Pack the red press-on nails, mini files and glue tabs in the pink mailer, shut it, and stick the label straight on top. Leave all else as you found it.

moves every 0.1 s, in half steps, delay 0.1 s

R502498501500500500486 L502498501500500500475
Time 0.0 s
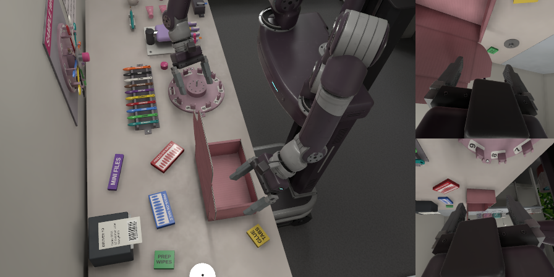C556 R500735459533575443584505554094e505627498 L529725357438576481530501405094e573614384

R495500496503502499500 L501498503500502500500
R486502487507506499500 L503498504499508497500
R472506471512512497500 L502500505496516494500
R457508455519520498500 L501502507495522491500
R449512444523524498500 L502502510495528491500
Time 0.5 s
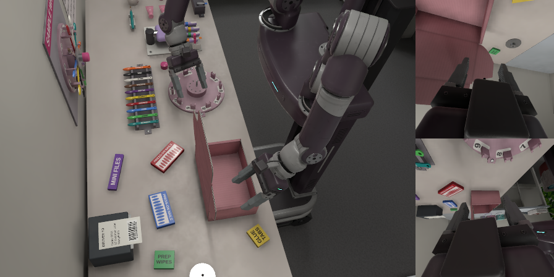C556 R495736455531579447587500549080e505628495 L529725358439578485522499403069e573614384

R451512441522528500500 L502502510494532488500
R455514441521530502500 L504502511494534488500
R457514441520530501500 L503502512494534488500
R463516440517532502500 L504502511493532488500
R469516440516532503500 L502502510493532488500
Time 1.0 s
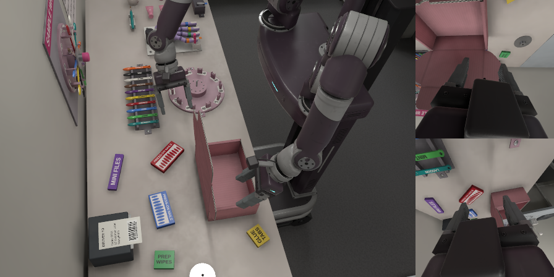C556 R482741439520588457596491525080e507632482 L529726360445583498493493401069e572613382

R473516440516534503500 L502502510493532488500
R480518441514534503500 L504502511492532489500
R485520444512534503500 L506504512492532489500
R488520447512534503500 L506504512491534487500
R490520451510536503500 L505502509491532487500
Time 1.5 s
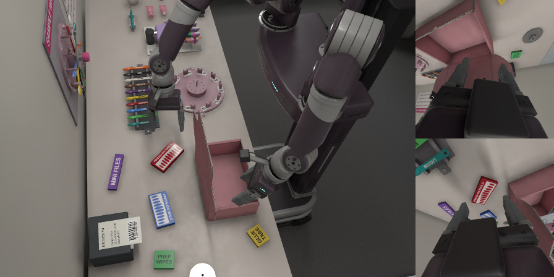C556 R476746423506594466599491493080e509639470 L530727362455589507462488408069e569612382

R495520455509536504500 L505502509492532489500
R497520461509534504500 L505502509492532489500
R500520464508534506500 L506504510490532488500
R502520472506536505500 L506504510490532488500
R503518479504536506500 L505504509492532489500
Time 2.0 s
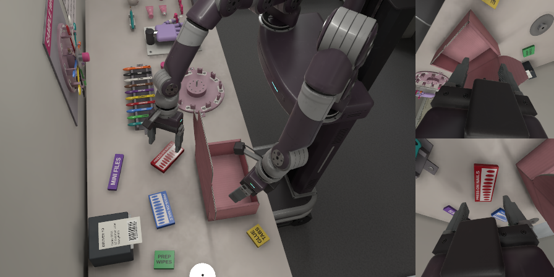C556 R474751412495596474593496465080e513646460 L531729363467594510438487423069e566611382

R503514486502532505500 L505504507492532489500
R503512490500526504500 L506502505489530490500
R502508496501516503500 L507502508493524492500
L505500507495518496500
L503500504496510498500
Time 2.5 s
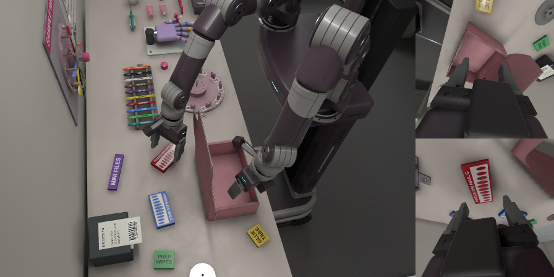C556 R475756408485597479581500442080e516650455 L532730365479597511417488445069e563611383

hold
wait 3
L503498504
R503496504 L504496506
hold
R503496504
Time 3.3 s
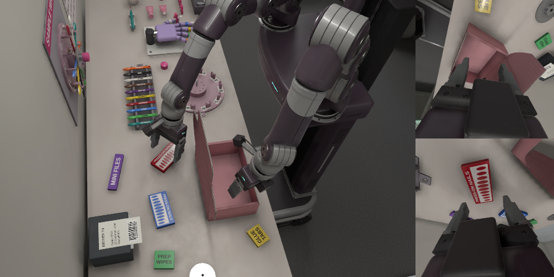C556 R475756408485597479581500442080e516649455 L533730365480597510416488447069e563611384

hold
R501498503
R501500503
R500508504 L501500503499504497500
R498518504 L503500504497510496500
R497534505 L505502504494520495500
R497544505 L506504505493526492500
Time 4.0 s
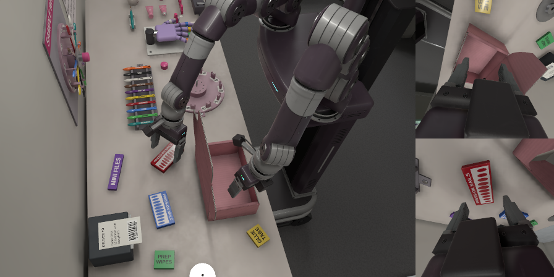C556 R474757409485597479581500442080e516651455 L533730365481598510414489450069e562611384

R498542508 L506504505491530491500
R501534507 L506504505491532491500
R504522506 L507504508490534493500
R503512504499502502472 L508506506490534493500
L508504506490534493500
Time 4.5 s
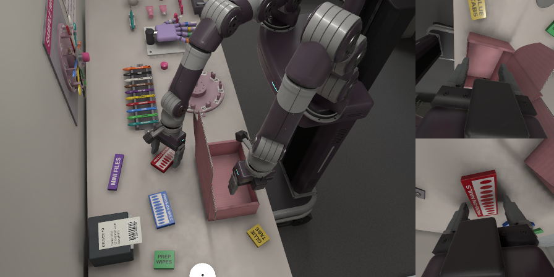C556 R474767410485597480581500442080e514658454 L534732366490599506404492473069e559611385

R501500503500500500500 L508504506490534493500
L507504508492534494500
L509506509492532494500
R502498501500500500495 L508504506491532496500
L508504506491534496500
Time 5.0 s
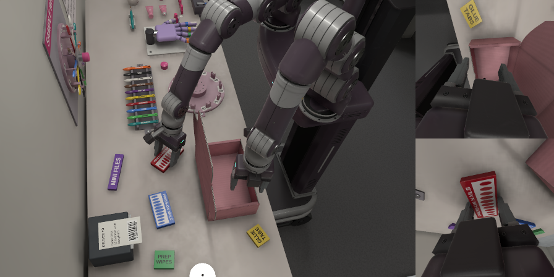C556 R474768410485597479581500442055e514659454 L536734367498600499400498508069e556612387

L507504508493532497500
L507504508493530497500
L506502505495522497500
L505500504496514498500
hold
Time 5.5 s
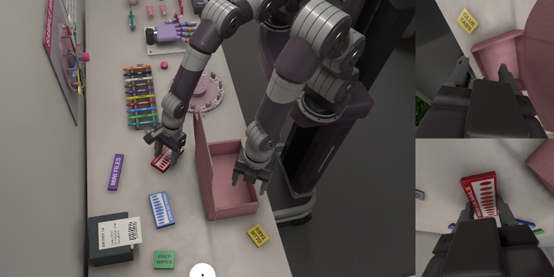C556 R474768410485597480581501441055e514659454 L537735369500600493406502534069e555612389

hold
hold
R501488503 L502498505500506500500
R499474502 L501500507497512501500
R500456504500498500500 L503500512496522500500
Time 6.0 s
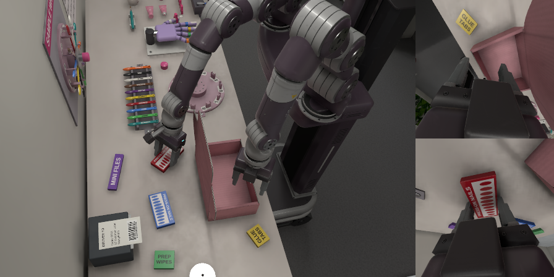C556 R474767410485597480581500441055e514658454 L538735369500600492409503541069e555612389

R502444514500494500500 L504502515494530499500
R506446534500488500500 L505504518493534501500
R511456554503482499500 L505504518493536501500
R518466569503476499500 L505502518493536501500
R523472576503474499500 L505502518496536500500
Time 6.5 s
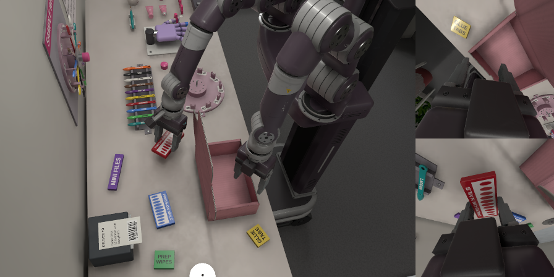C556 R475755416486597479586501448055e515646459 L538737372497599488422505562069e557613393

R526474579504474500500 L506504519496536500500
R530474577505472498500 L507504517497536501500
R538474572504470497500 L507502517497536501500
R548474566502470496500 L507500517497536501500
R562478555501470498500 L508500520498538504500
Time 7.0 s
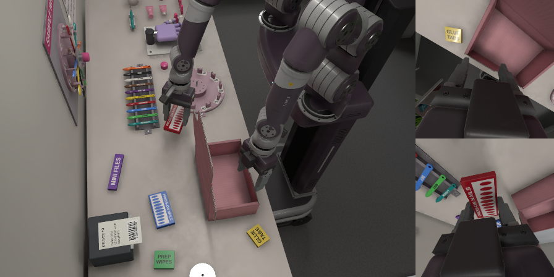C556 R483748437493597478597501474055e515632469 L539738377491599486450508586069e561615398

R574482540499472497500 L509502518501536503500
R583486525499474497500 L510502516501536503500
R586490515499474497500e530476499 L510500516501536503500
R588494511499474497500e531482495 L510500516501536503500
R589496514497474496500e534482499 L508500515501536503500
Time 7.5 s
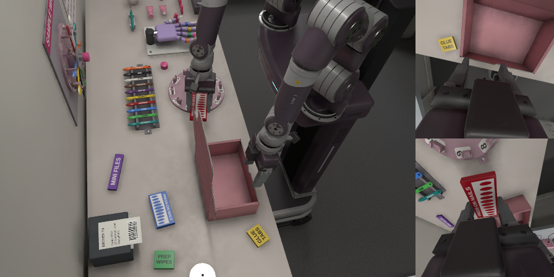C556 R503743444500597476600500498055e522623474 L542738381484598490481507598069e566615400

R586496519496474498500 L510500516501536503500
R582494524497476501500 L510498516503536504500
R569496522497478501500 L510498516502536505500
R551498518500484500500 L511498514503536504500e510502494
R528500511501490498500 L509498513503536504500
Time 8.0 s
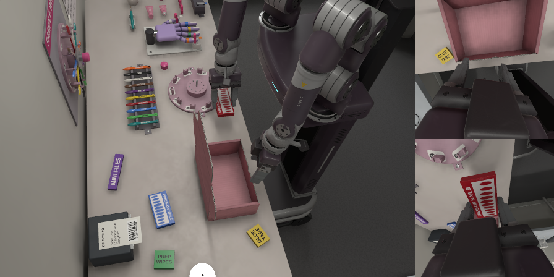C556 R523742448504597475598501519055e533620476 L544739385479598498515505599069e568615399

L507498512503536504500
R501500503 L506498512503536504500
L508498511504536502500
L508498511504536502500
L508498511504536502500
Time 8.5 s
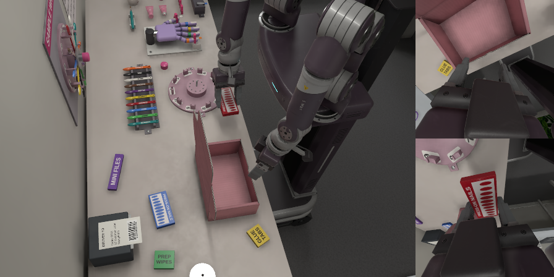C556 R525742449506597475598500522055e535619477 L546738387478597509547503588069e569615396

L508498511505536503500
L506498510505536503500
L506498510505536503500
L506496510504534502500
L505496509504526502500
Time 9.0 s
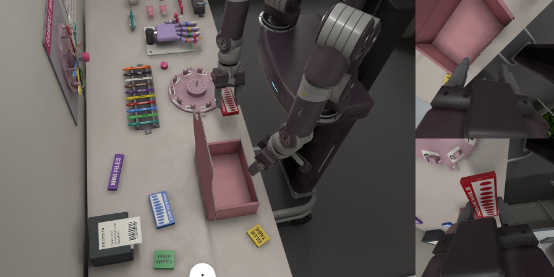C556 R525742449506597475598500522055e535619477 L548738389481596520573501568069e568615390

L504498506502516501500
L503500504502508501500
L501498503
hold
hold
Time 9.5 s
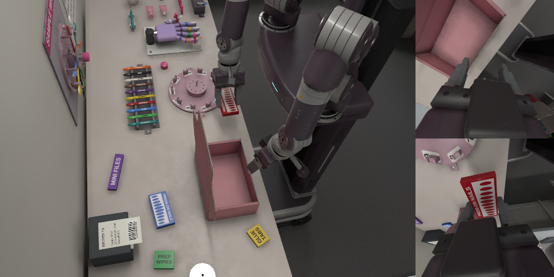C556 R525742449506597475598500522055e535619477 L548738390482595524581500559069e567615388

hold
B501506499
B502518499
B504531498
B506542497
B508551495
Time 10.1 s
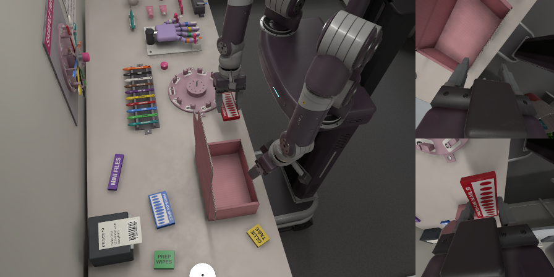C556 R526742442506597475598500522055e535619470 L549738382482596523581500559069e567615381

B509558495
B509562495
B509563495
B509563494
B508560495
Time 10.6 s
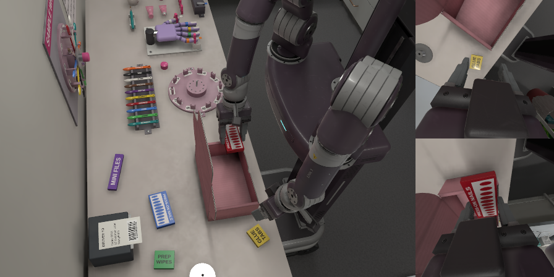C556 R528742410505597475598500520055e538619440 L549738350483595524582500558069e568615351

B507553496
B506545496
B505535497
B504523498
B502510499
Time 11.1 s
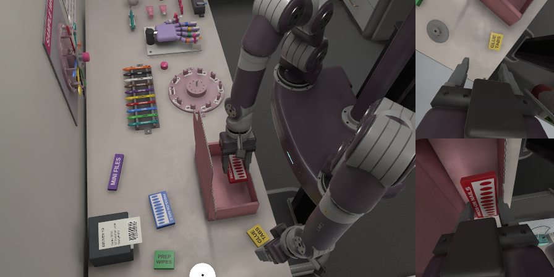C556 R529742386505597475598500518055e540619415 L550738326483595525583500556069e568615325

hold
hold
hold
hold
hold
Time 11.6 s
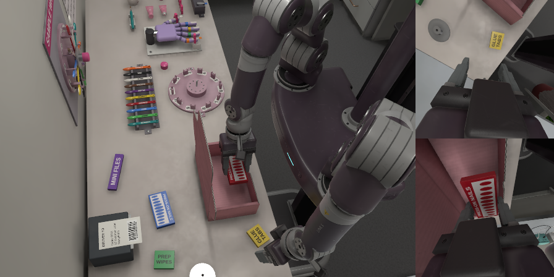C556 R529742386505597475598500518055e540619412 L550738326483596524583500556069e568615322

hold
hold
hold
R495504502 L501508512
R487512500 L502524523
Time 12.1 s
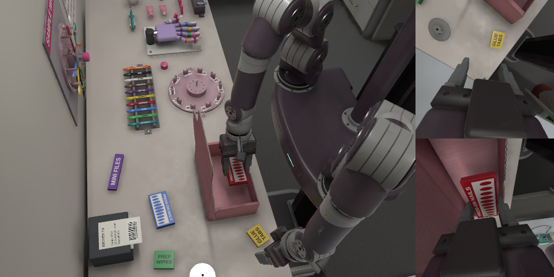C556 R529742385505597475598500518055e540619412 L550738325483595525583500556069e568615322

R479526498 L501544540
R474542499 L500562555
R479556501 L499570562
R488562501499500502500 L499572562498502499500
R495562502 L497568552
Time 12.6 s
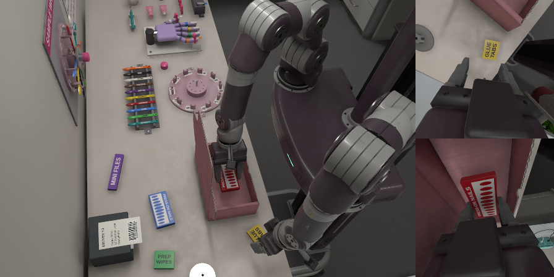C556 R524753384506597475598499519055e534628410 L549753338484596525583500556069e565627327

R499556502 L494560539
R501544503e496528498 L492548525e478548509
R502534501 L492536516
R500522500 L496524509e481524498
R500510500e496508498 L497512505e490514497
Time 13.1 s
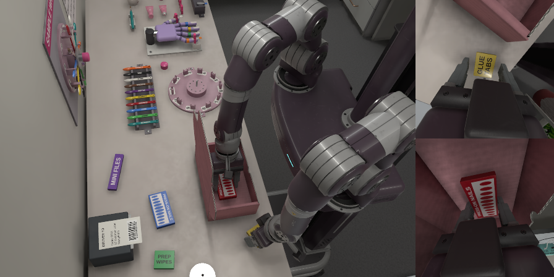C556 R524766384505597475598500518055e531641408 L548767345484596524583499555069e560642332

Le496506498
hold
hold
R501498503498500499511 L502500501500500500472
hold
hold
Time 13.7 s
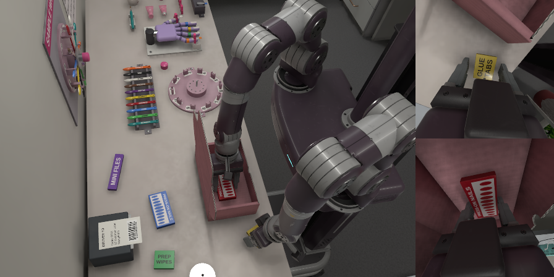C556 R524767384505597475598500518055e531643408 L548768346484596524583500555069e558644332

hold
hold
L502498501500500500495
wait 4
R502500501
hold
hold
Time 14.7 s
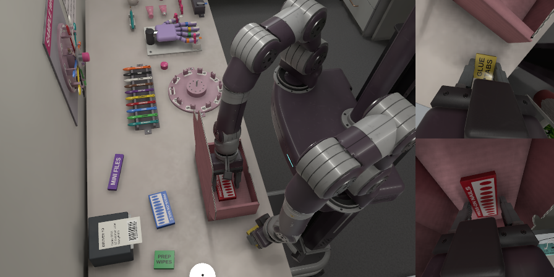C556 R524767384505596474598500518066e531643408 L548768346484596524583500555044e558644332

hold
R502484501 L502490501
R502466501e504486502 L503478499e499480497
R502440501 L504460497
R502422505501498503500 L502448496501500503500
R499420515505494504500 L493446501505506507500
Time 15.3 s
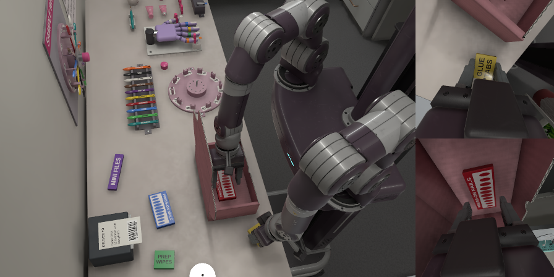C556 R524760384505596474598500518066e532636409 L548764345484596524583500555044e559639332

R498430528508490506500 L479448506512512512500
R495450542513486511500 L462452506514518513500
R493470556515482516500 L450456502511524510500
R490480566517478519500 L454460498504530502500
R489484573519476520486 L467466495497530496500
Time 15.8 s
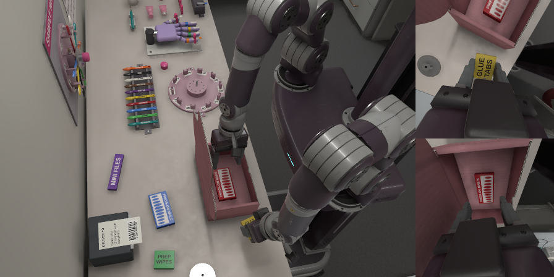C556 R522744394497599483595508531066e537620414 L539750345481592535591503542044e557628328

R489486573519474520500 L483470494490530493500
R490486571521474521500 L496474494487528494500
R489486568521476521500 L502480496489520495500
R487484567519476520500 L504488497491512496500
R486486565519474520500 L504494500495506497500
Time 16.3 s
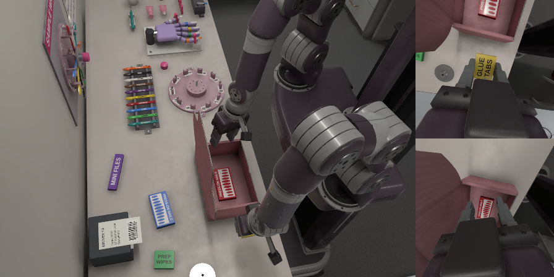C556 R519740412481598497583517553052e545617424 L536743343493595530598500520044e550620330

R486486562519472520500
R484486561519472520500
R483484558518474518500e519496529
R482484556516472517500e514496527
R479486552515470519500e512498526
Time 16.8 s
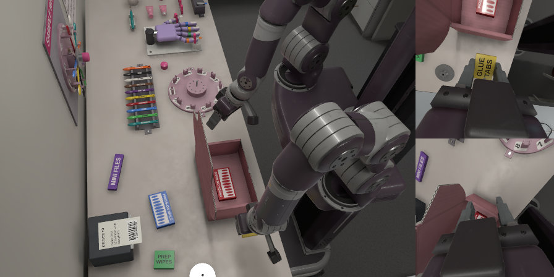C556 R515736427465593505564520575052e552616433 L537743343494596528598500519044e550619331

R476488549515470519500e507500526
R475488543515470516500e498500523
R472488540512468512500e491498522
R472490535510466512500e488500525
R471492528508466511500e484500523
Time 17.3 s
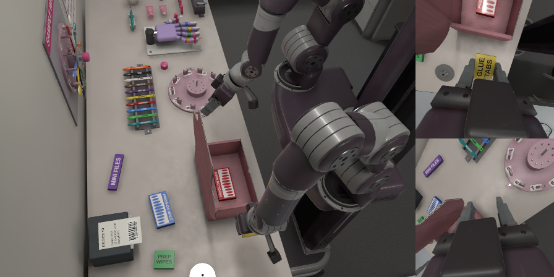C556 R508733439451587503536518592052e554615440 L537743343494596528598500519044e550619331

R468492520507466508500e477500524
R464494514505464507500
R465496508504464506500
R464498500503464504500
R461500497501464503500
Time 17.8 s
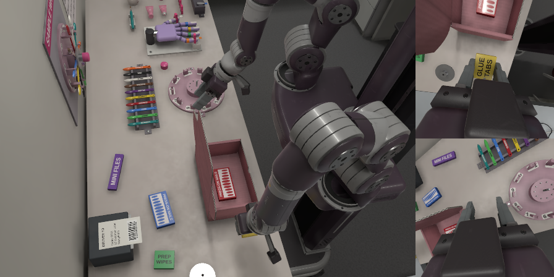C556 R500732443447584491507515599052e548616447 L536743343494596528598500519044e550619331

R461502492498464499500
R460504485498462499500
R459506480496462500500
R459506478496464500500
R459508475496464498500
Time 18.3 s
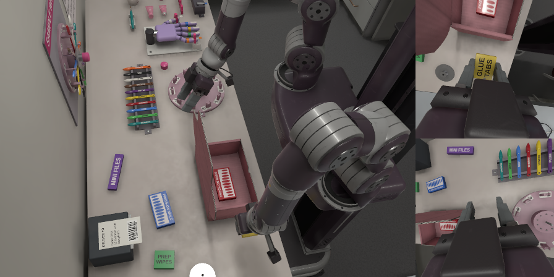C556 R488733439454584471471517594052e536618452 L536743343494596528598500519044e550619331

R459510474496464498500
R458512471496464498500
R458512468496464500500
R457514466497462501500
R457514466497462501500
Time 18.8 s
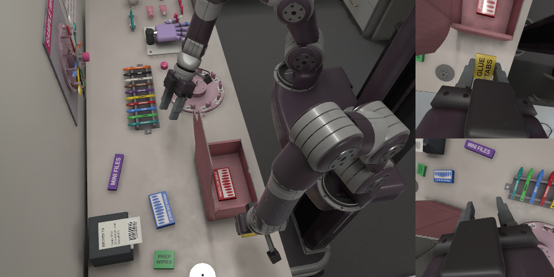C556 R476737432468583455442520579052e521623454 L536743343494596528598500519044e550619331

R457514466499464502500
R457516466501464503500
R456518463501464503500
R454520462503464504500
R451520463505464504500
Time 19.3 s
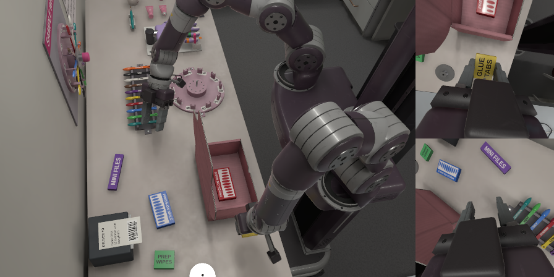C556 R463742422484583447419520555052e509633451 L536743343494596528598500519044e550619331

R451520463508466506500
R451522463510466507500
R449524464511466510500
R447524463513468511500
R447524463514470511500
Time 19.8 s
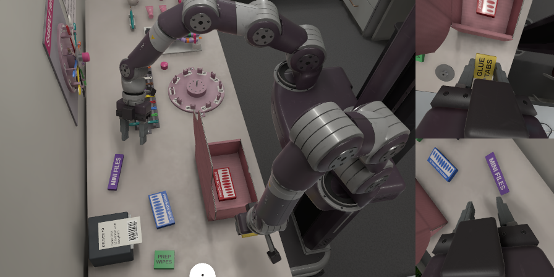C556 R450749413497587451404512527052e500646443 L536743343494596528598500519044e550619331

R449526464516472512500
R451524468516476512500
R461516475514482509500
R475510483510490507500
R490504493505496504500
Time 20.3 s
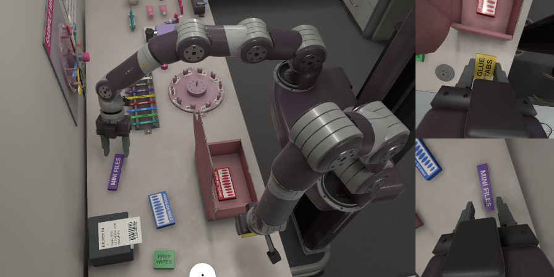C556 R437755405500593464400502506052e495663434 L536743343494596528598500519044e550619331

hold
hold
R502498501499500502500
hold
hold
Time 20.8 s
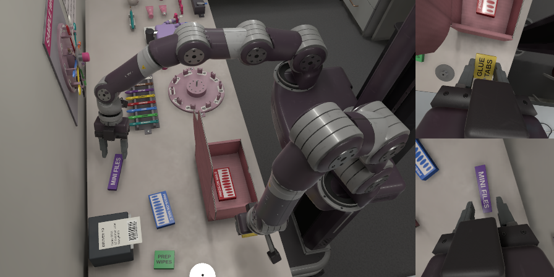C556 R436755405498594465400500505052e495665433 L536743343494596528598500519044e550619331

L503500499
hold
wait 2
R501506494 L497498516
R500516487 L492496536
R501532476 L485494564
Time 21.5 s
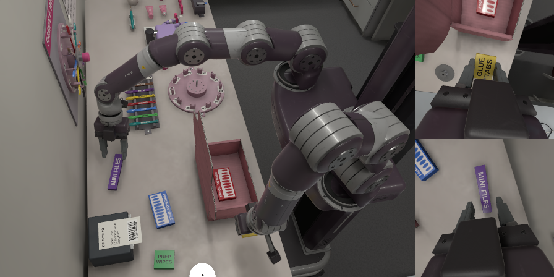C556 R436756404498594465400500505052e495665433 L536743344494596528598500519044e549619332

R501542470 L478492587502502501500
R502544472 L474492603
R502538479 L473492607
R501526485 L472490609
R502514492500500500472 L472492604
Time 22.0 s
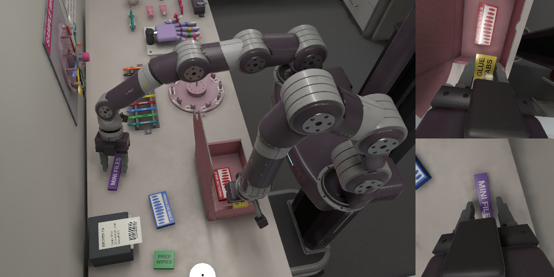C556 R436766397499594465400500505052e495677429 L530742366495596528598500518044e547618351

L477504593
L481522575
L487542549
L492560525
R503500499500500500495 L498568508
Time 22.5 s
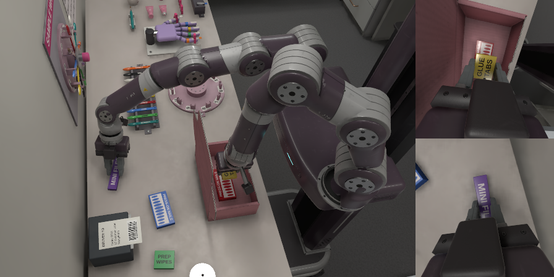C556 R436768396499594465400500505027e495680428 L524746388495596528598500518044e543623367

L500566500
L501556498
L501542498
L501526498
L501514498500500500511
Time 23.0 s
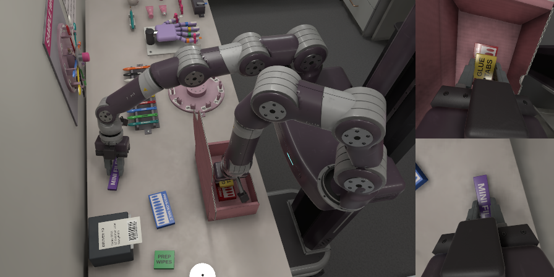C556 R436768396499594465400501505027e495680428 L524762389495596529598500518044e538638369

hold
hold
hold
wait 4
R504490502 L503486499
R503478504 L503468499
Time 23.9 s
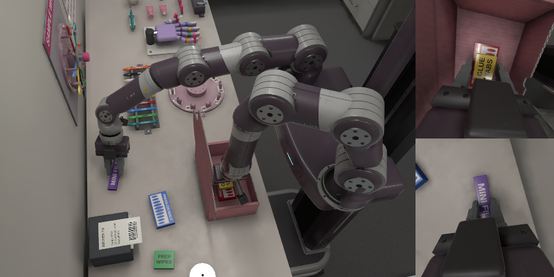C556 R436768396499594465400500505027e495680428 L524764389495596529598500518055e537640369

R503456508 L503442499
R508442515501498503500 L504424495
R522444537502492505500 L513428477500498500500
R539458561502486505500 L520444454
R549464577502484505500 L529462427501498498500
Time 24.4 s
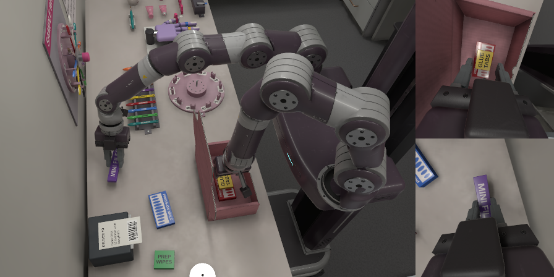C556 R437758400497594465400498503027e496665430 L525749387494596529598500518055e542626366

R553470583505486504500 L534478407503498499500
R554472586 L532488398502496501500
R554472586503496499500 L528490396
R555470589504496497500 L517488395501500503500e518492417
R552470590503494495500 L504488395501502503500
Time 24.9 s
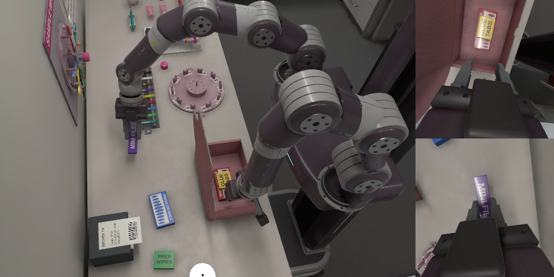C556 R451750422497594466400494493027e501646443 L532742363493595530598500521055e547619347

R550468589499490493500 L483488396500502504500
R547470587497488492500 L467492402500504504500
R543476576499486493500 L444496413500504504500
R534480559498486495500 L427498427501504503500
R519488534 L412502448501502498500
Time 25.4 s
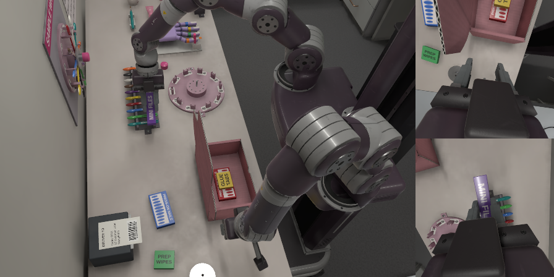C556 R462743442503594466401498486027e506636456 L527740340491594533598503518055e547619328

R506496514499496497500 L406506465500500496500
L414506481500498496500
L434506490500496496500
L463502498
R503496499 L488500501
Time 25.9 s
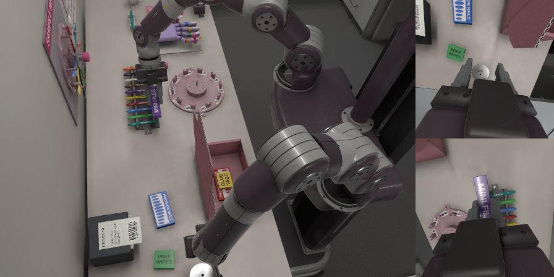C556 R466742448507593465402501481027e507636459 L503741329494594533598500518055e537626325

L500498500
hold
hold
hold
hold
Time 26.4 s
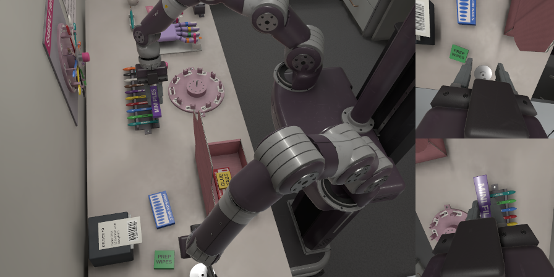C556 R466741448507593465402500481027e507636459 L502741329494594533598500519055e536627325

R503498499
hold
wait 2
B497500500
B487500500
B472501500
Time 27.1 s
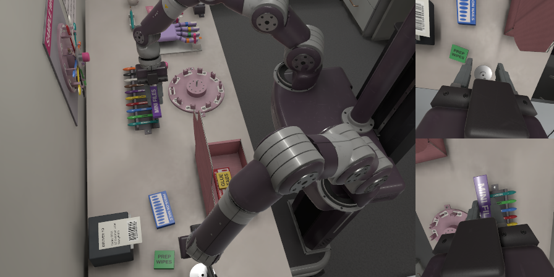C556 R466742448508593465402501481027e507636459 L502742330494594533598500519055e537627325

B458501500
B447501499
B441501499
B438502499
B440501500
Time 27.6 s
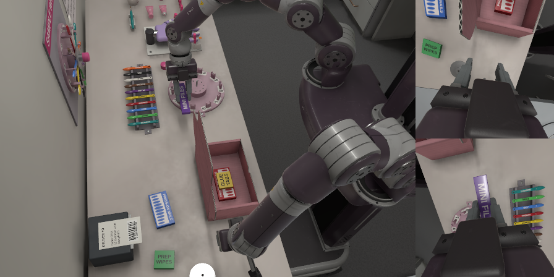C556 R492741453507593465402500481027e530635463 L528741334494594533598500519055e559626329

B446501500
B455501500
B466501499
B481500499
hold
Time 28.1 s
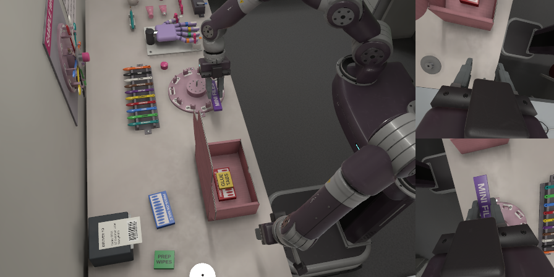C556 R516741457507593465402500481027e556636467 L552741338494594533598500518055e585627334

hold
hold
hold
hold
hold
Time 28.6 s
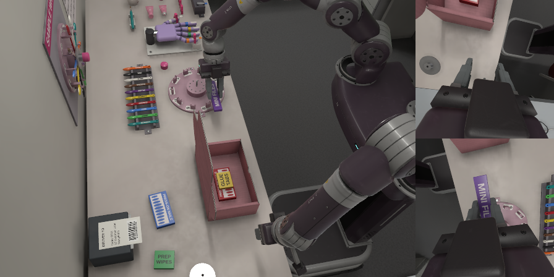C556 R515742457508593465402501481027e557636468 L551742338494594533598499518055e586627334

hold
hold
hold
hold
R504498487 L481484489496494500479
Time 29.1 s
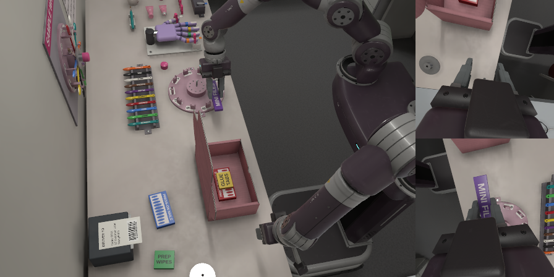C556 R516741457507593465402501481027e557636468 L551742339494594533598500518055e586627334

R507496468 L456468476490486502500
R508496437 L433462463491488505500
R511496414 L420462454496496509500
R513496400 L411464455500502513500
R514496393 L410460465505506513500
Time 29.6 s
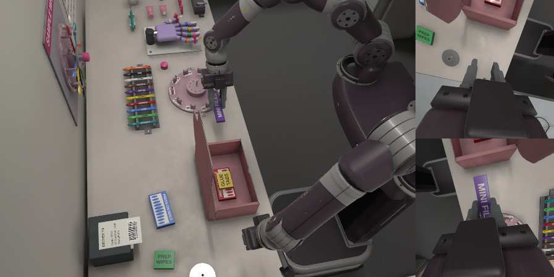C556 R517741443507594466402500481027e558634460 L536734330488595528597505524034e585627334

R515496392 L417454493509508509500
R514494393 L428448525512510503500
R514494393 L445446558512508497500
R514496393 L461448577512504493500
R513496395 L478460567511502492500
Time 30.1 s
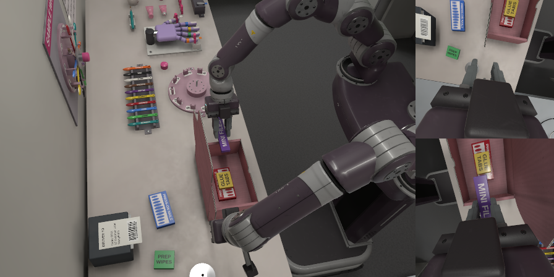C556 R520740414507594466402501481027e560632443 L516721335488592537598505518034e580633335

R513498395 L490472548508500493500
R511504403 L499486526
R511516418
R507536444 L504498502502500501500
R505554467
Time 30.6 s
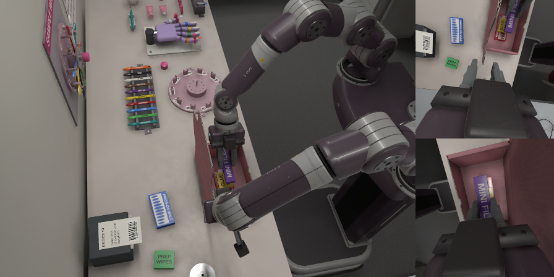C556 R523743389507594466402501481027e562636428 L514716344492591541598500519034e578633340

R502562487
R501560498
R501552503
R501540503 L502498501
R501524503
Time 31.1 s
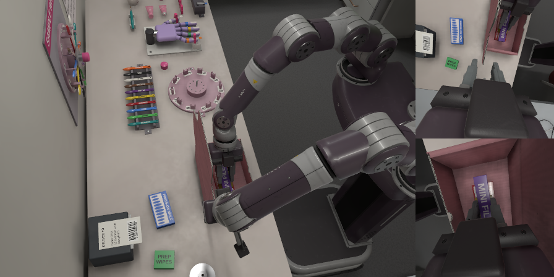C556 R523757386507594465402501481027e558648423 L514716344492591541598500519034e578633339

R501510503499502502511
R501504503
hold
R502498501
hold
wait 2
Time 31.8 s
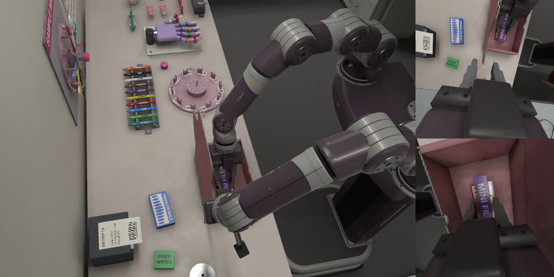C556 R523761386506593465402500482038e557651423 L514716343492591542598500518034e578633339

hold
hold
hold
R503498504
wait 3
R502486501
R502468501
R501444503
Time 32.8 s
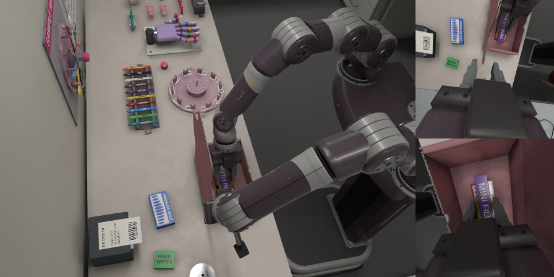C556 R523759387506593465402500482038e557650423 L514716343492591542598500518034e578633339

R503426508500498500496
R502422528496498500500
R502430552489498499500
R497442574487498498500
R490450589487502498500
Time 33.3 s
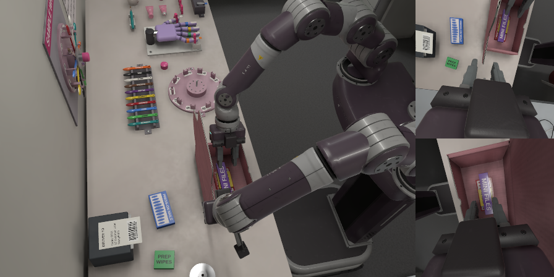C556 R523741394506592461402498481034e561636430 L514716343492591542598500518034e578633339

R485458595488506497500
R481464595490510497500
R473468596491512496500
R470470594491514496500
R462474593490514497500
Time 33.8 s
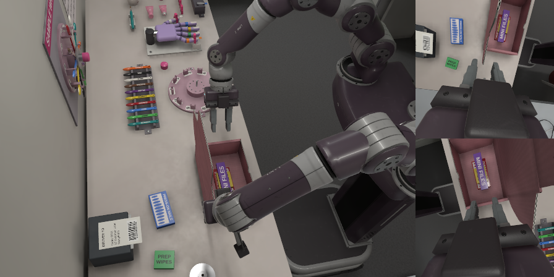C556 R517731418505587451401499489034e561629448 L514716343492591542598500518034e578633339

R454472586488512497500
R444472566484506497500
R437472538479498498500
R443474503477488498500
R453478473477482498500
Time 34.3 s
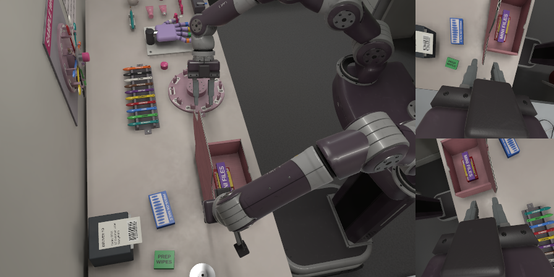C556 R503724435505579438400501493034e557635462 L514716344492591541598500519034e578633339

R469486463482482500500
R484492470487486500500
R495494482
R501496494497498501500
hold
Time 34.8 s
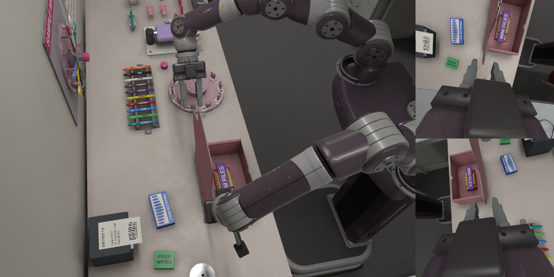C556 R497722429514571431402500481034e550648462 L514716344492591541598500518034e578633339

hold
hold
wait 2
R504498497
hold
hold
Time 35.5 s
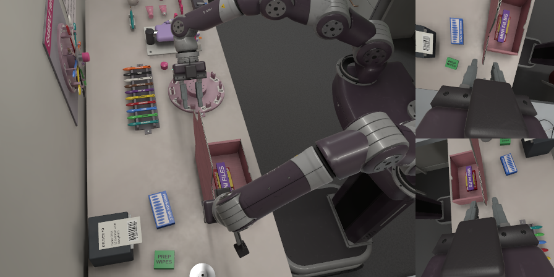C556 R497722429513571431402500481034e550648462 L514716344492591541598500518034e578633339

hold
R504504497 L503504504
R506510492 L501512507
R507520481 L498526513
R509526473 L496536518
R510532469 L497542521
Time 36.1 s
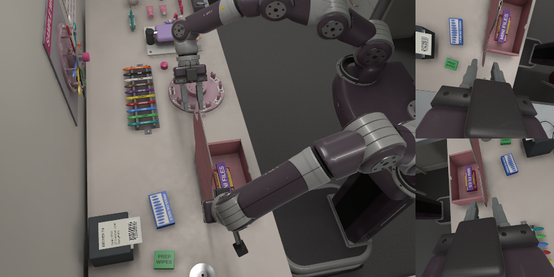C556 R497723427513571431402500481034e549648461 L514718345492591541598500518034e577635340

R509530471 L497540521
R508522479 L499530515
R506512487 L500516509
R505506494 L502506505
L503502504500502500500
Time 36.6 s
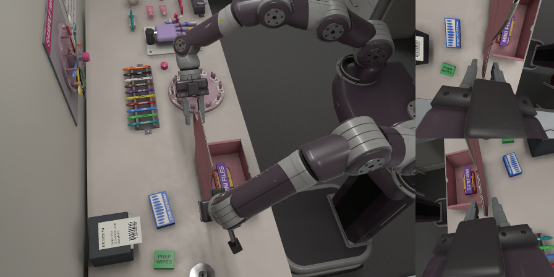C556 R499731420514571431402500481034e549651457 L512728349492591542598500518034e574639341

hold
R502498501500500500472 L503498499500500500472
hold
hold
hold
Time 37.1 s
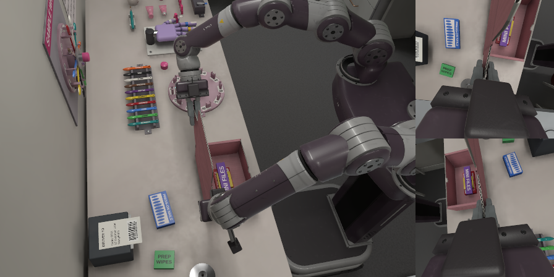C556 R499732420513571431402500481007e548651457 L512729350492591542598500518007e573639341

hold
R504496502500500500497 L502498501500500500497
hold
hold
R503498499
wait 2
R506498501499508502500 L506498501499492502500
R509498500498516504500 L510498503500484504500
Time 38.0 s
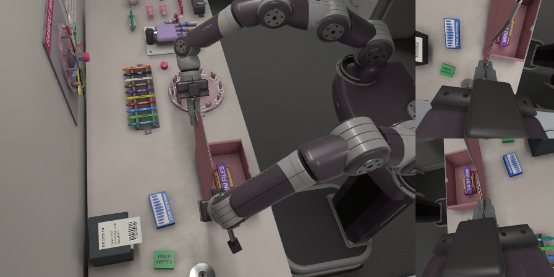C556 R499732420513571430402500482007e548651457 L512729350492591542598500518006e573640341

R513496500498524504500 L516498503500476504500
R517498502497530505500 L518498504499470506500
R517498502497534505500 L517500506499466506500
R518498500497536505500 L516500508501466507500
R518498500497534505500 L516500508502466505500
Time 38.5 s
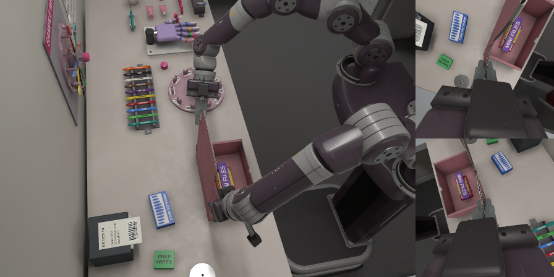C556 R503732420491570429400495507007e554641458 L516729351477590537590505543006e578631343

R517500497497534505500 L516500508502466505500
R517500497496534505500 L514500509502466505500
R517502497496534505500 L515500510501466507500
R515502496496534505500 L515502510501468507500
R516502494496532505500 L515502510502468505500
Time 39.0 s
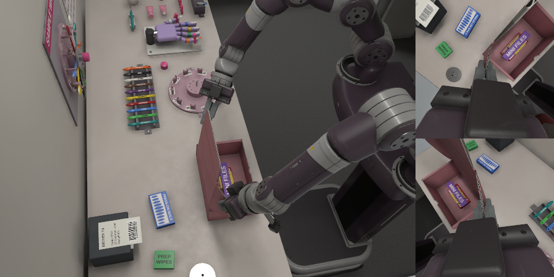C556 R507732420466566433408491538007e560634457 L519729353461588529572509569006e583625346

R516502494496532505500 L513502511504468506500
R517502493496534505500 L513502511504466506500
R515502492496534505500 L513502511504466506500
R515502492495532506500 L512502512504468506500
R513502491493532505500e506504483 L510502512505468507500e518506522
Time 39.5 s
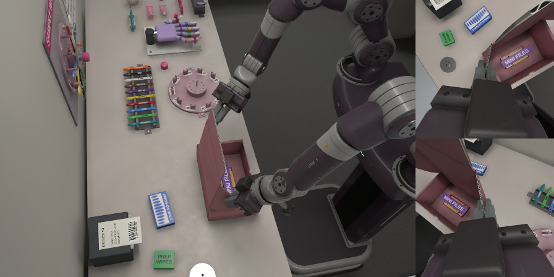C556 R510733419446562443423490563007e566632452 L522730355450585519550510586006e588623351

R513504491494532504500e504506464 L510502512505468507500e506504514
R512504490494532504500 L507502512505468507500
R512504490493534505500 L507502512505466507500
R510504489491534505500 L507502512505466507500
R510504489491532505500 L506502514505468507500
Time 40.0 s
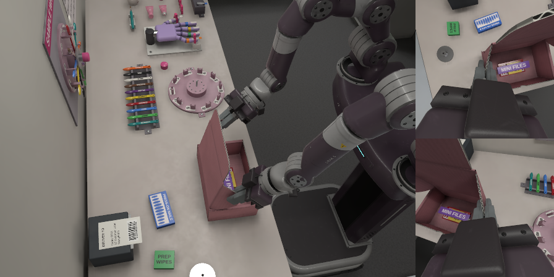C556 R513734417426554461449492585007e568634443 L525731358440580505518508598007e593624357

R508504488491532505500 L506502514507468508500
R508504488491532505500 L505502513507468508500
R508504488489532504500 L503502512507468508500
R508506488489530504500 L503504512507470508500
R511508492490522511500 L508506511506476514500
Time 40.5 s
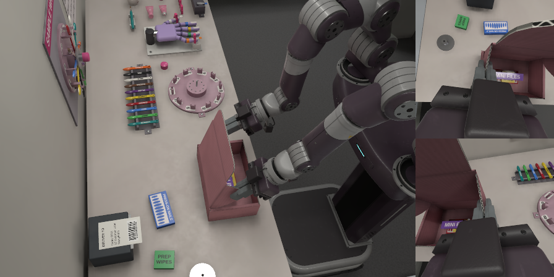C556 R515734414415548480477498597007e572638430 L526732361435575491488502599007e595626364

R513512495490514520500 L514512509503484521500
R514518498491506527500 L517516506498494528500
R515520501491500531500 L518520504493500532500
R517520502492498530500 L517518506494502530500
R513514502495498524500 L513514504496502522500
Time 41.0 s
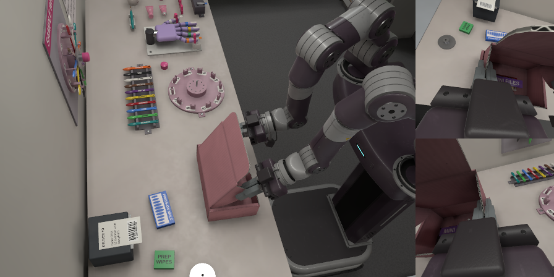C556 R519738414405528485485501599007e572652420 L530737363420558484479499598007e593634369

R507508499
R503502499497500505500 Le550520493
L502498501500500500500
hold
hold
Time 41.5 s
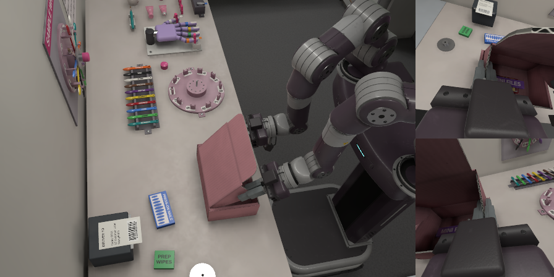C556 R520740414403519485485501599007e572661418 L531738363416551483480498598006e591640371

L502498501500498500517
hold
hold
hold
L504498502
L512494503
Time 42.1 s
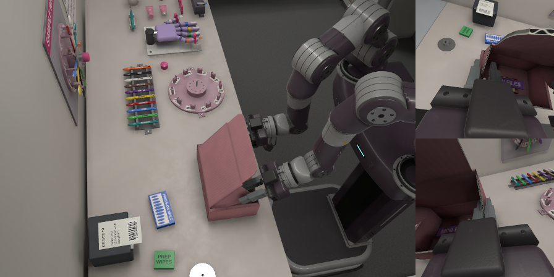C556 R520740414403519485485501599007e572661418 L531738363416551483479498598023e591640371

L524484505
L543470508500502500500
L557456506500504500500
L561438498496510498500
L555422491495518497500
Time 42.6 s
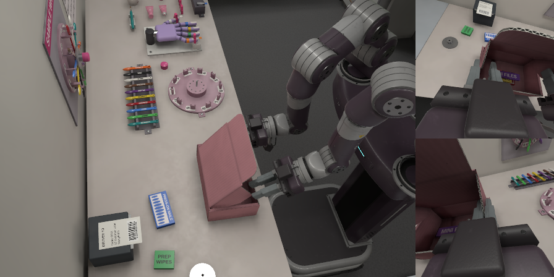C556 R520740414403519485485501599007e572661418 L541731364416552485481499598023e597634372

L545412484492526498500
L536410482490532497500
L522414486490534497500
L510422494490534497500
L493432501491534496500
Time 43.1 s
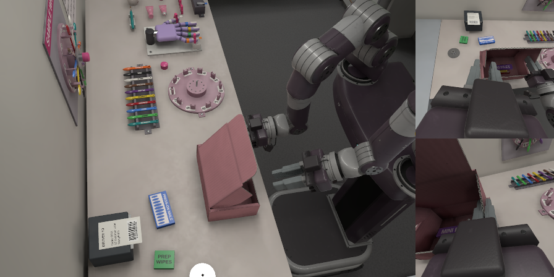C556 R520740414403519485485501599007e571661418 L550709361416553503507506600023e619614361

L479442506491534496538
L469452509491534496500
L460460514491536496500
L453468519489536495500
L447474523489534495500
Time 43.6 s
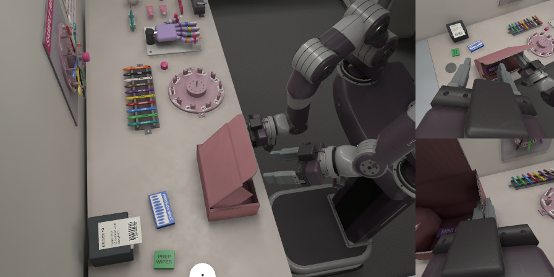C556 R520740414403519485485501599007e572661418 L543696363422558524539513591061e626605358

L443480526490534497500
L442484528490534497500
L440488531490534497500
L439492535488534497500
L440498537488534497500
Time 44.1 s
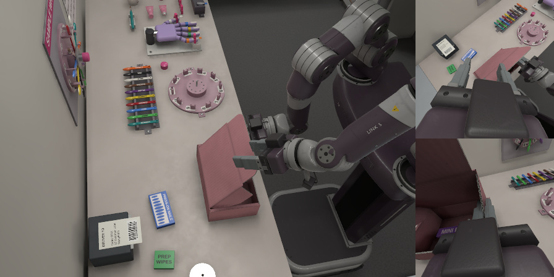C556 R520740414403519485485501599007e572661418 L529692369434564539563519576061e614605356

L442500537486534497500
L446504538483532498500
L454508540483532498500
L465512541480530499500
L475514539478528500500
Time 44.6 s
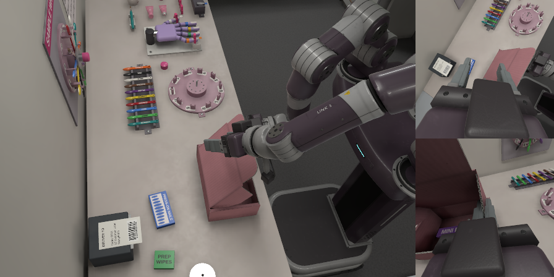C556 R520740414403519485485501599007e572661418 L512694379451573547584526547061e598610357

L490516539476524499500
L506520538474522499500
L521524535470518499500
L533524529470516499500
L532518522476512499500
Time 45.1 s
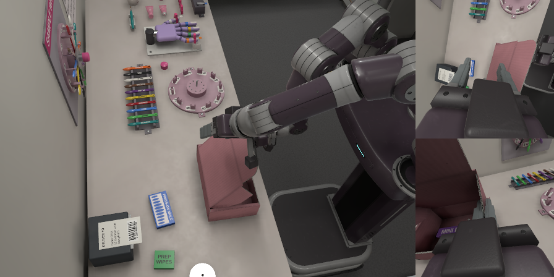C556 R520740414403519485485501599007e572661418 L512699389461584537592533522061e593613363

L525512517483506498500
L515506510490502497500
hold
hold
hold
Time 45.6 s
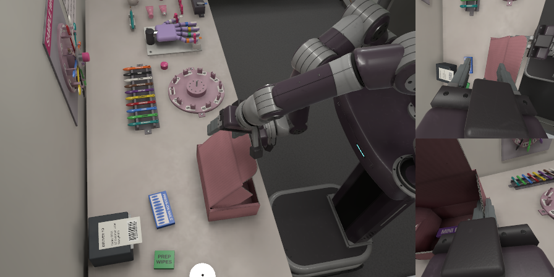C556 R520740414403519485485501599007e572661418 L516702392463588529593534514061e595612368

L509502500
L517508502
L531518504
L539524506499500502500
L543526508
L540526508500500504500
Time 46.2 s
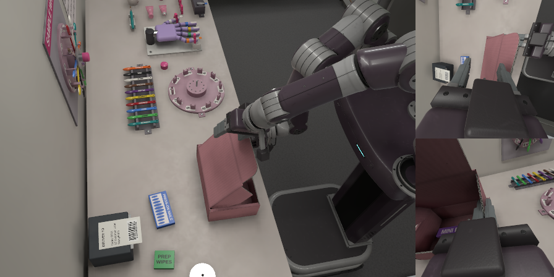C556 R520740414403519485485501599007e572661418 L521705392463588529593534514061e597611368

L535530506499502506500
L531536504499502506500
L523544502499500506500e492516507
L515546501497500505500
L507544499498500504500
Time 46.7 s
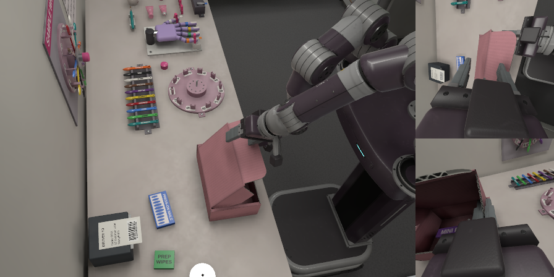C556 R520740414403518485485501599007e572662418 L529714394458586529591540514061e599612369

L503536499498500504500
L503520499
hold
L502502501
hold
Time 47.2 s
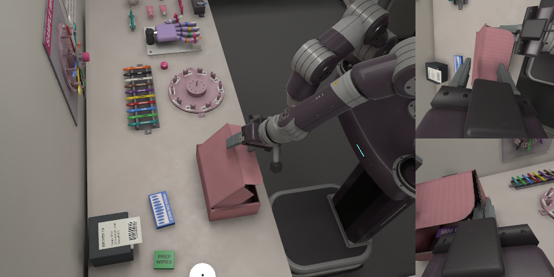C556 R520740414403519485485501599007e571661418 L530721393456585528590542513061e598617370

R502498501498500499515
hold
hold
R503498499
R504498500
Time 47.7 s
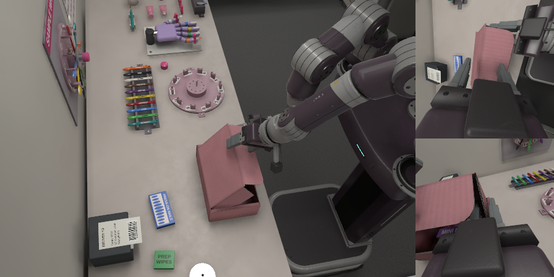C556 R520740414403519484485502599022e571661418 L530721393456585528590542513061e598617370

R513496502
R527494504
R548490510
R563486517503498499500
R551488527511492496500
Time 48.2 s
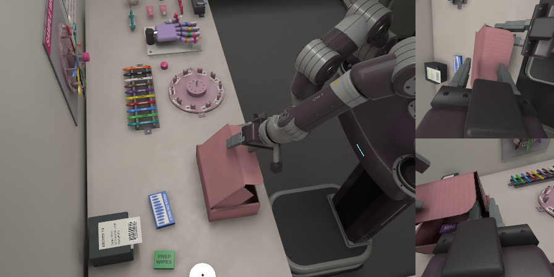C556 R526739415403519484485502599022e574660417 L530721393456586528590542513061e598617370

R530490535517488493500
R507494541521482488500
R493498546523480485500
R484498543523478485500
R478496536520474485500
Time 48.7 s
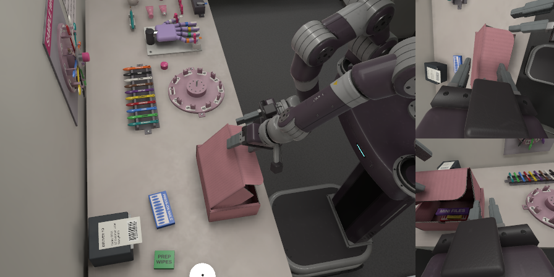C556 R532737424408531477472489595022e570653430 L530721393456586528590542513061e597617370

R472496526519472485500
R465496517517472484500
R456496503512470484500
R448496493510468485500
R443498479507466486500
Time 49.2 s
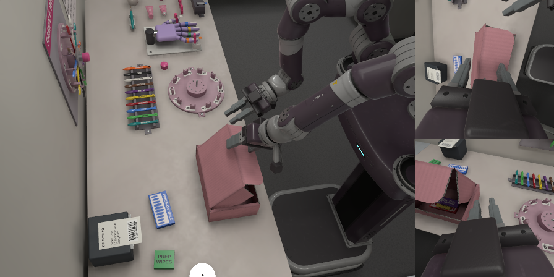C556 R523737430421548461447481583022e566640452 L530721393456586527590542513061e597617370

R440500469504466487478
R439502457503466486500
R439502448502466487500
R442502441503466488500
R446504436505466489500
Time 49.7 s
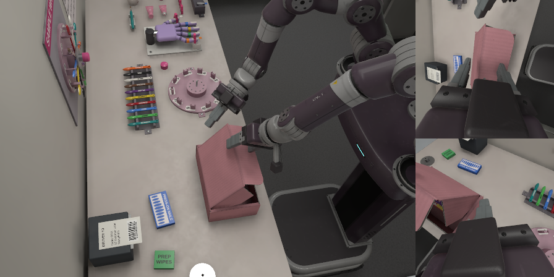C556 R508737423441558444425484564000e561638455 L530721393456586527590542513061e598617370

R453506433508466488500
R462508432510466489500
R471510435514468489500
R481512438517472488500
R493512441520474487500
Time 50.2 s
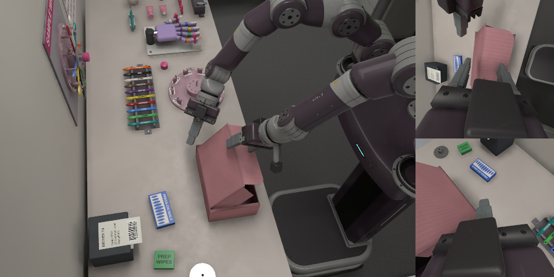C556 R495740407466567434407489536000e553644447 L530721393456586527590542513061e598617370

R500514449521474488500
R506514456526476488500
R510514461526478488500
R515514465527480486500
R517514468528482487500
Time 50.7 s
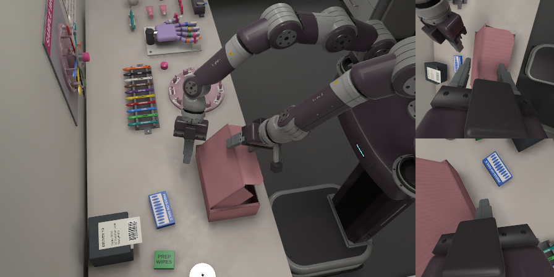C556 R493744393492584446401497510000e550652436 L530721393456586527590542513061e598617370

R519518474527484486500
R521522479522486486500
R526530488518490486500
R527534495511494486500
R528528502506498487500
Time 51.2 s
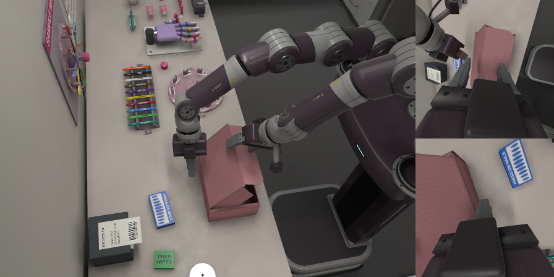C556 R498750386510593466400509497000e550663427 L530721393456586528590542513061e598617370

R527518504503500488500
R522510504503500490500
R516504503501500494500
R513504502500500496500
hold
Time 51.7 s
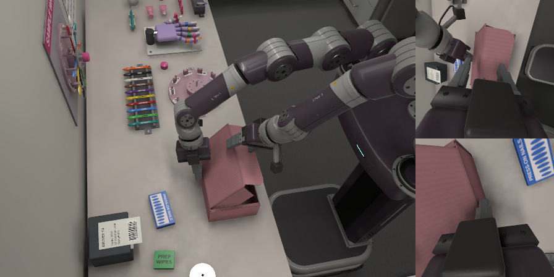C556 R503754387518593469402518496000e550668426 L530721393456586528590542513062e598617370

hold
L499504502
L500510500502498501500
L502518501502496501500
L502526501499496502493
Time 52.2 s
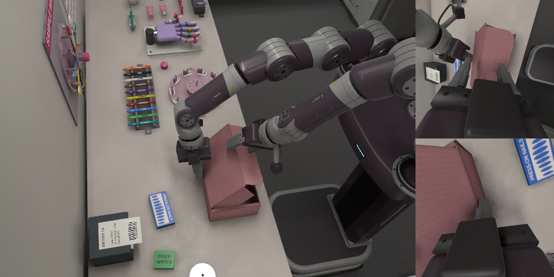C556 R503754387519593469402519496000e549668426 L531722393456586528590541514062e598618370

L504530502498498504500
L504530502499498506500
L505530503500500509500
L505530503499500511490
L505530503498500513500
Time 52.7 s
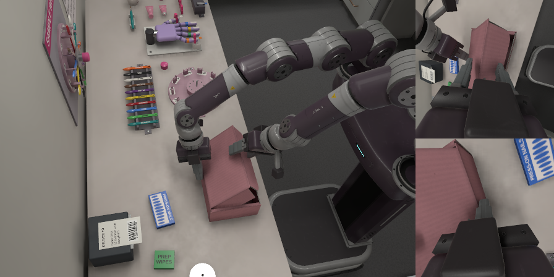C556 R503754387519593469402519496000e550668426 L532729393454585526589543516055e600626370

L506530501497500514493
L504526500498500513500
L502520501497500510497
L500512500
L500504500498500504500
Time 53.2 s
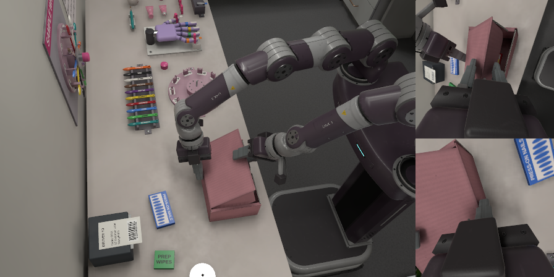C556 R503754387519593469402519496000e549668426 L533737394445580525583553515038e610639369

hold
hold
L500502500
L500506500
L502514501
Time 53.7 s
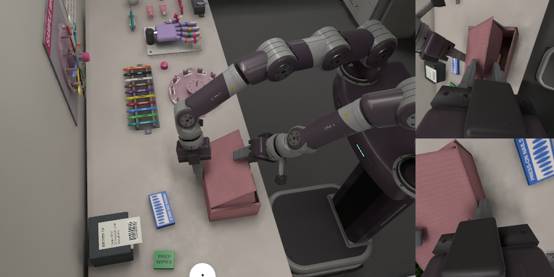C556 R503754387519593469402519496000e549668426 L534738394444579524583555514038e612640369

L504520502
L504524502502500501496
L504524500500500500509
L503518499
L500508500
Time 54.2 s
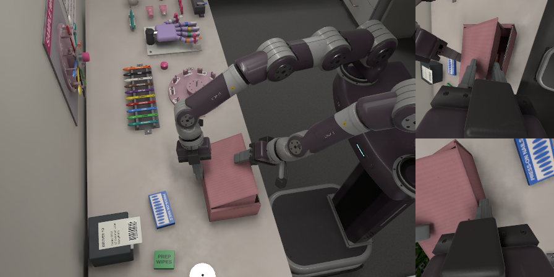C556 R503754387519593469402519496000e549668426 L535742394443579525582555514039e610643370

hold
hold
R502498501500500500500 L502498501
hold
hold
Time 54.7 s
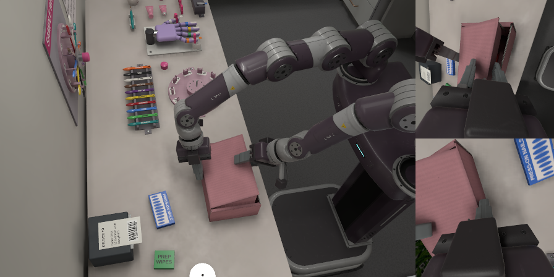C556 R503754387519593469402519496000e549668426 L535743394444579524583555514039e610643370

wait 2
L498500499
L496502500502500501529
L497504501501500498500
L502504501
Re501504498 L510502503502500496500e483488503
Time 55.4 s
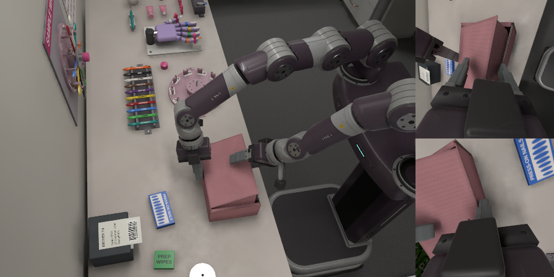C556 R503754387519593469402519496000e549668426 L535744394444579525583554514068e608643370

L514504503502500492500
L516510503503500490500
L516514503502500487500
L519520502503500484500
L516526503504500482500
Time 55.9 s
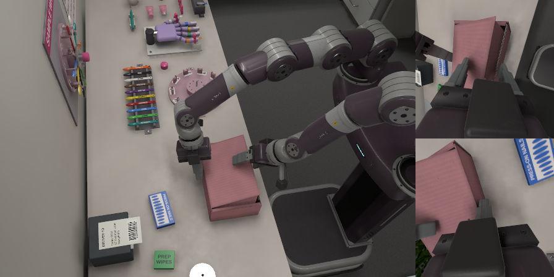C556 R503754387519593469402519496000e550668426 L538746395451583526587546515069e603639371

L514528503503500484500
L513526502503500486500
L511524501501500489500
L508520502501500494500
L506512501
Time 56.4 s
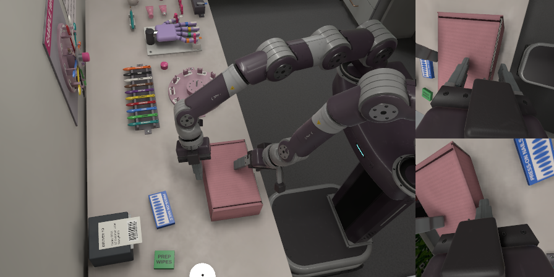C556 R503754387519593469402519496000e550668426 L540753395461588528592535516069e593639372

L504506500
L504506500499500497500
hold
hold
R498488499499500502500 L506494501
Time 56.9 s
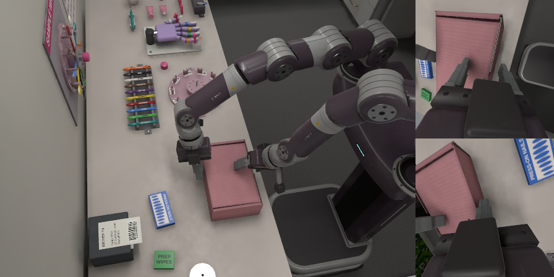C556 R503754387519593469402519496000e550668426 L540753395461588528592535516069e592640372

R495474497500500504500 L508478502
R488452497498500508500 L504454500502500501500
R486438502497498510500 L500438496504500506484
R496444531499498511500 L475444483508498515500
R510460562501496512500 L445460471511496523500
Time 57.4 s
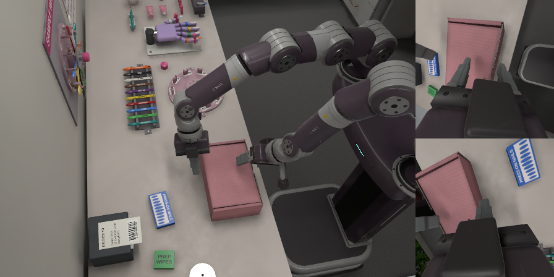C556 R500744387514594468401513495000e550661426 L540743394459586530591538517053e595633371

R522476584501496512500 L426474464513494528500
R530486594501496512500 L422478460514492531500
R533490598499498511500 L419482456508488533500
R532492595498498508500 L419486456504484533500
R527492586497500505500 L418494454497480530500
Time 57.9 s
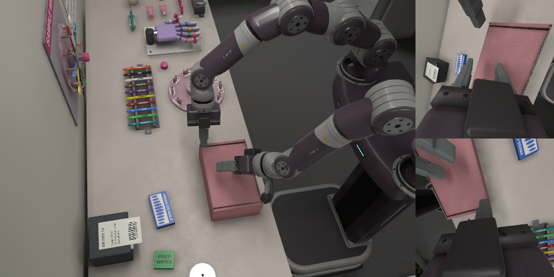C556 R506739410504594468400502493000e555640438 L520738384436569534577557528052e595638364

R521492572496500503500 L417502451490476526500
R511496541 L419510443481476520500
R506500516 L420516437473478514500
R502500501 L420520430471482510500
L422520427470484508500
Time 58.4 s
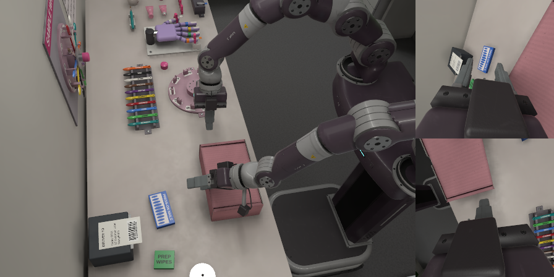C556 R510738422503594466400500493000e557635447 L497740370420559511560574530052e591652363

L424516423471488506500
L425516421471490504500
L425514421474492503500
L429512426477494502500
L446508443481494502500
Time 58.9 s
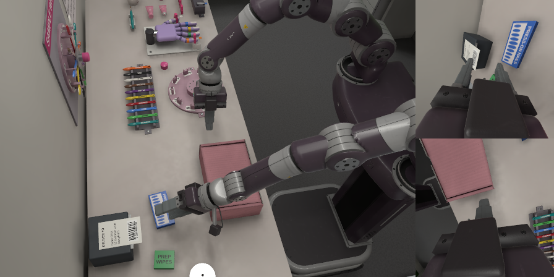C556 R510738422503594466400500493000e557635447 L476745350418556490554582516052e579667359

L466506461486496502500
L485502481
hold
hold
hold
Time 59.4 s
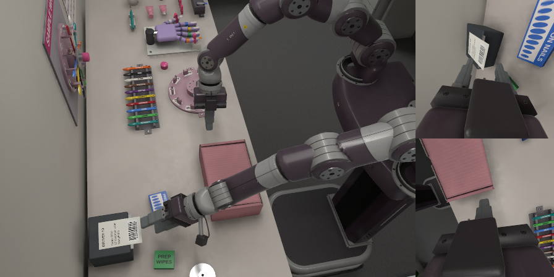C556 R510738422503594466400500493000e557634447 L469746343418554484553584510052e572672356

L496500500
L487502498
L477504498
L469504496
L467500495
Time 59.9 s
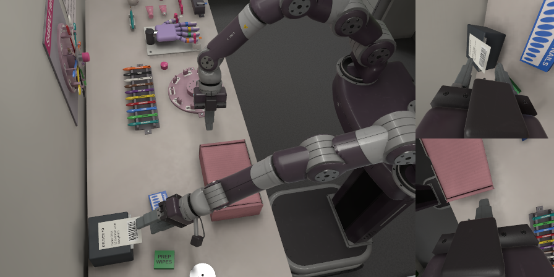C556 R510738422503594466400500493000e557635447 L465747343418555484554584510052e570674356

L471498495
L480498495
L490498497
L498496499
hold
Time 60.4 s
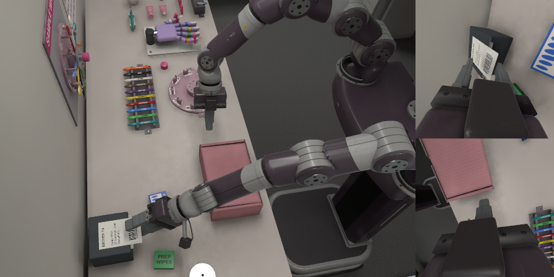C556 R510738422503594466400500493000e557634447 L459748341418555484554584510052e565678355

L503496499
L503498499500500500460
L503498499500500500460
L504498500500500500465
hold
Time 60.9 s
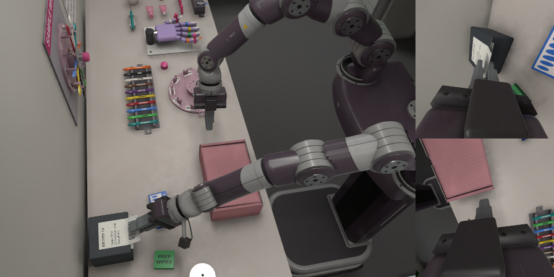C556 R510738422503594466400500493000e557635447 L458747341418555484554584510012e565678355

hold
hold
hold
hold
hold
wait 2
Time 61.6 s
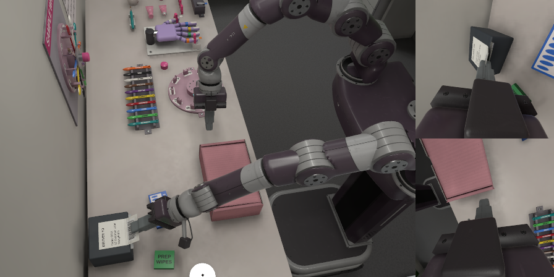C556 R510738422503594466400500493000e557635447 L459747341418555484554584510000e565678355

hold
L505496498
hold
hold
L504488500499500502500
L503476499500500504500
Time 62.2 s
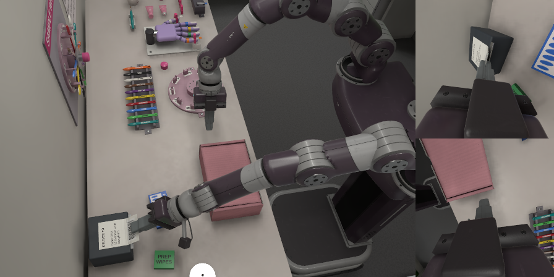C556 R510738422503594466400500493000e557635447 L459747341418554484554584510000e565678355

L501458498498500508500
L501442498499500511500
L504426500497500514500
L513420502496500518500e529468505
L538436518497500516500e545468513
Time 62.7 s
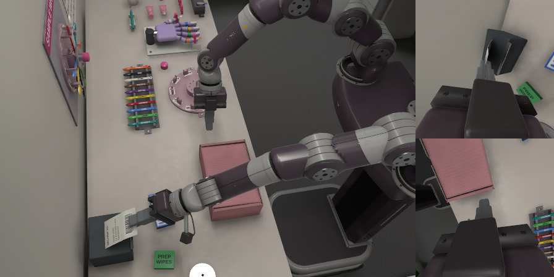C556 R510738422503594466400500493000e557635447 L458736341414547483547588509000e568672356

Re498504499 L565458536497500514500e552456521
Re498506499 L586476548497500510500e554448526
L596490555499500506500
L595496557500500504500
L596500558498500504500
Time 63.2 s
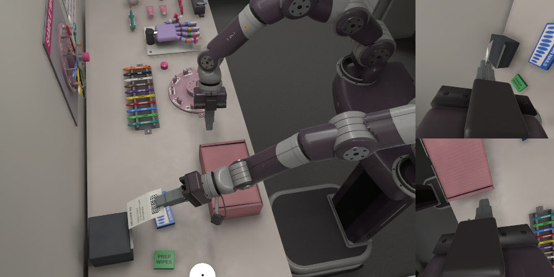C556 R510738422503594466400500493000e557635447 L478725352409537483536593507000e582660361

L596500558
L596502558499500502500
L594504559499502502500
Re498504499 L594506559499502502500e528470534
Re500504500 L596508560e523470540
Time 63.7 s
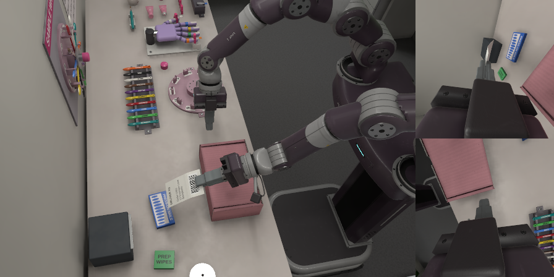C556 R510738422503594466400500493000e557635447 L501725366408534483534594506000e596650369

Re500504500 L596508560e526480544
Re500504500 L595512561e524486547
Re496492500 L592514562e525494550
Re496500500 L583516558e525502550
Re498504499 L569516549e518504544
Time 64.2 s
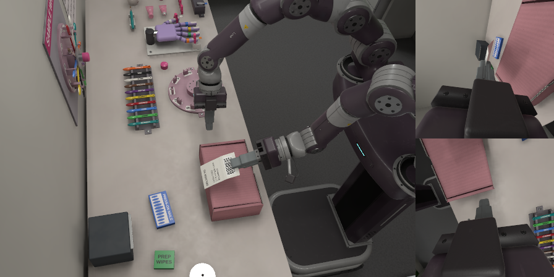C556 R510738422503594466400500493000e557635447 L528728384407534483533594506000e603645381

Re498494499 L543512530e510506529
Le504502511
hold
hold
L503498499500502500500
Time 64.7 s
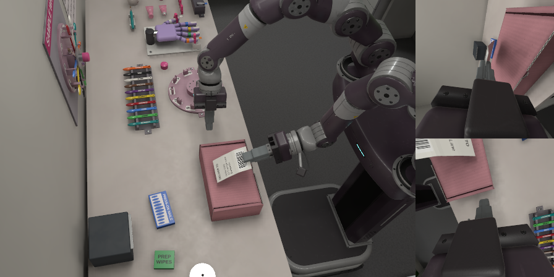C556 R510738422503594466400500493000e557635447 L535731389407534483534594506000e606645387

hold
L503504499
L500514500
R503498493 L500528500
R506500478 L503542499
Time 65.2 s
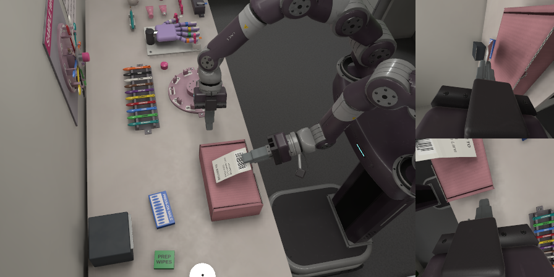C556 R510738422503594466400500493000e557635447 L534733389407534484534594505000e605647387

R510504456 L507546499e478540518
R514508429 L509544500501500498500e474534521
R518510409 L509538500502500496500
R519512400 L509532500500500496500
R522516404500502500500 L509524500500500496500
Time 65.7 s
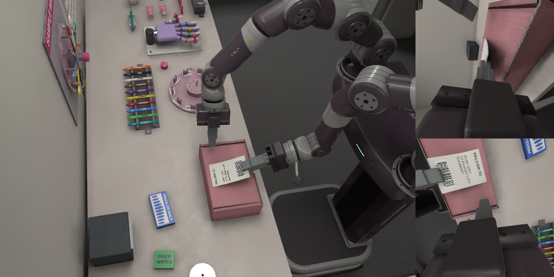C556 R512741406503594466400500493000e558636438 L535744389408536484535593506000e600656391

R519520414 L506516501
R513522431 L504508502
R510526452
R509526469
R506524483
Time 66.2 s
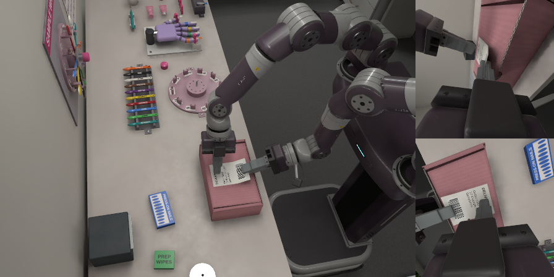C556 R516747387503594467400501493000e559642426 L536748389409537484537593506000e599659392

R503518490
R502512496
hold
hold
L503498499501500498514
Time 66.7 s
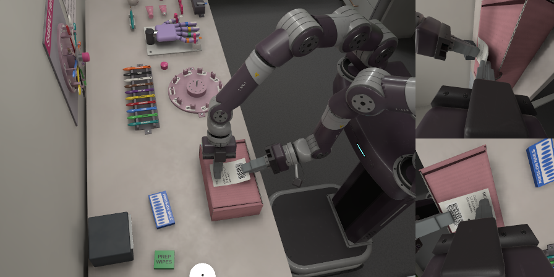C556 R516749385502594466400500494000e558645424 L536748389409537484536593506000e599659392

hold
L503494499
L503496499
L500494500
L500496500
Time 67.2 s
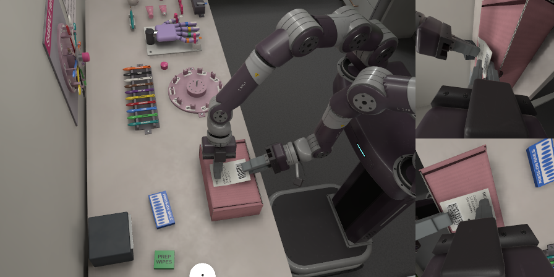C556 R516749385502594466400500494000e558645424 L537747389409538484537593506014e600658392

L506496501
L515496501
L528492502501500498500
L536492504500500496500
R503506499 L530494506500500496500
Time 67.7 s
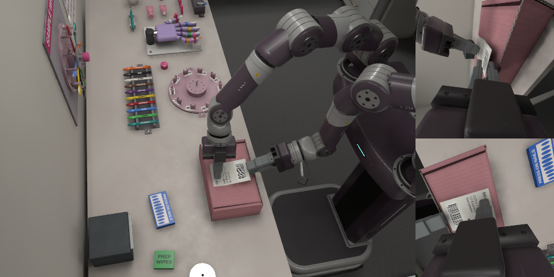C556 R516749385502594466400500494000e558645424 L540746390409538484538592507014e601656393

R503502499 L521494502502500496500
R507492499 L512490488503500495500
R515484501 L509486471502500492500
R529486505 L513476446503500486500
R542494509 L518466422503500479536
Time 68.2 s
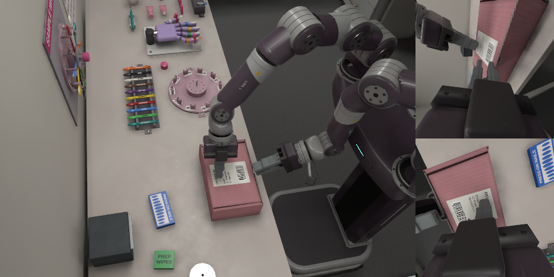C556 R518748385502594466400500494000e559643424 L545743386412545485544589508014e604650391

R543504508 L520464408505500476500
R533512505 L519464400504500478500
R519514502e503502499 L518468402502500479500e501434416
R508510502 L516470408501498480500
L512478430503498486500
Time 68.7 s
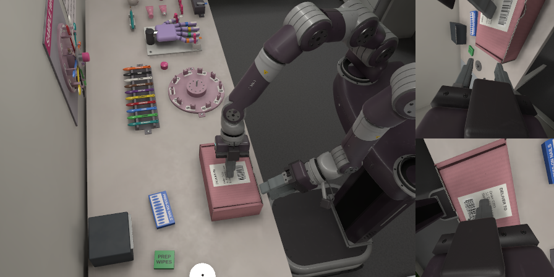C556 R526750387502594466400500494000e562640424 L550734362423562487561578510050e606632370

L508486455502498492500
R504500502 L503492479500498496500
R504494502 L501496494
R504484502
R505472503
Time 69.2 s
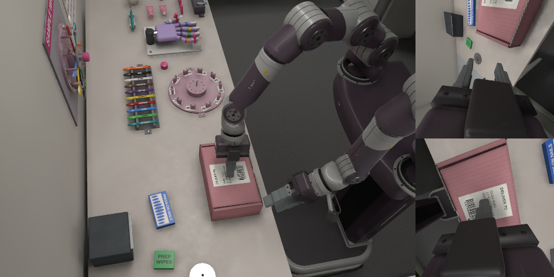C556 R526749387502594466400500493000e562639424 L551732354427567487566574511050e608626361

R518474504
R530484506
R540500508
R540510508
R529520505
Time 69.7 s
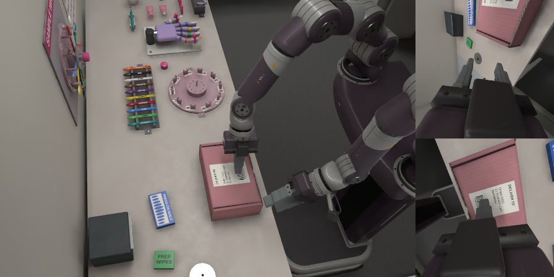C556 R532746388502594466400500494000e566634425 L551732354427567487566574511050e608626361

R516524503
R507520503
R504512502
hold
hold
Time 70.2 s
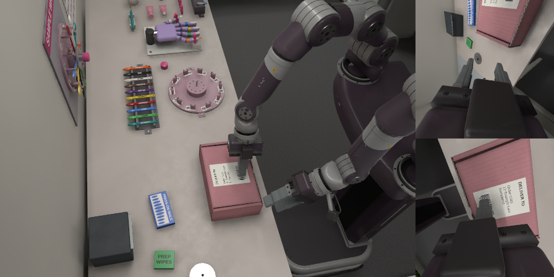C556 R535750388502594466400500493000e566636424 L551732354427567487566574511050e608626361

hold
hold
hold
L499498502
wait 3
R503496504
R502486510
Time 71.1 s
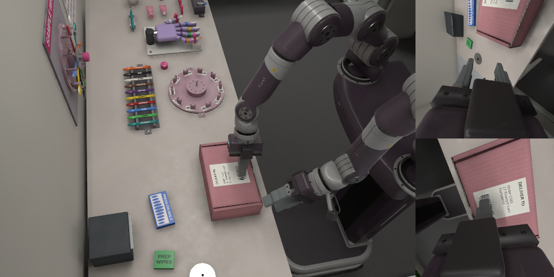C556 R535750388502594466400500493000e566636424 L551732354427567487566574511050e608626361

R497468525
R495454542500500500540
R495454562500500500540
R492460581500500500540
R490464593500500500513
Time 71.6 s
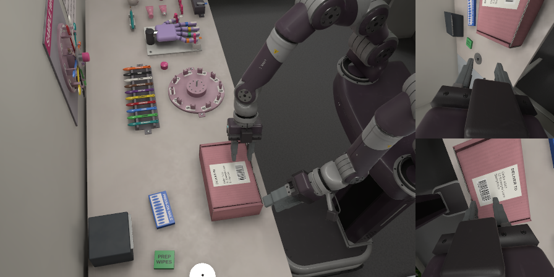C556 R534741399502594466400500494046e567629430 L551732354427567487566574511050e608626361

R491464596
R491466591
R490470584
R494478564
R498486541
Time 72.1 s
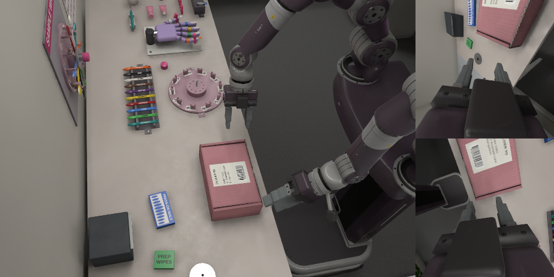C556 R531733420502594465400500494050e569622446 L551732354427567487566574511050e608626361

R499494520
hold
R502498501
hold
hold
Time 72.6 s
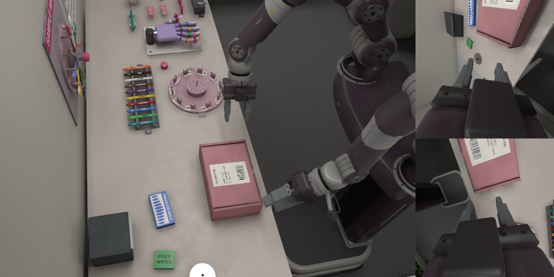C556 R531731426502594466400500494050e569621449 L551732354427567487566574511050e608626361

hold
hold
hold
hold
hold
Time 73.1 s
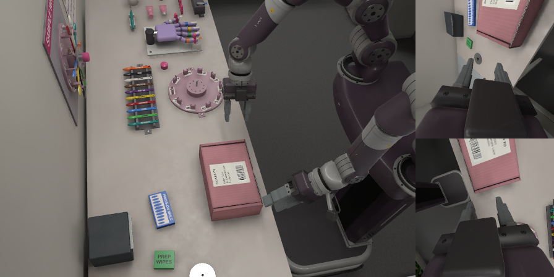C556 R531731426502594466400500494050e570621449 L551732354427567487566574511050e608626362

done
